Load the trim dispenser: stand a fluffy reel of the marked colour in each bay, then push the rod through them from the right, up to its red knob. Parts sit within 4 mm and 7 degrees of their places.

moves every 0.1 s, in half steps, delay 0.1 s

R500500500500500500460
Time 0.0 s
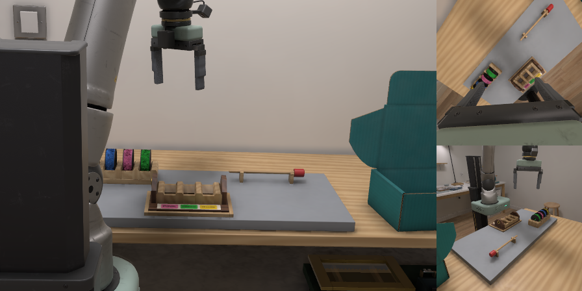C516 R480564588506600501579496438110e462489500

R493504499498508501460
R482512496497522504460
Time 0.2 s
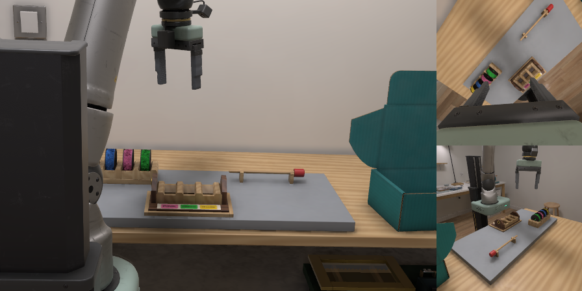C516 R479564588506600501578495438075e462489500

R474518494496538505460
R471520493495554507473
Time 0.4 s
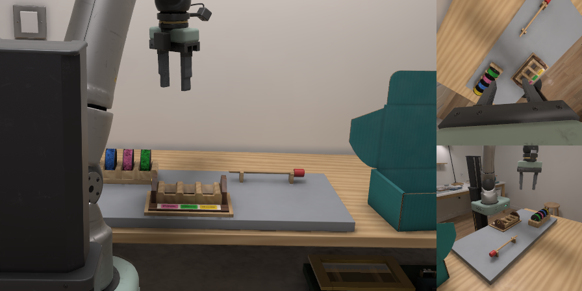C516 R477565588505600499571496429041e462489500

R469522494496564509500
R468520495497568511500
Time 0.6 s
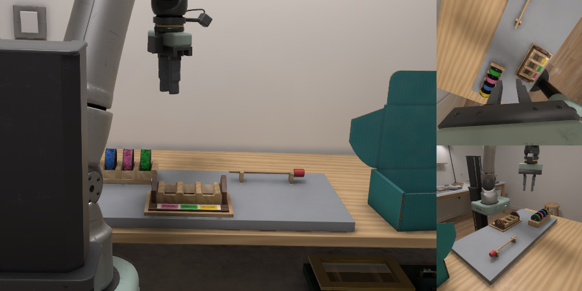C516 R474568587501600496553496415029e461489501

R468520495497568511500
R468522495498566513500
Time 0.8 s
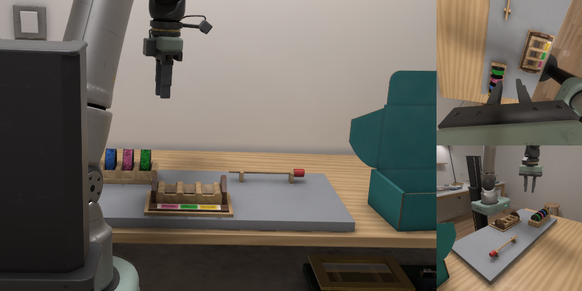C516 R470570586496600496529497404029e461489502

R469520497499566512500
R469520497501566511500
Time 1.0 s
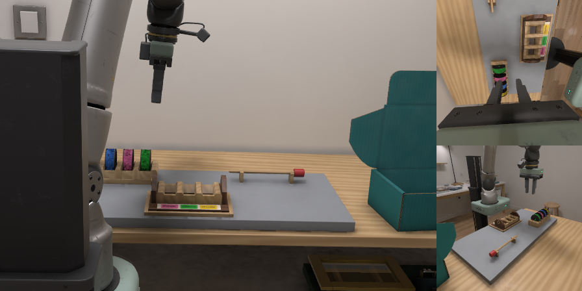C516 R466572586490599497504497400029e460489502

R468522499504566512500
R472522499506566511500
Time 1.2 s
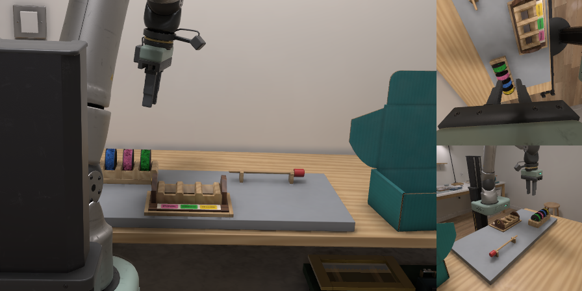C516 R463575586486599501479498402029e459488501

R473522501505568509500
R472522504507568508500
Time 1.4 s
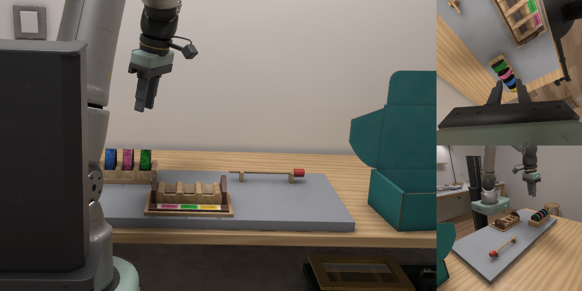C516 R460577586483598507454498411029e457487499

R475524504509566509500
R477524503510566506500
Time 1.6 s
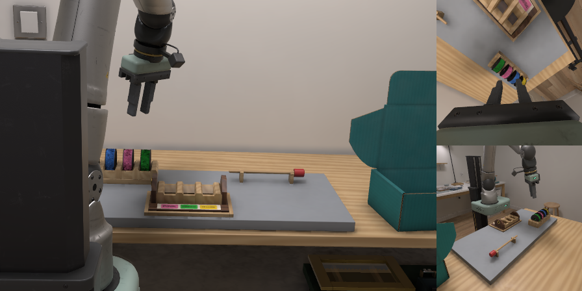C516 R457580586483597514433499426029e456486496

R480526504510566506500
R481526506512566505500
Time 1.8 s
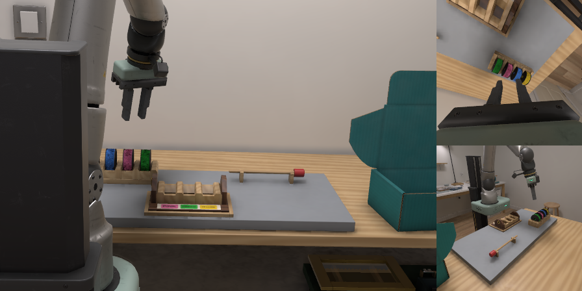C516 R454583586485596522416499445029e454485494

R485530506511566503500
R486534508510562501500
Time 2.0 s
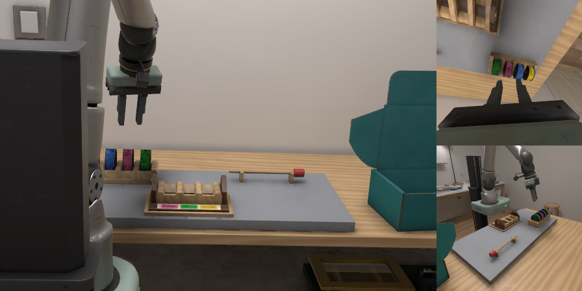C516 R452586587490595530405500468029e451484492

R490536510507544501500
R492532511503520501500
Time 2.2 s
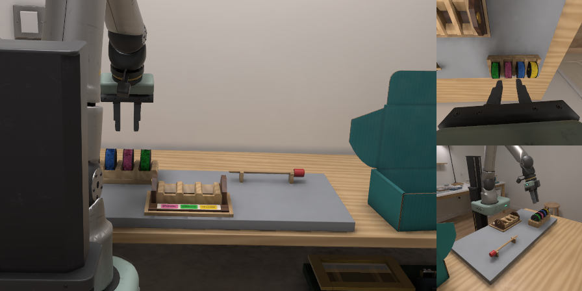C516 R451590588496594534401500490029e449484492

R498522508
R499510503
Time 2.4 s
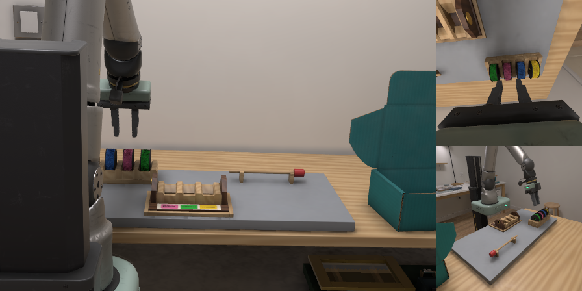C516 R450593589498594535400500495029e448485495

hold
hold
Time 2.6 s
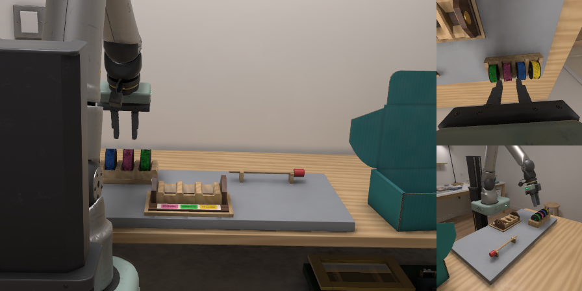C516 R450594589498594535400500494029e448485496

R500502500
R504512503
R506524506
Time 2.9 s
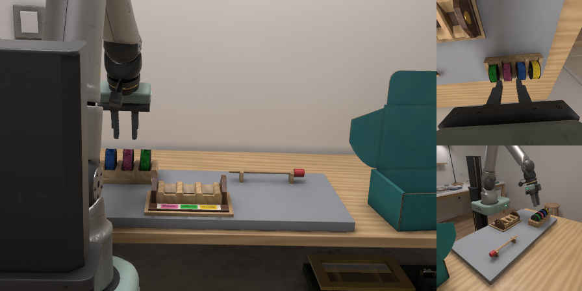C516 R450594589498594535400500494029e448485496

R504538512
R501548515
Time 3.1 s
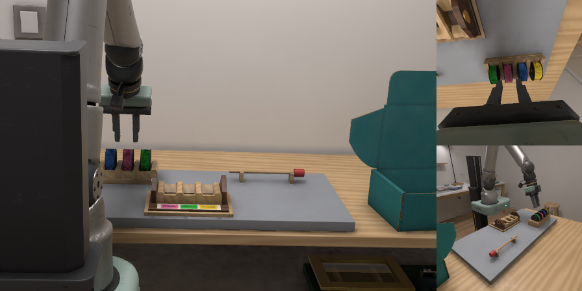C516 R451597590498594535400500494029e449486498

R501544515
R500534513
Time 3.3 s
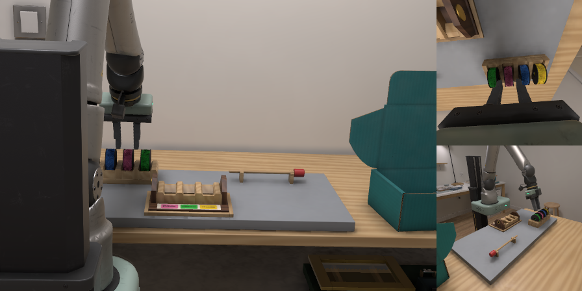C516 R451602592498594535400500494029e449488502

R500524509
R498518505
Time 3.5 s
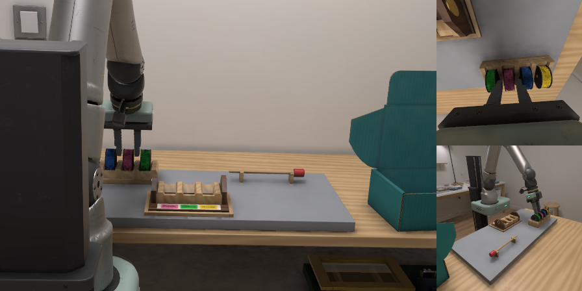C516 R451606593498594535400500494029e449490506

R499508503
hold
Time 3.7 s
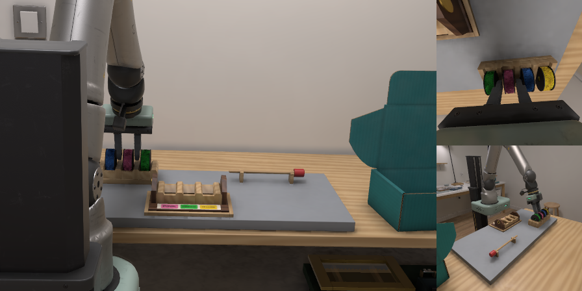C516 R451608594498594535400500494029e450491507

hold
hold
R500500500500500500471
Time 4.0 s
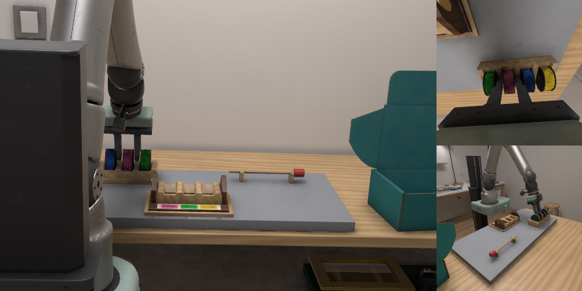C516 R451608594498594535400500494029e450491508

hold
hold
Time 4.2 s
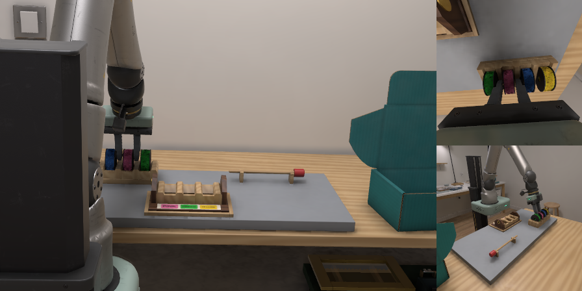C516 R451608594498594535400500494021e450491508

hold
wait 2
R500488500
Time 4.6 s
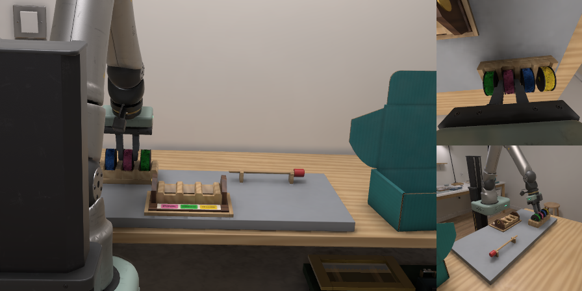C516 R451608594498594535400500494022e450491508

R500472500
R502454499
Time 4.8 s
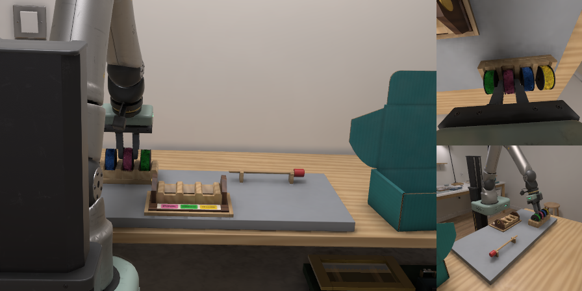C516 R451606594498594535400500494022e450491507

R503442496
R509440488
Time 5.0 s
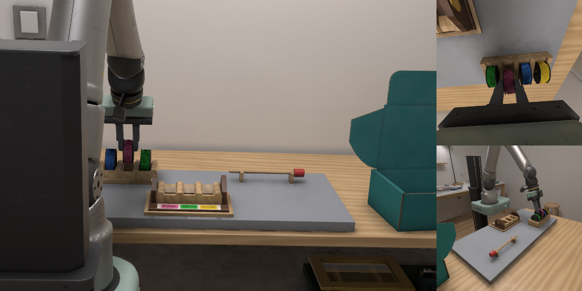C516 R451601594498594535400500494022e449489504

R518448479
R528458467497500499500
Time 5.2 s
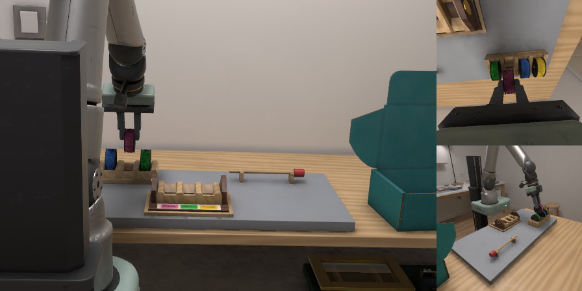C516 R453594592498594535400500494022e449487499

R534468454
R544480442497500499500
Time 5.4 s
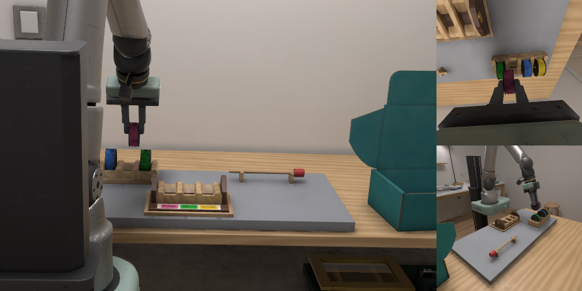C516 R456590588498594534400500494022e449485494

R553490435
R559498427497500499500
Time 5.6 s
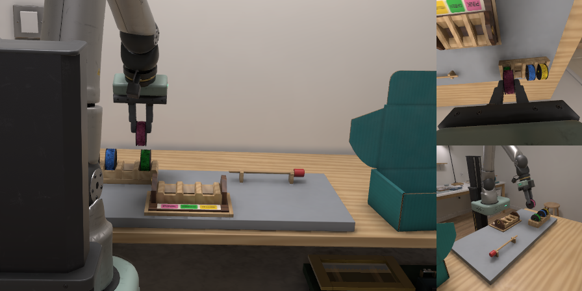C516 R461588581498594534400500494022e450483488

R563502423496500500500
R559510427
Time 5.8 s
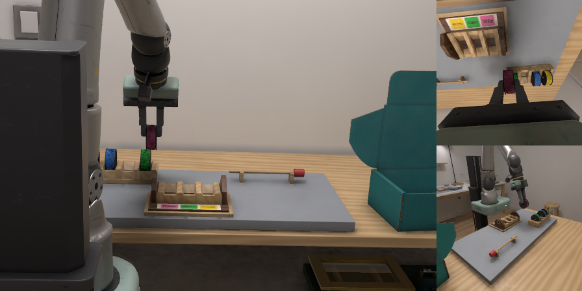C516 R468588573498594533400500494022e450482482

R550518437
R534522459
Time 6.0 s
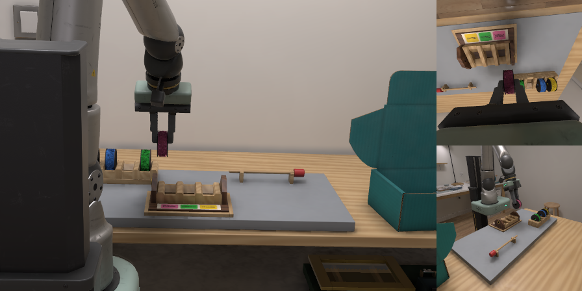C516 R474589565498595532400500494022e450481478

R518524479
R507516492
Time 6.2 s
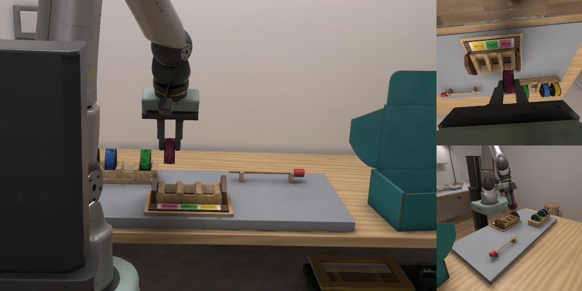C516 R478592561498595532400500494022e451481476

hold
R500500500
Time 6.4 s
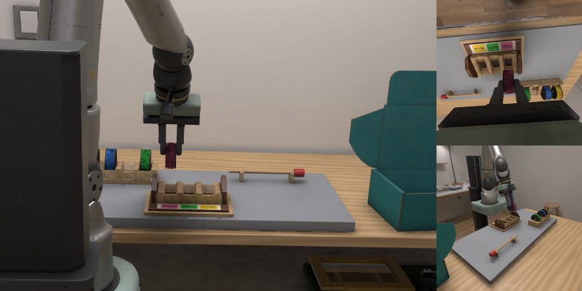C516 R478593561498595532400500494022e451481477

hold
hold
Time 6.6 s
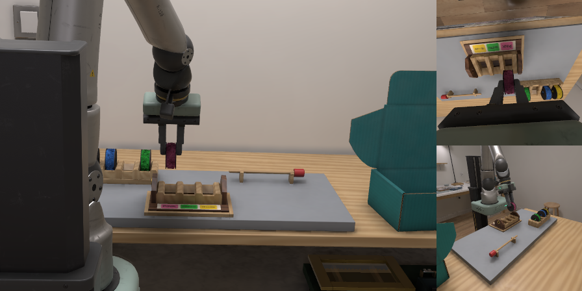C516 R478593561498595532400500494022e451481477

hold
R500512500
R500526500
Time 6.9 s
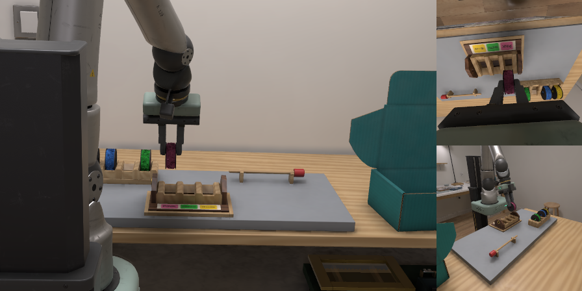C516 R478593561498595532400500494022e451481477

R502540499
R502548499
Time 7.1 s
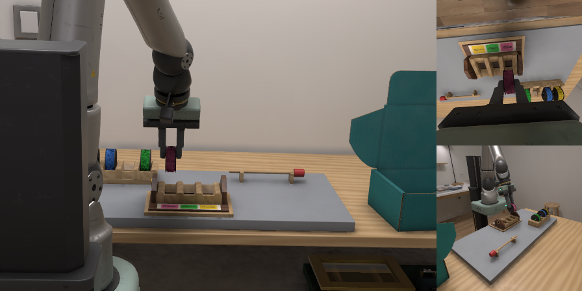C516 R478596561498595532400500494022e452481479

R500546500
R497538499
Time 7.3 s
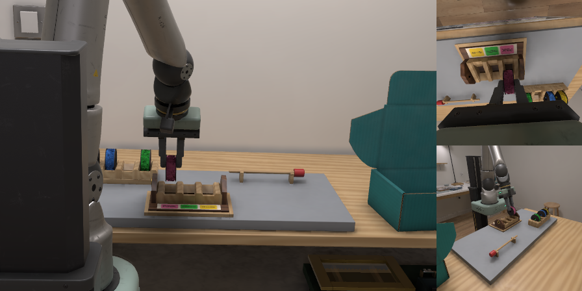C516 R478601561498595532400500494022e454482483

R498526501
R500516500
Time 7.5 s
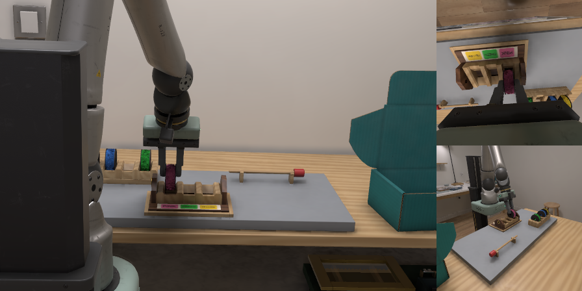C516 R478606561498595532400500494022e455483486

R502508499
hold
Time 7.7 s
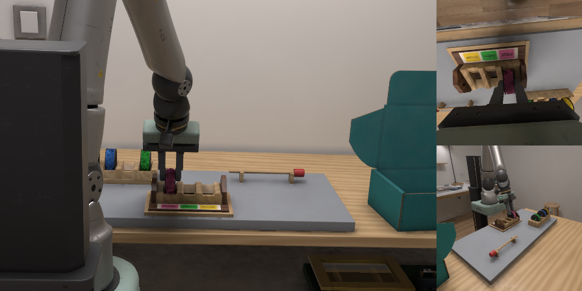C516 R478608561498595532400500494022e456483487

hold
hold
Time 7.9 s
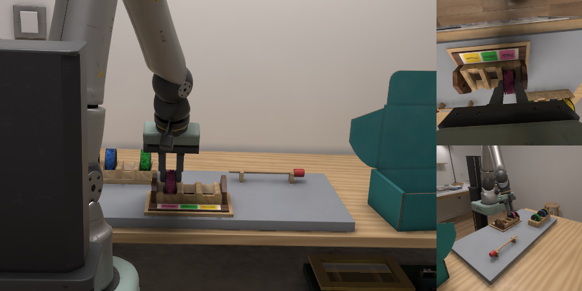C516 R478608561498595532400500494022e456484488

R500500500498500501510
R500500500498500501507
hold
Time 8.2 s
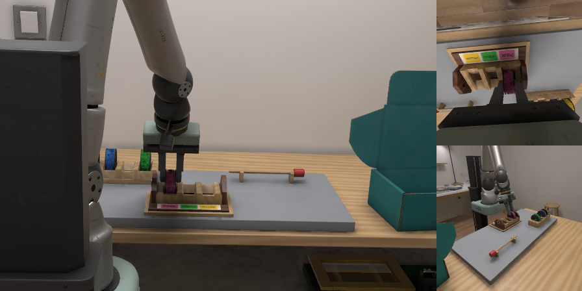C516 R478608561498595531400500494029e456484488

R500500500
hold
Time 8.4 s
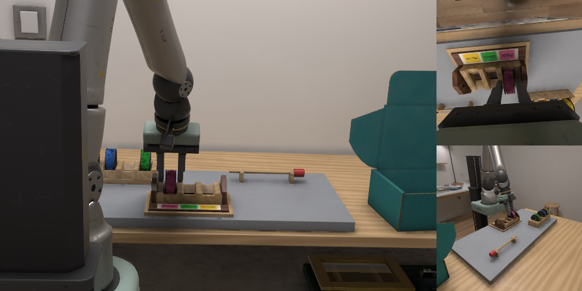C516 R478608561498595531400500494029e456484488

hold
R500484496
R500468491
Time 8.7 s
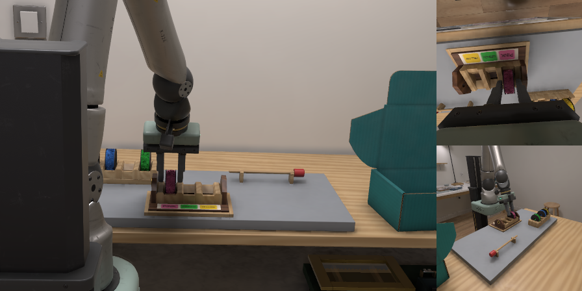C516 R478608560498595531400500494029e456484488

R498454488
R498448492
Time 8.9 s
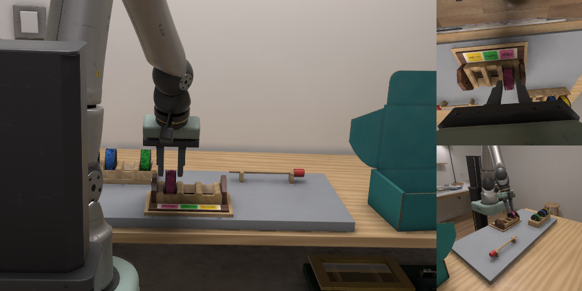C516 R478603559498595531400500494029e454483485

R491450505502500499500
R482460521
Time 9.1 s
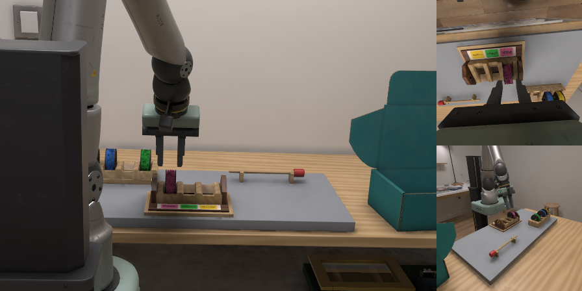C516 R478597559498595532400500494029e452481479

R474470541
R468480558503500501500
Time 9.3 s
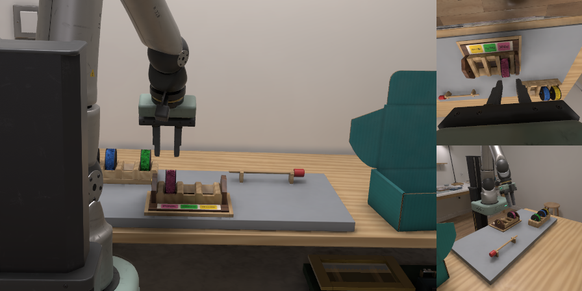C516 R475593562498595532400500494029e451481477

R461490575
R455496586503500501500
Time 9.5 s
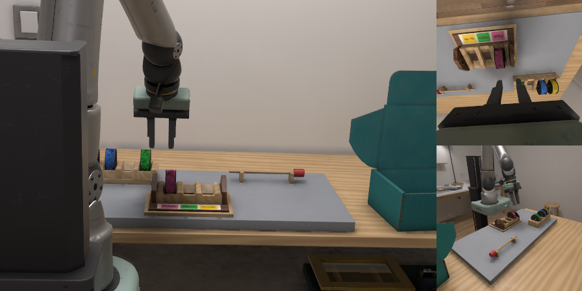C516 R471591569498594533400500494029e451481479

R456506587504500500500
R462514577
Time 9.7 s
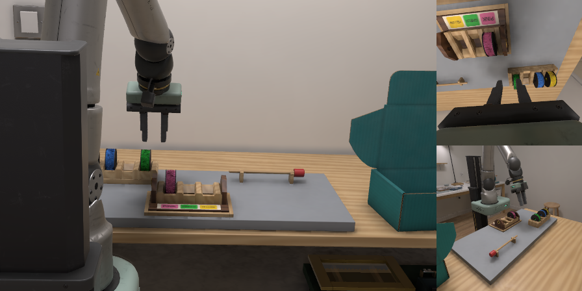C516 R466591579498594534400500494029e451483486

R476518556
R487520534
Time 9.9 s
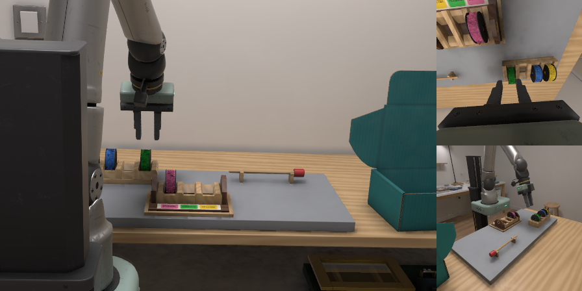C516 R462593587498594534400500494029e451485493

R494512515503500501500
hold
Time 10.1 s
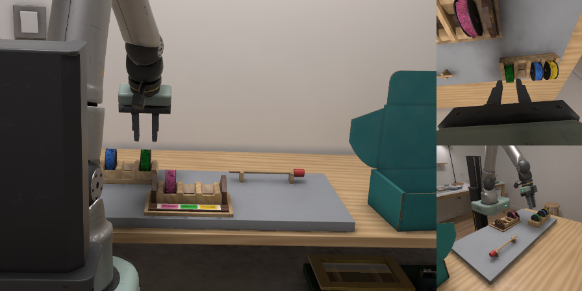C516 R461595590498594535400500494029e451486497

hold
hold
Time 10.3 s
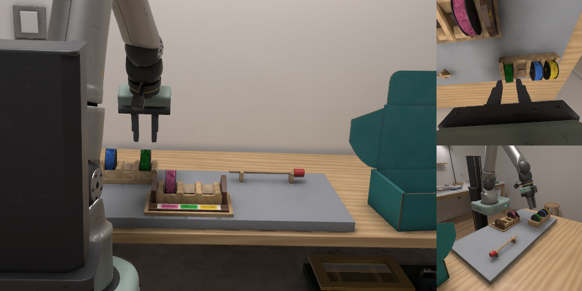C516 R461595590498594535400500494029e451486497

R500512504
R500524509
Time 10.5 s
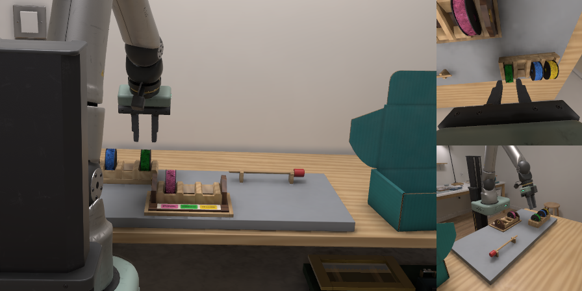C516 R461595590498593535400500494029e451486497

R500536513
R499542514
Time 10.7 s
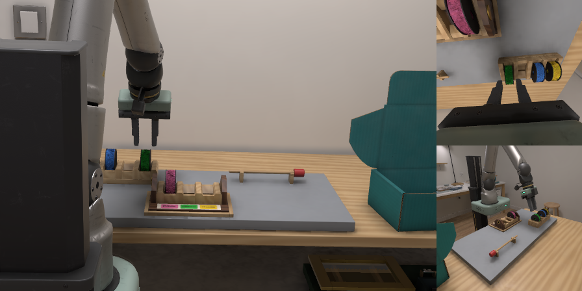C516 R461599591498594535400500494029e452487499

R499538514
R499530512
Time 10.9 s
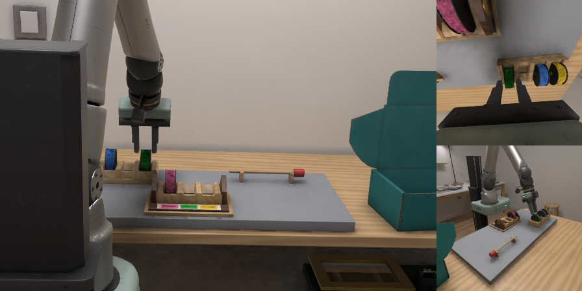C516 R461604593498594535400500494029e452489503

R500522509
R501516506
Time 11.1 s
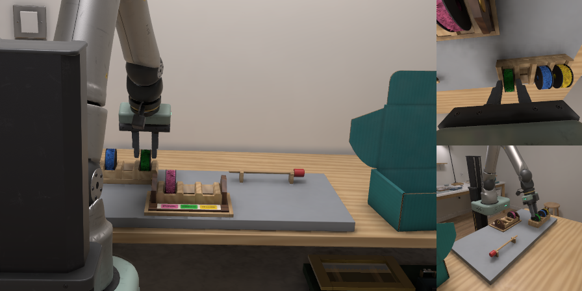C516 R461607594498594535400500494029e453490506

hold
R500502500
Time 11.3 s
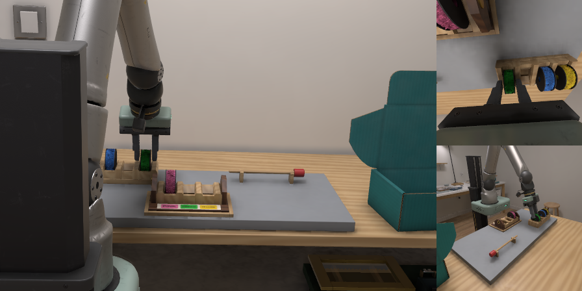C516 R461608594498594535400500494029e453491508

hold
hold
R500500500500500500471
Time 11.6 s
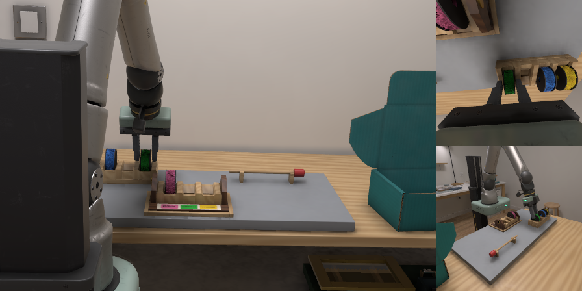C516 R461608594498594535400500494029e453491508

hold
hold
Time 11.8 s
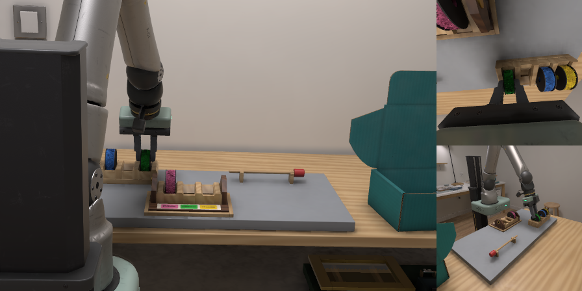C516 R461608594498594535400500494022e453491508

hold
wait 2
R500486500
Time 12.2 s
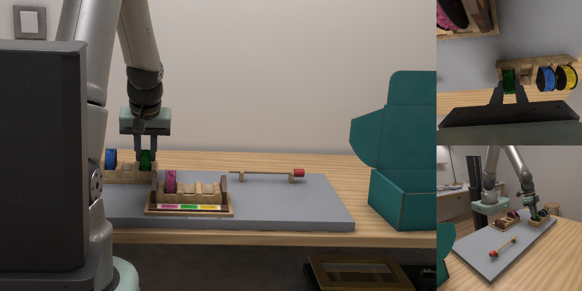C516 R461608594498594535400500494022e453491508

R500470500
R500454500
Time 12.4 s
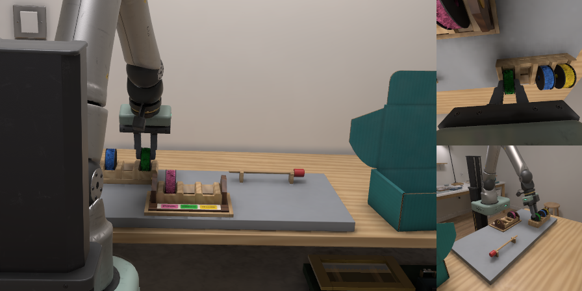C516 R461606594498594535400500494022e453491507

R503444496
R509442488
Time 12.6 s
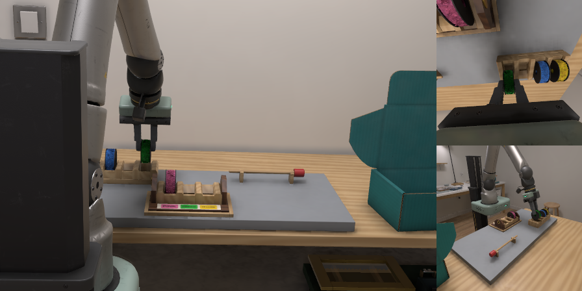C516 R461600594498593535400500494022e452489505

R516446480
R526458468497500499500
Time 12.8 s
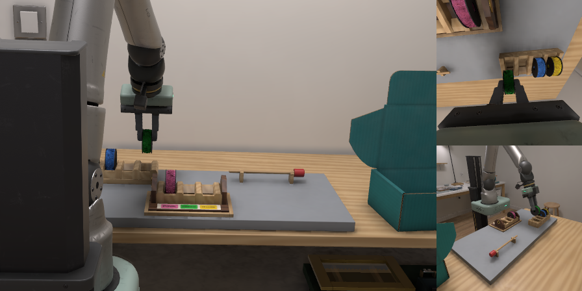C516 R463594593498593536400500494022e452487500

R535468456
R547480443
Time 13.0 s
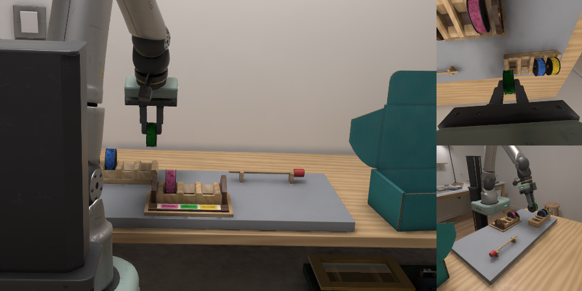C516 R466590589498594535400500494022e452485495

R554490432498500501500
R559498425496500500500
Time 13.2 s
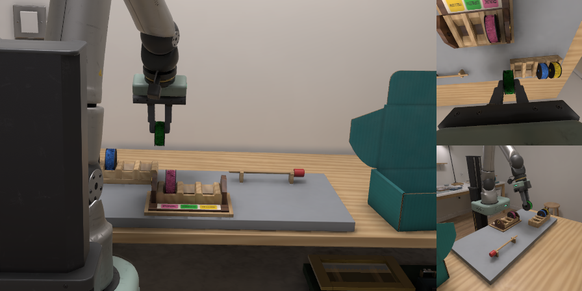C516 R472588582498594534400500494022e452484490

R560504422
R559510427
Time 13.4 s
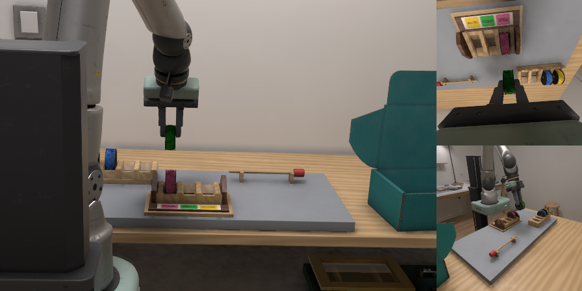C516 R478588573498594533400500494022e453482484

R550516437497500499500
R534524459
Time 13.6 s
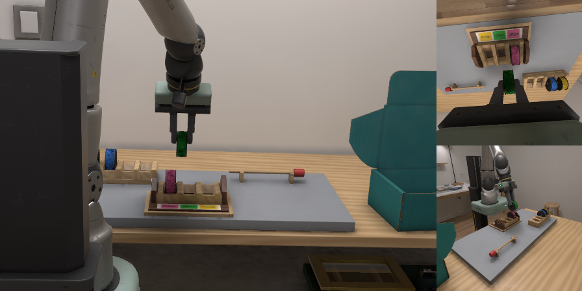C516 R484589565498594533400500494022e453482480

R518526479
R507516492
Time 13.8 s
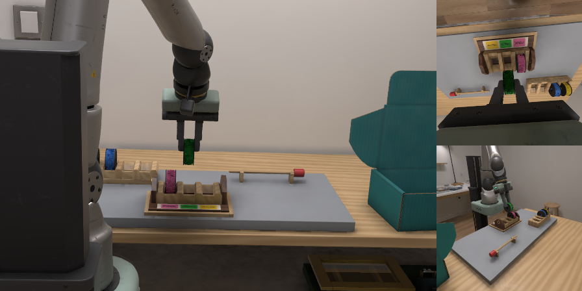C516 R488592562498595532400500494022e454481479

hold
hold
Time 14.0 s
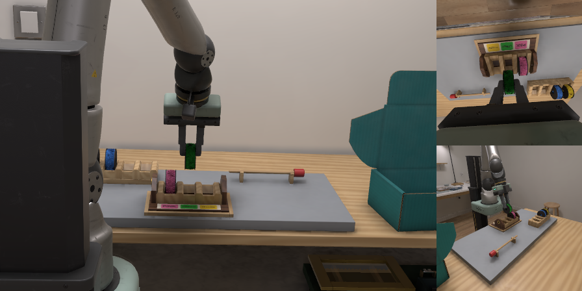C516 R488593561498595532400500494022e454482480

hold
R500512500
R500526500
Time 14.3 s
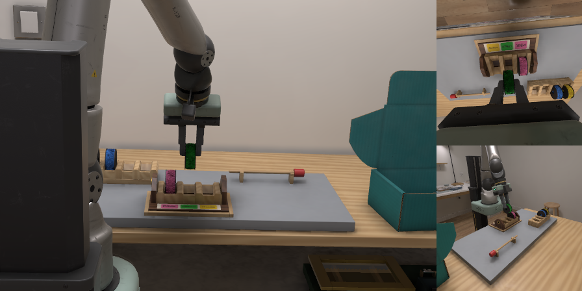C516 R488593561499595532400500494022e454482480

R500540500
R500548500
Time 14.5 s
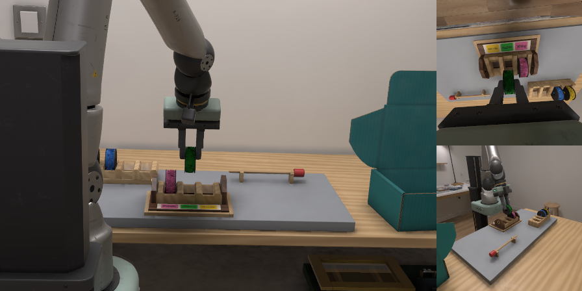C516 R488596561498595532400500494022e455482482

R500546500
R500540500
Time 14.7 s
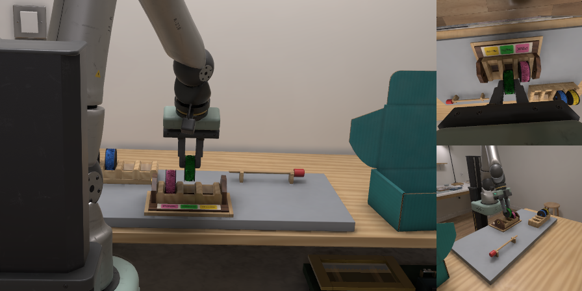C516 R488601561498595532400500494022e457483485

R500528500
R500516500
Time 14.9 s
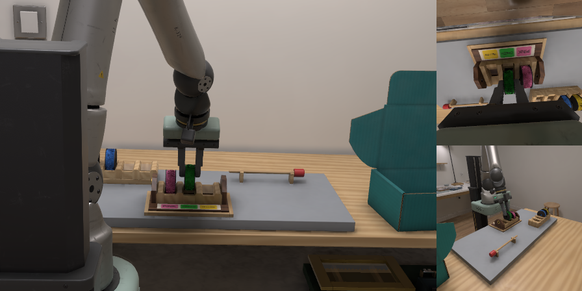C516 R488606561499595532400500494022e459484488

R499508498
hold
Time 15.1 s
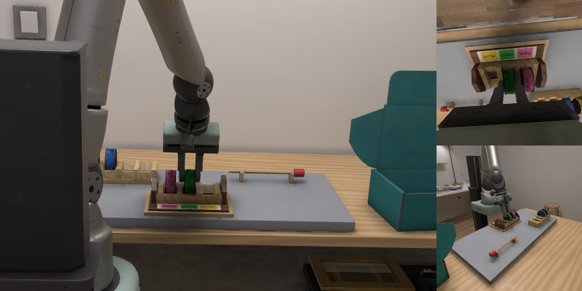C516 R488608561498595532400500494022e460485490

hold
R500500500
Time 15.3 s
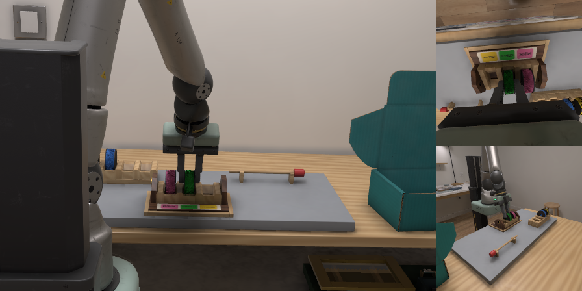C516 R488608561499595532400500494022e460485490

R500500500500500500510
R500500500500500500507
hold
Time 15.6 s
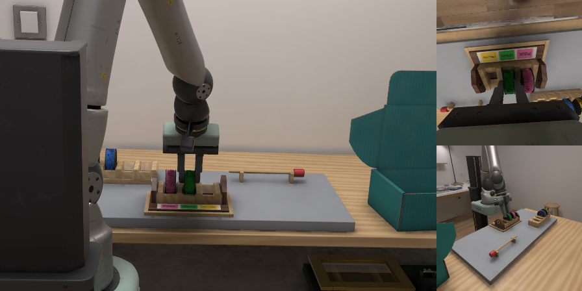C516 R488608561499595532400500494023e460485490

hold
hold
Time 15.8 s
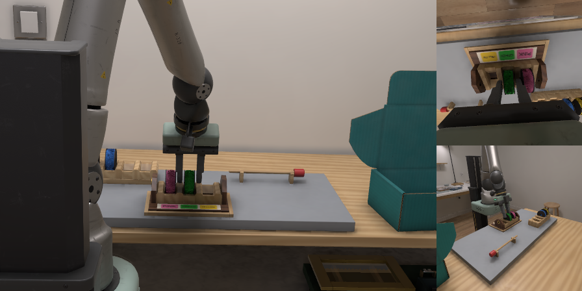C516 R488608561499595532400500494029e460485490

hold
R500486496
R500470491
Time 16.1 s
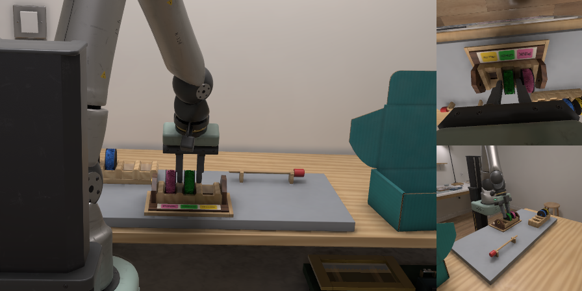C516 R488608561499595532400500494029e460485490

R497452486
R491442487
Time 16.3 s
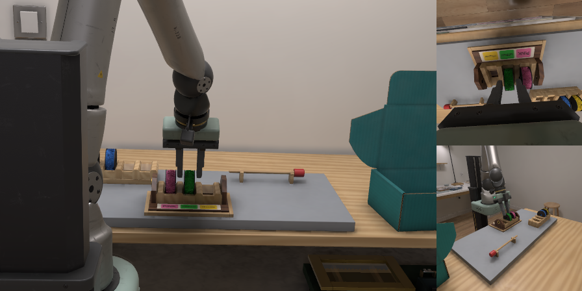C516 R488604559499595532400500494029e458484487

R471446497
R454458511
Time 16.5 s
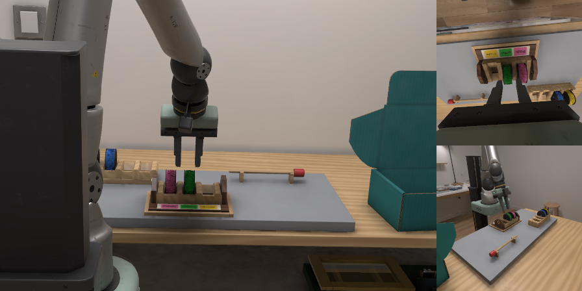C516 R486597558499595532400501495029e455482481

R436472528
R421484538501500502500
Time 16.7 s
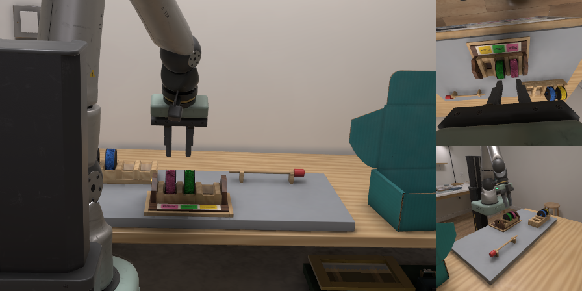C516 R480593560499595532400501495029e452481477

R412492548
R410496548503500501500
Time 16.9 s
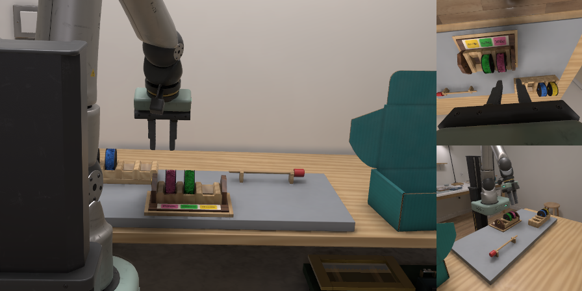C516 R471591565498595532400500495029e450481477

R410500548
R408498549
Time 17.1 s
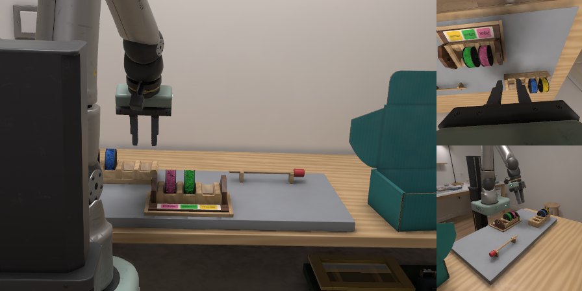C516 R461591570498594533400500495029e449481479

R409500551503500501500
R411500550
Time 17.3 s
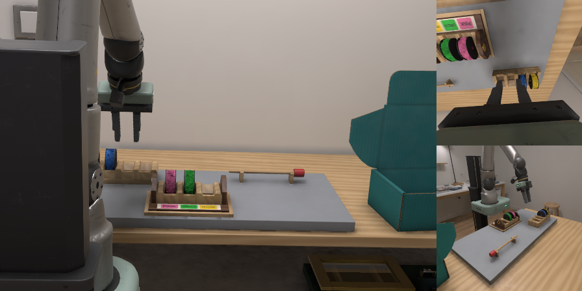C516 R451591576498594534400500495029e448482482

R417506549
R426514544
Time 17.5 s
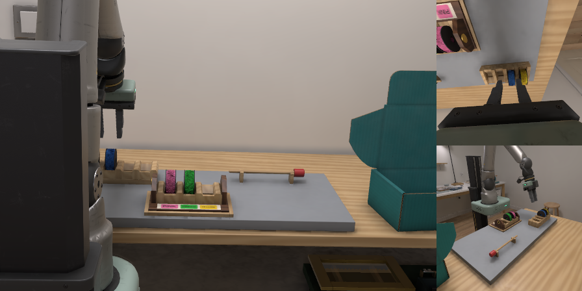C516 R441591581498594534400500495029e446483487

R450520534503498501500
R475520520
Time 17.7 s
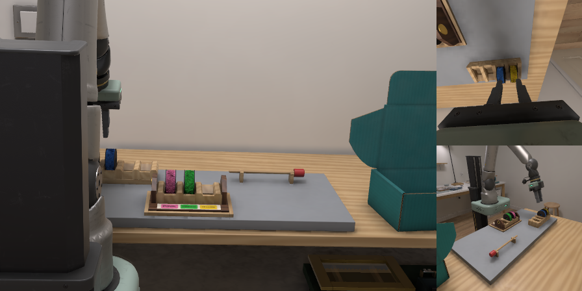C516 R433593586498594534400500494029e444484492

R491512509
hold
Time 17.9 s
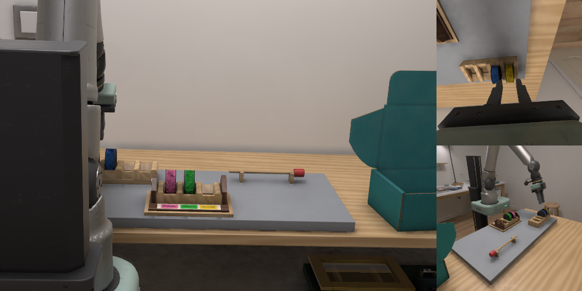C516 R431595588498594535400500494029e443485495

hold
hold
hold
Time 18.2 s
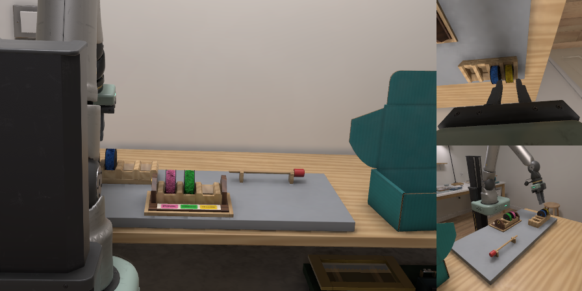C516 R431595588498594535400500494029e443485496

R500510504
R500524509
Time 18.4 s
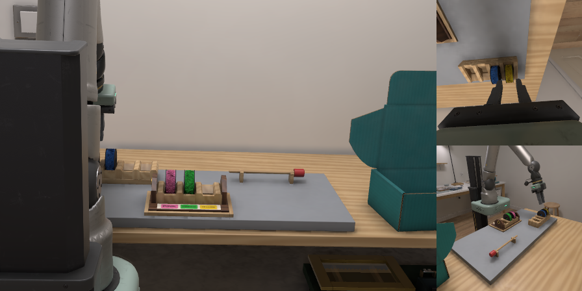C516 R431595588498594535400500494029e443485496

R499536514
R500542516
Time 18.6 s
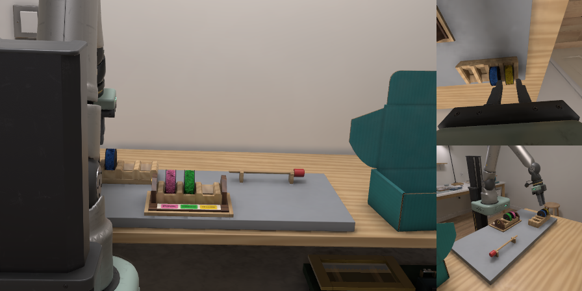C516 R431599589497594535400500494029e443486498

R500538516
R499530512
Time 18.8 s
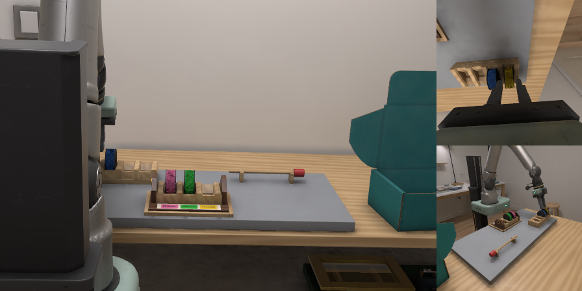C516 R431604591498594535400500494029e443488502

R499522507
R499516507
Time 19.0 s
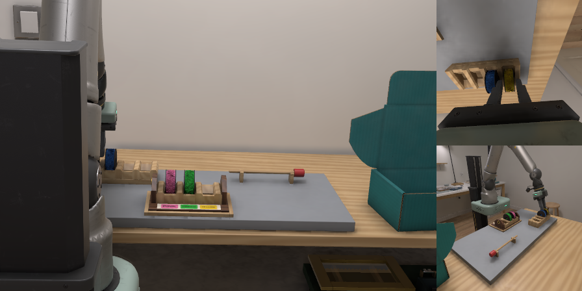C516 R431607592498594535400500494029e443490505

hold
hold
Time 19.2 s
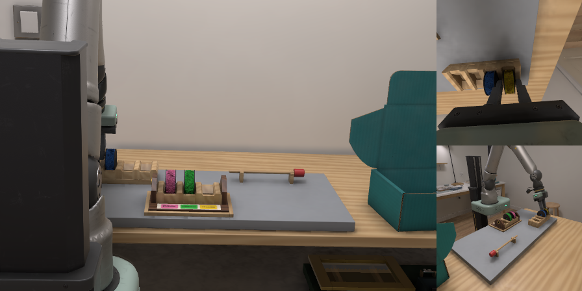C516 R431608593498594535400500494029e442490507

R499500498
hold
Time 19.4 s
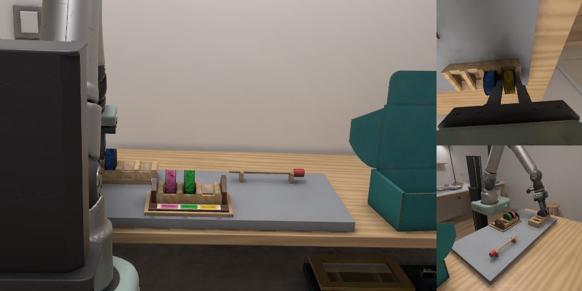C516 R431608593498594535400500494029e442491507

R500500500500500500471
hold
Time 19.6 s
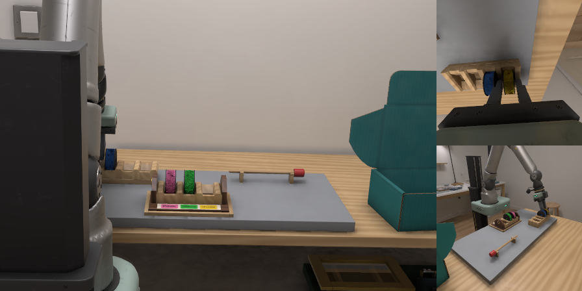C516 R431608593498594535400500494028e442491507

hold
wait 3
R500486500
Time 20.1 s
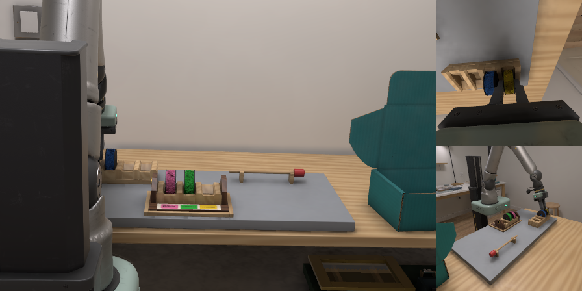C516 R431608593498594535400500494022e442491507

R500470500
R502450499
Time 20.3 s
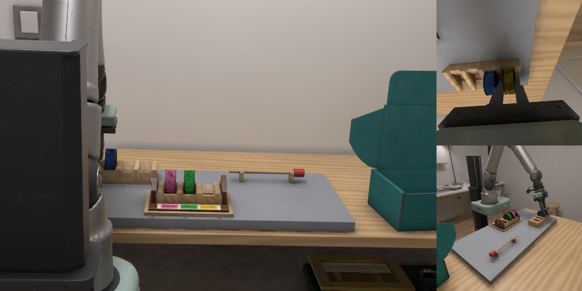C516 R431607593498594535400500494022e442490507

R507440496
R520436491
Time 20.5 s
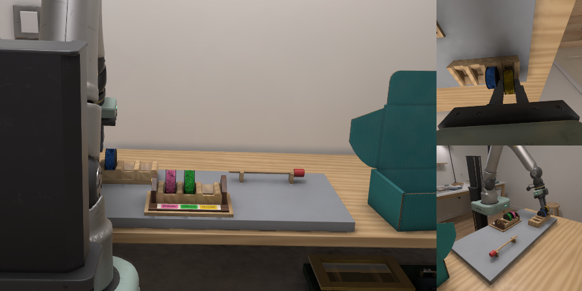C516 R431602593497593535400500494022e443489503

R536442483
R556456472497500499500
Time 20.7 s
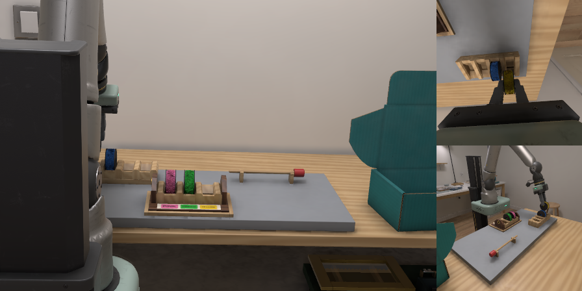C516 R433595592498593535400500494022e444486498

R574472465
R587488460
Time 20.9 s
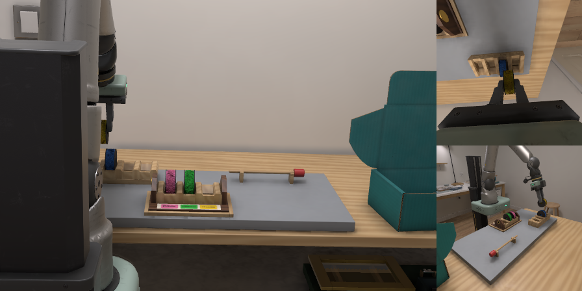C516 R439589589498594535400500494022e446484493

R593496457
R594500456
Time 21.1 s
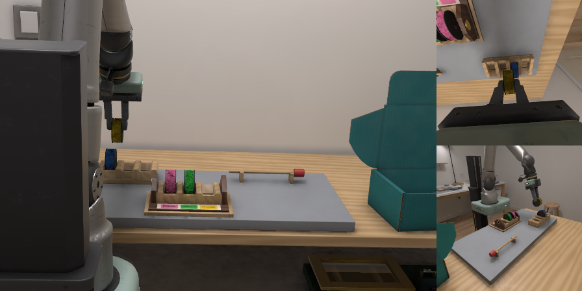C516 R449588584498594535400500494022e448483488

R594500456497502499500
R594500456
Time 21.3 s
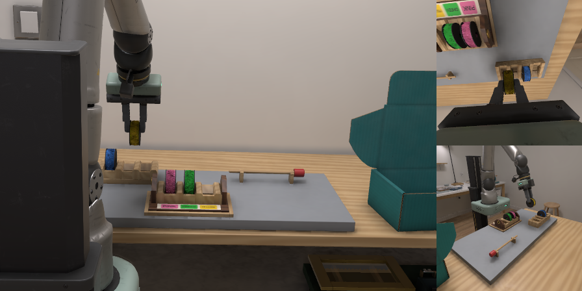C516 R459588580498594535400500494022e450482485

R594500456
R594500456498500501500
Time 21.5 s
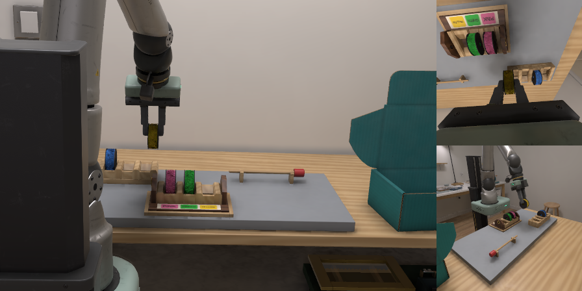C516 R470587575498594534400500494022e451482482

R593502457
R587510460
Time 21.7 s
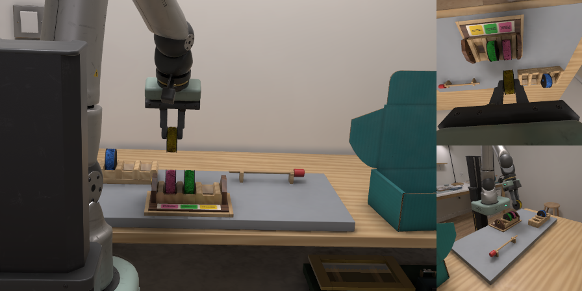C516 R480587570498594533400500494022e453482481

R578518463499500498500
R555524475
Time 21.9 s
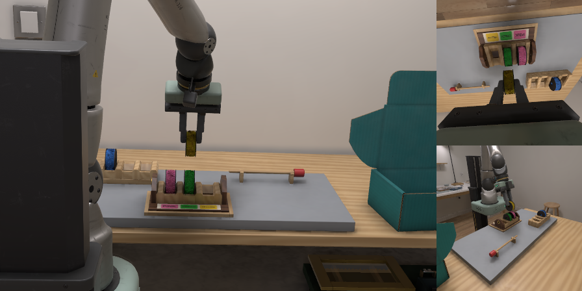C516 R490588565498594533400499494022e455482481

R527524488
R509516495
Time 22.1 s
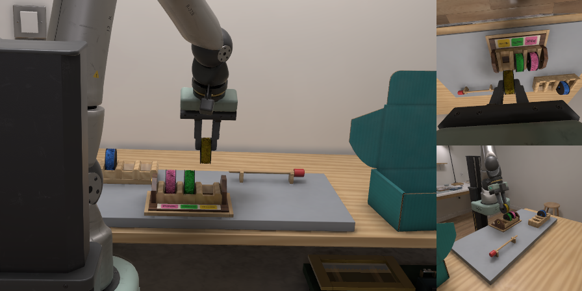C516 R497591562498594533400500494022e457482482

hold
R500500500
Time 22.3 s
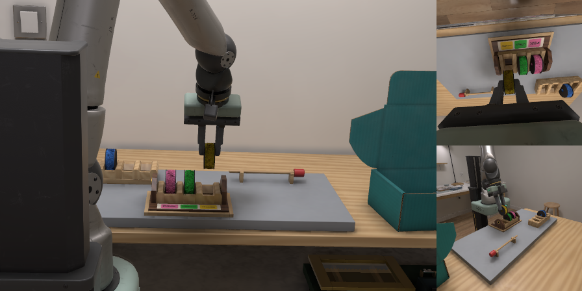C516 R498593562498594533400500494022e458483483

hold
R500502500
R500512500
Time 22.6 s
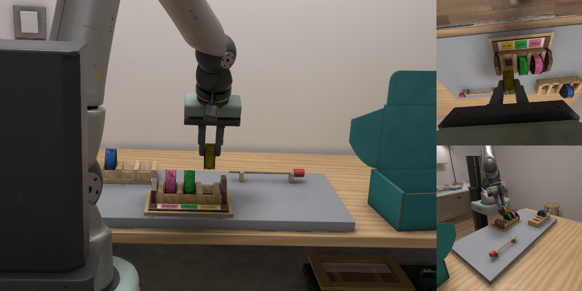C516 R498593562498594533400500494022e458483483

R500524500
R500538500
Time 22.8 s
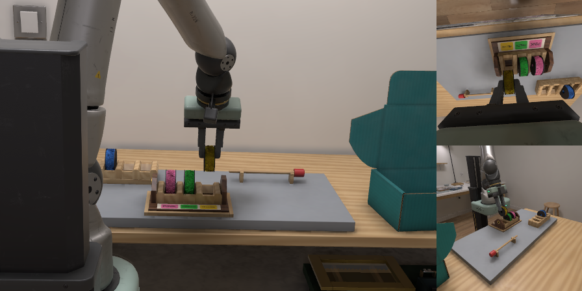C516 R498595562498594533400500494022e459483484

R500548500
R500548500
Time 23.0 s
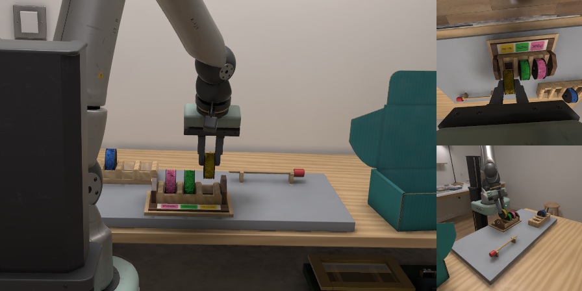C516 R498600562498594533400500494022e460484486

R499540498
R500526500
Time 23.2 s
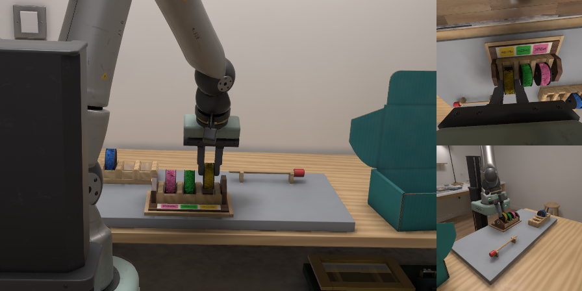C516 R498605562498595533400500494022e463485489

R500516500
R500508500
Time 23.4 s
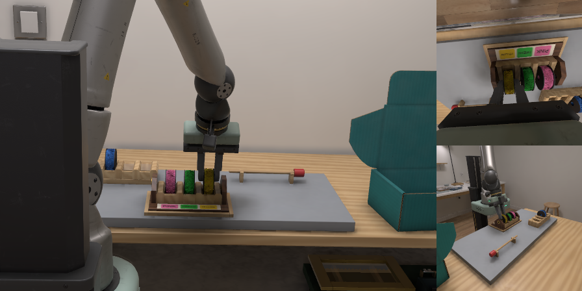C516 R498607562498594533400500494022e464486491

hold
hold
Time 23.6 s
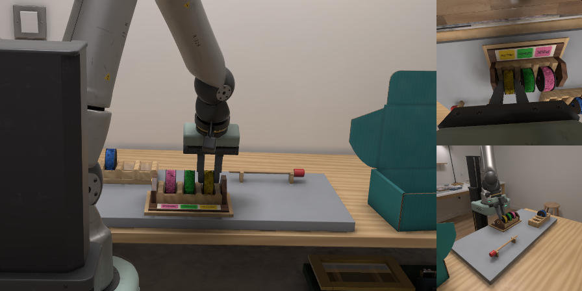C516 R498608562498594533400500494022e465486491

R500500500500500500510
R500500500500500500507
hold
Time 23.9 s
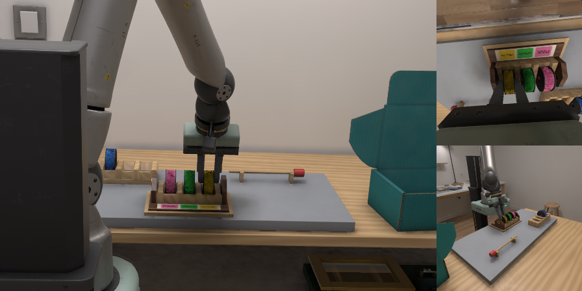C516 R498608562498594533400500494029e465486491

hold
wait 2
R500486496
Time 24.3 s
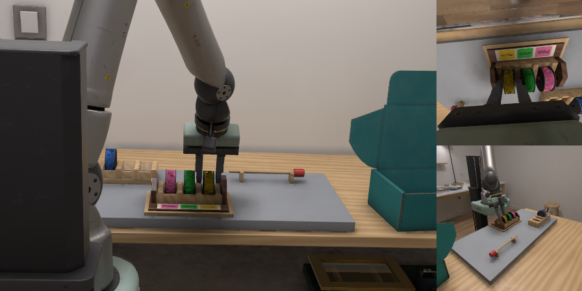C516 R498608562498594533400500494029e465486491

R501468490
R506452485498504501500
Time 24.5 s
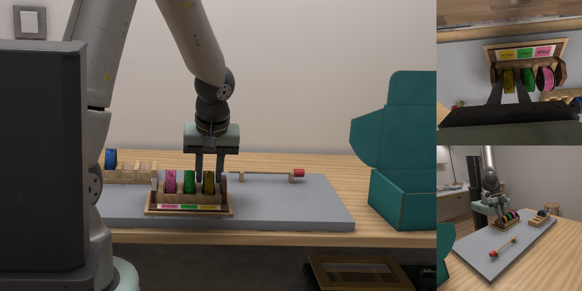C516 R498607561498594533400500494029e464486490

R514444488497510504500
R530452502495524507500
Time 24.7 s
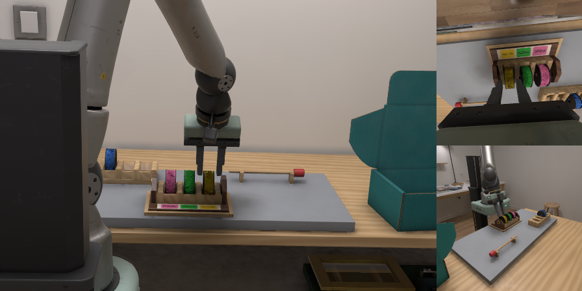C516 R499602560498595532400500496029e462484487

R545468516492536511500
R556488531491542514500
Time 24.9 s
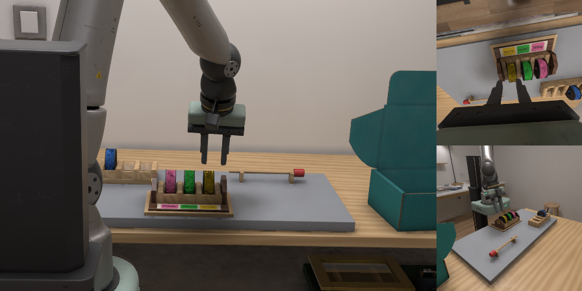C516 R502596559499595531400497504029e460483485

R559500538491546514500
R560508540494548515500
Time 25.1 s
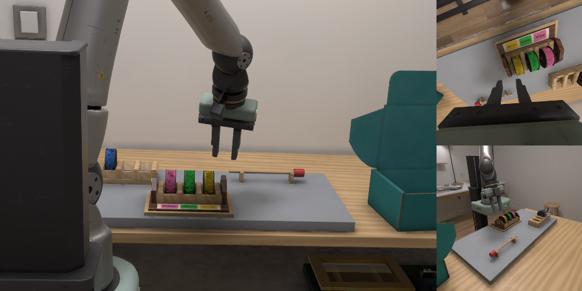C516 R508594563498596528402492520029e463485489

R559512541497548515500
R557512542500546516500
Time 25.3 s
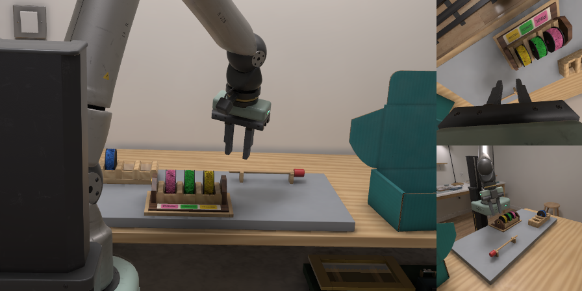C516 R514595567498597526408488538029e466488495

R558512544500546516500
R558512544501548515500
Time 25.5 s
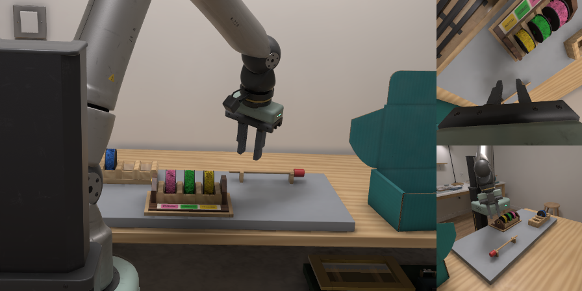C516 R521596572496597525418483554029e470491501

R558512544501548515500
R558512544504546516500
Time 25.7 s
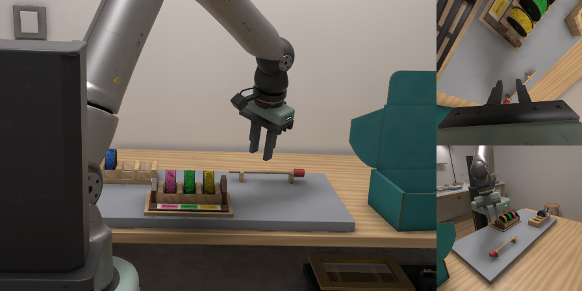C516 R527598577495596526430478568029e474495507

R560512545506546515500
R559514546508546514500
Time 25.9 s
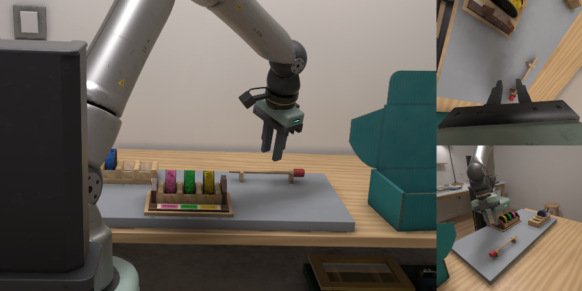C516 R534599582494596528445473579029e478500512

R557514547509548513500
R557518547511548512500
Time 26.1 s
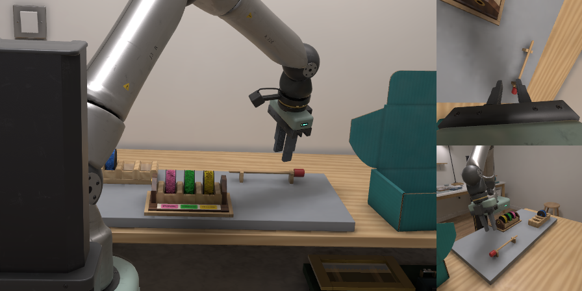C516 R540600587494595531462469587029e482504516

R552522545510542510500
R537526535507528505500
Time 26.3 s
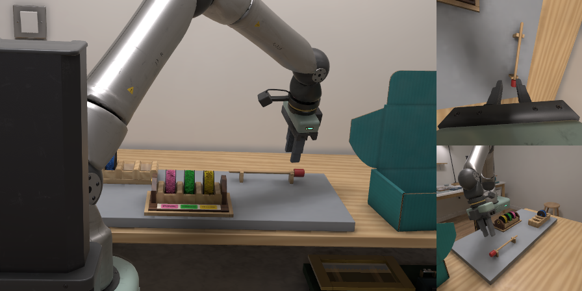C516 R546602592495593536481464591029e486509519

R520524524505514502500
R508514511
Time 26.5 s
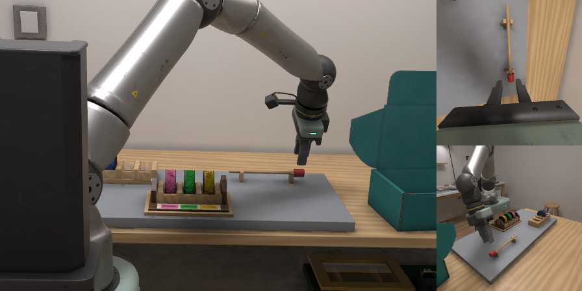C516 R551605596497592539492461592029e489513522

hold
R498500501500500500500
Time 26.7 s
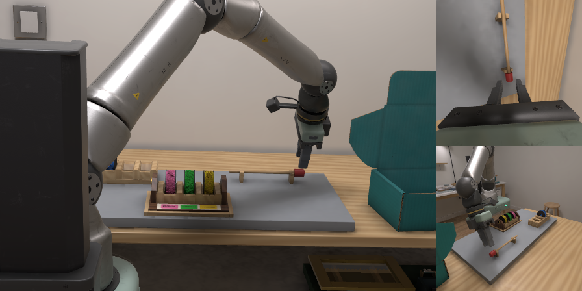C516 R552607598498592540495460592029e490515523

hold
R500500500
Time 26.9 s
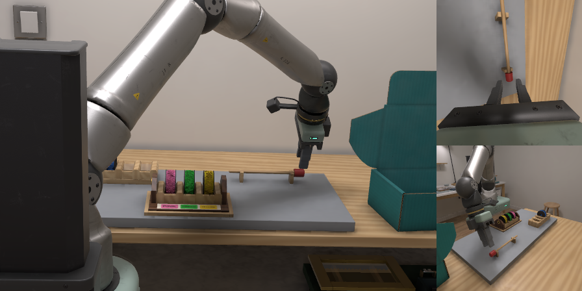C516 R552607598498592540495460592029e490515523

R500502500
R499514507
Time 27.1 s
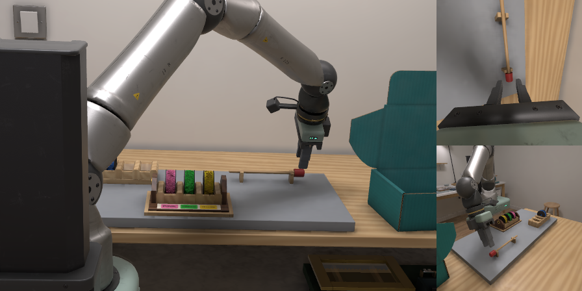C516 R552607598498592540495460592029e489515523

R498528513
R499536514
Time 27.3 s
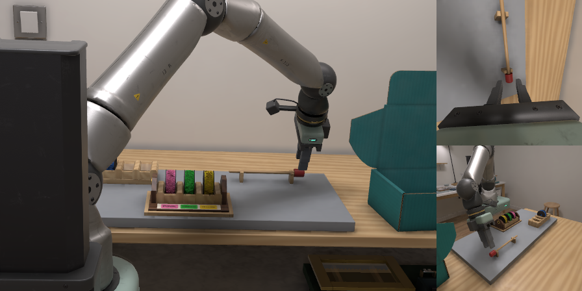C516 R552609599498592540495460592029e490516523

R500536516
R500532513
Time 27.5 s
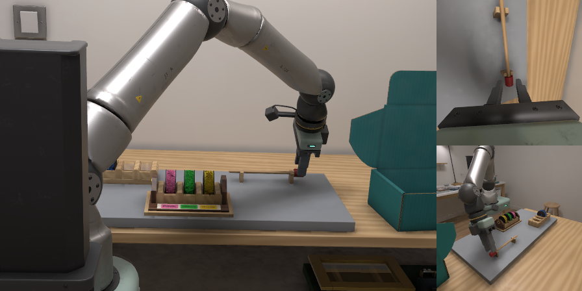C516 R552613601497592540495460592029e491518525

R499522510
R499510503
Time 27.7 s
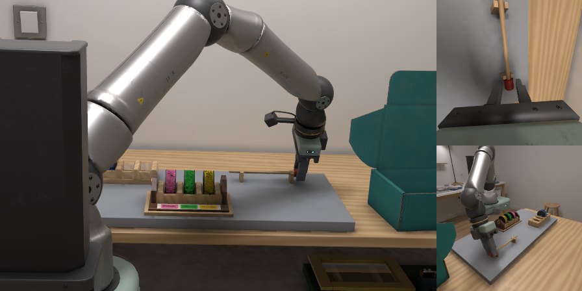C516 R552617602497592540495460592029e492521527

hold
hold
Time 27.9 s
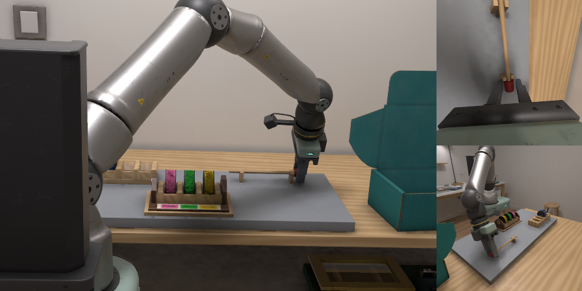C516 R551617602497592540495460592029e492521527

hold
R500500500500500500471
hold
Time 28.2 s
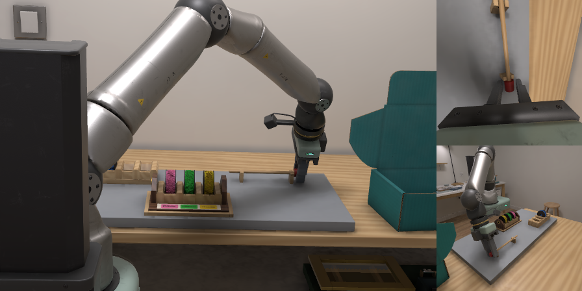C516 R551617602497592540495460592029e492521527

hold
hold
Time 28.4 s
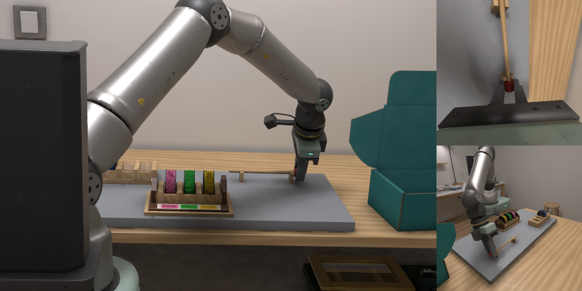C516 R551617602497592540495460592019e492521527

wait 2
R501490502
R502480499
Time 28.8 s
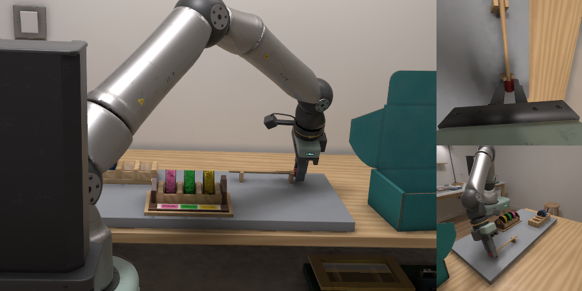C516 R551617602497592540495460592019e492521527

R501472490
R504470478
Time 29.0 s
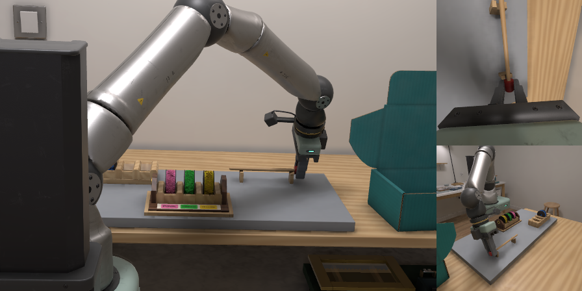C516 R552615602498592540495460592019e491520527

R510476456
R516488437497500499500
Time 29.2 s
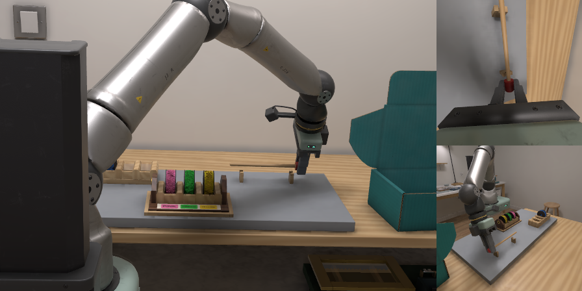C516 R552612600498592540495460592019e491518525

R522498418496500500500
R522504406
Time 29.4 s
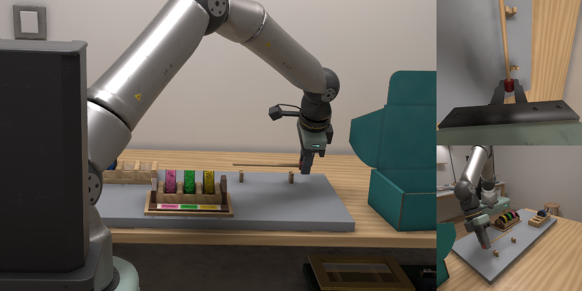C516 R554610593498592539494461592019e491515521

R519506405498500501500
R511506415496500500500
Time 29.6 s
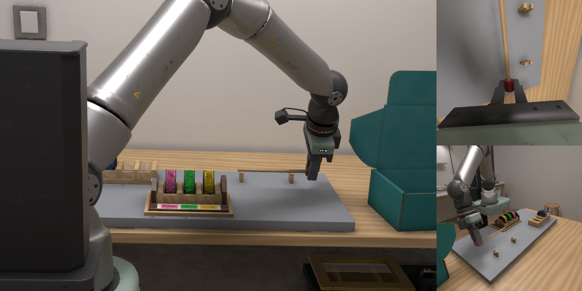C516 R556611583498592538495462592019e492511517

R497508431
R483506452
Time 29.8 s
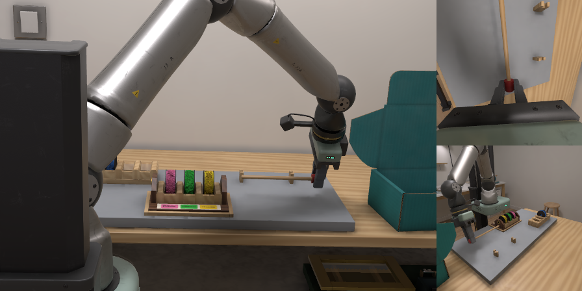C516 R558611573498593537495463593019e493509512

R475502475
R473500492
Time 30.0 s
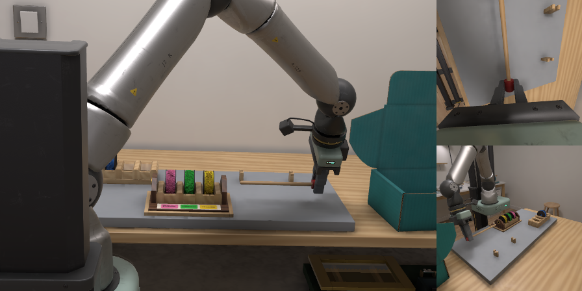C516 R556612567498593537495463593019e492506509

R483500498
hold
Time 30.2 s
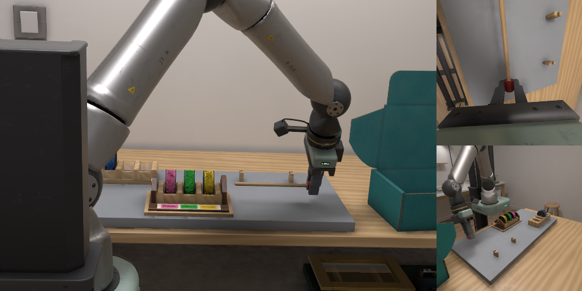C516 R553612566498593537495463593019e491504509

R500500500
hold
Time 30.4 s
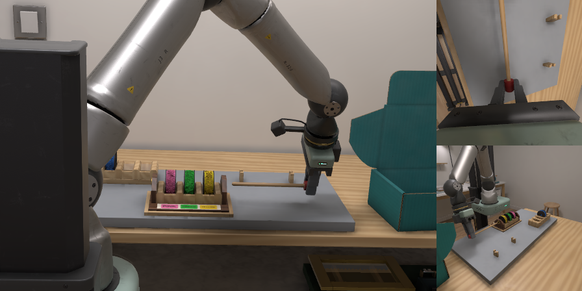C516 R553612566498593536495464593019e490504508

R498500501
R494500501
R488500499
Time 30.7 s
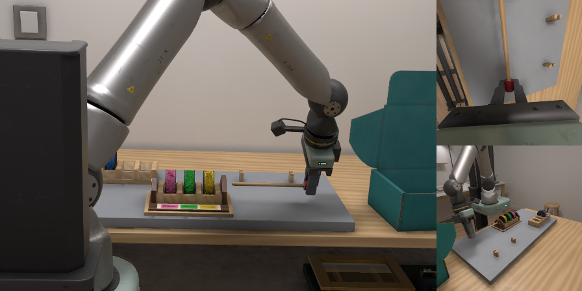C516 R552612566498593536495464593019e490504508

R486500499500498500500
R487500500
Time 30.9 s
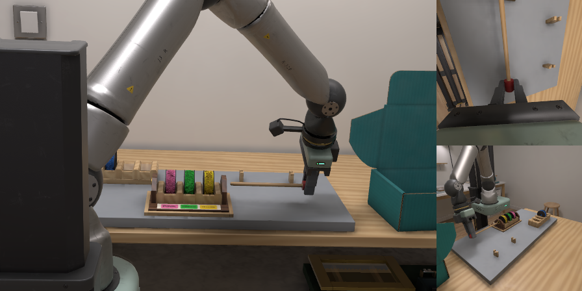C516 R551612566498593536495464593019e490503508

R487500500
R487500500
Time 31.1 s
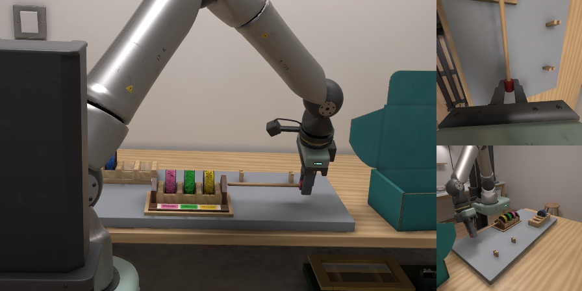C516 R550612566498593536494463593019e489503508

R491500500
hold
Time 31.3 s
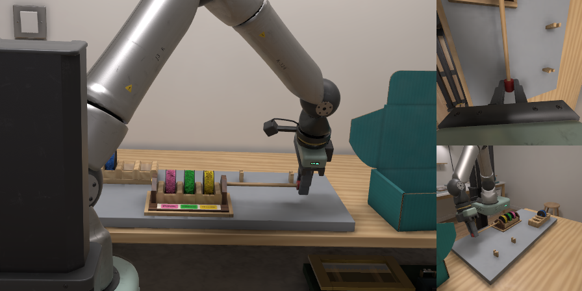C516 R548612566498593536494464593019e488502508

hold
R488500499
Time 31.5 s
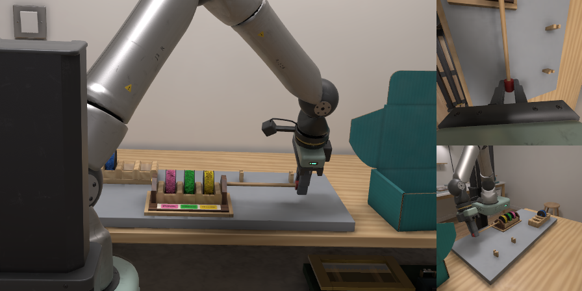C516 R548612566498593536494464593019e488502508

R474500498
R460498497
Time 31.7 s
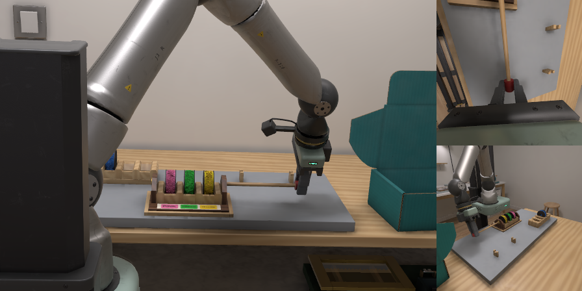C516 R547612566497593536494464593019e487502507

R448500496497500499500
R439500497
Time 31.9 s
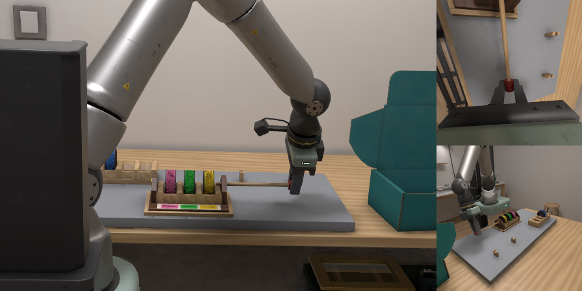C516 R543612566498593536494463593019e485500506

R435500497
R436500496498500501500
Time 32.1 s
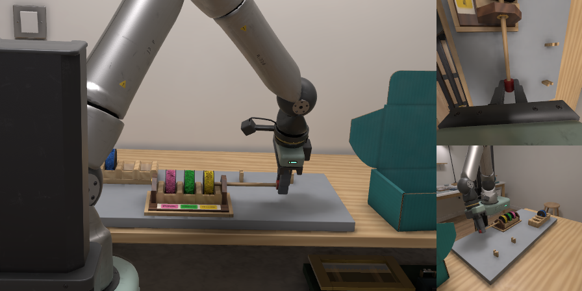C516 R536612565498593535494465593019e481497506

R436500496
R437500497496500502500
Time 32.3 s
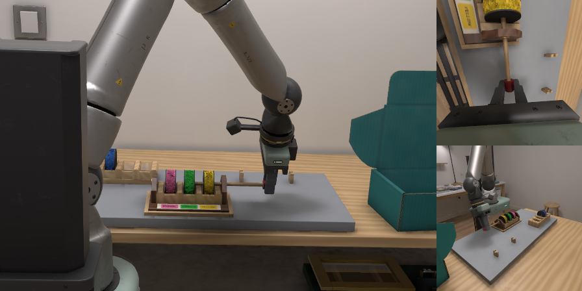C516 R529612565498594535494465593019e477495504

R439500497
R451500497
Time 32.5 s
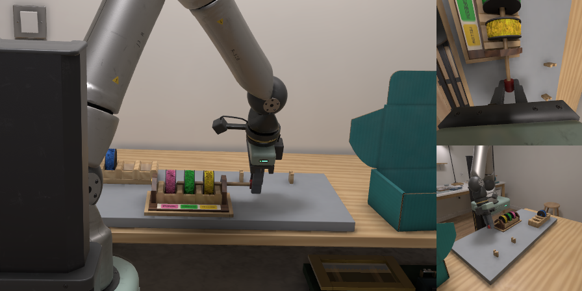C516 R522612564498594534494466594019e474493503

R464500497
R477500499
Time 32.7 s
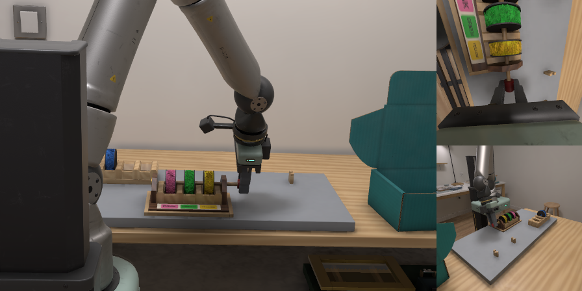C516 R516612564498594534494466594019e471492502

R484500500499500498500
R486500499
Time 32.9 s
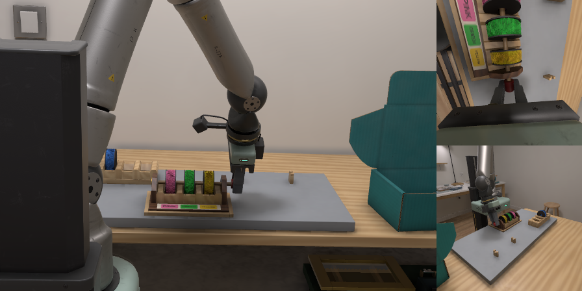C516 R513612564497594534494466594019e470491501

R487500500
hold
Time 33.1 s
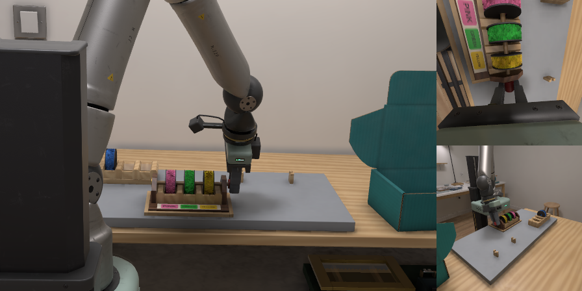C516 R511612564498594533494467594019e468490501

hold
hold
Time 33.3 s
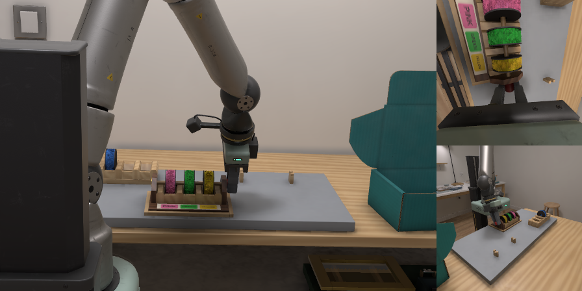C516 R511612564498594533494467594019e468490501

R500500500500500500515
hold
hold
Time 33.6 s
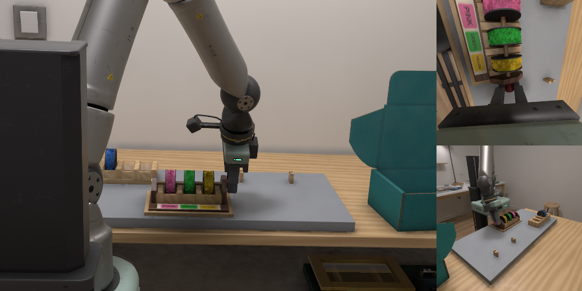C516 R511612564498594533494467594023e468490501

hold
hold
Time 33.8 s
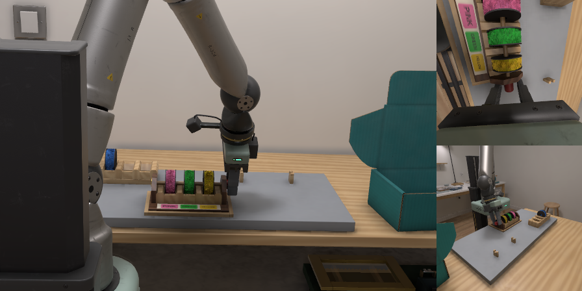C516 R510612564498594533494467594034e468490501

hold
R499484494500500500540
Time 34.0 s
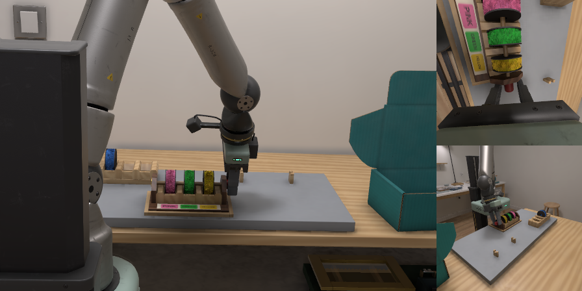C516 R511612564498594533494467594034e468490501

R501466488500500500540
R504450482500500500540
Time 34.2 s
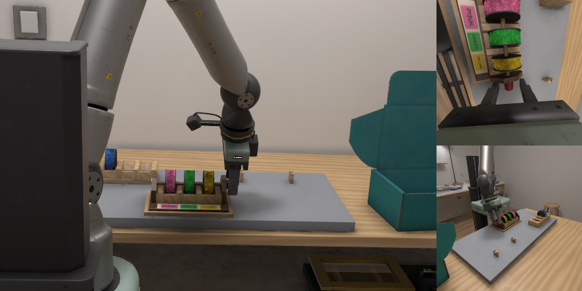C516 R510610563498594533494467594060e467490500

R512442480500500500537
R523438479
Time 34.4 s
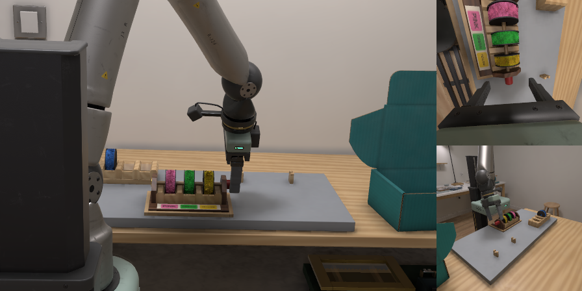C516 R511604561498594533494466594098e465488496

R531442481
R531454486
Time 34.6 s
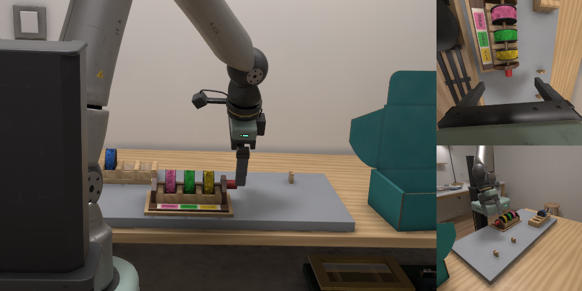C516 R514597558498594534494466594110e463486491

R524468489
R513486495
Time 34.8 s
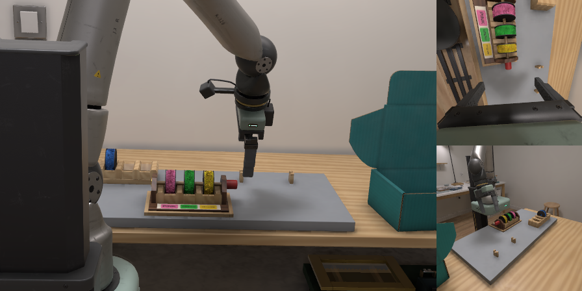C516 R517592557498594534494466594110e462485489

R504496500
hold
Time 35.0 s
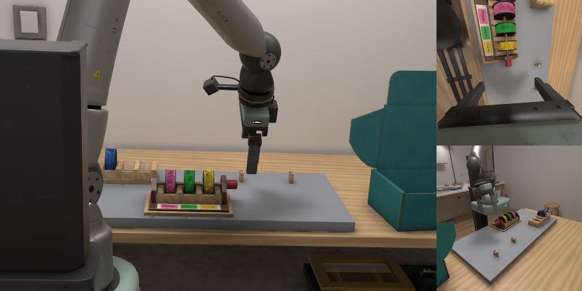C516 R518591557498594534494466594110e462485488

R500500500
hold
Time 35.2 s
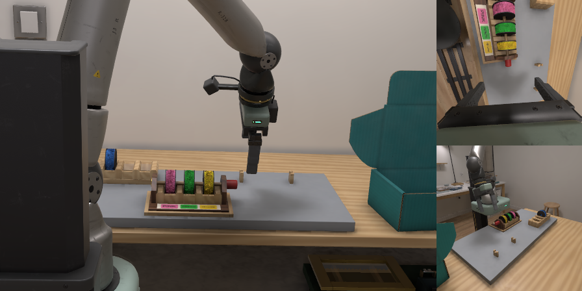C516 R518591557498594533494466594110e462485488

hold
hold
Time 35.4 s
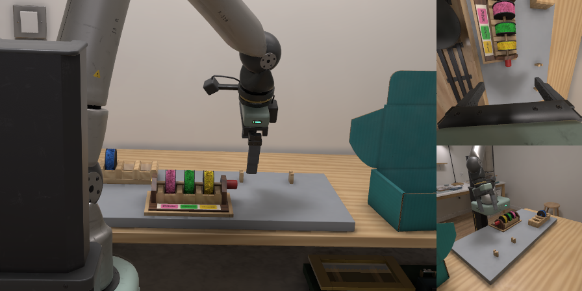C516 R518591557498594533494466594110e462485488

hold
hold
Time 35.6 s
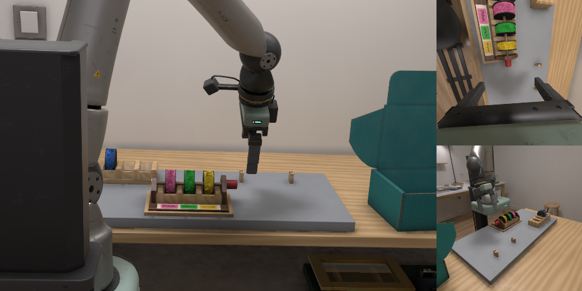C516 R518591557498594533494466594110e462485488

done
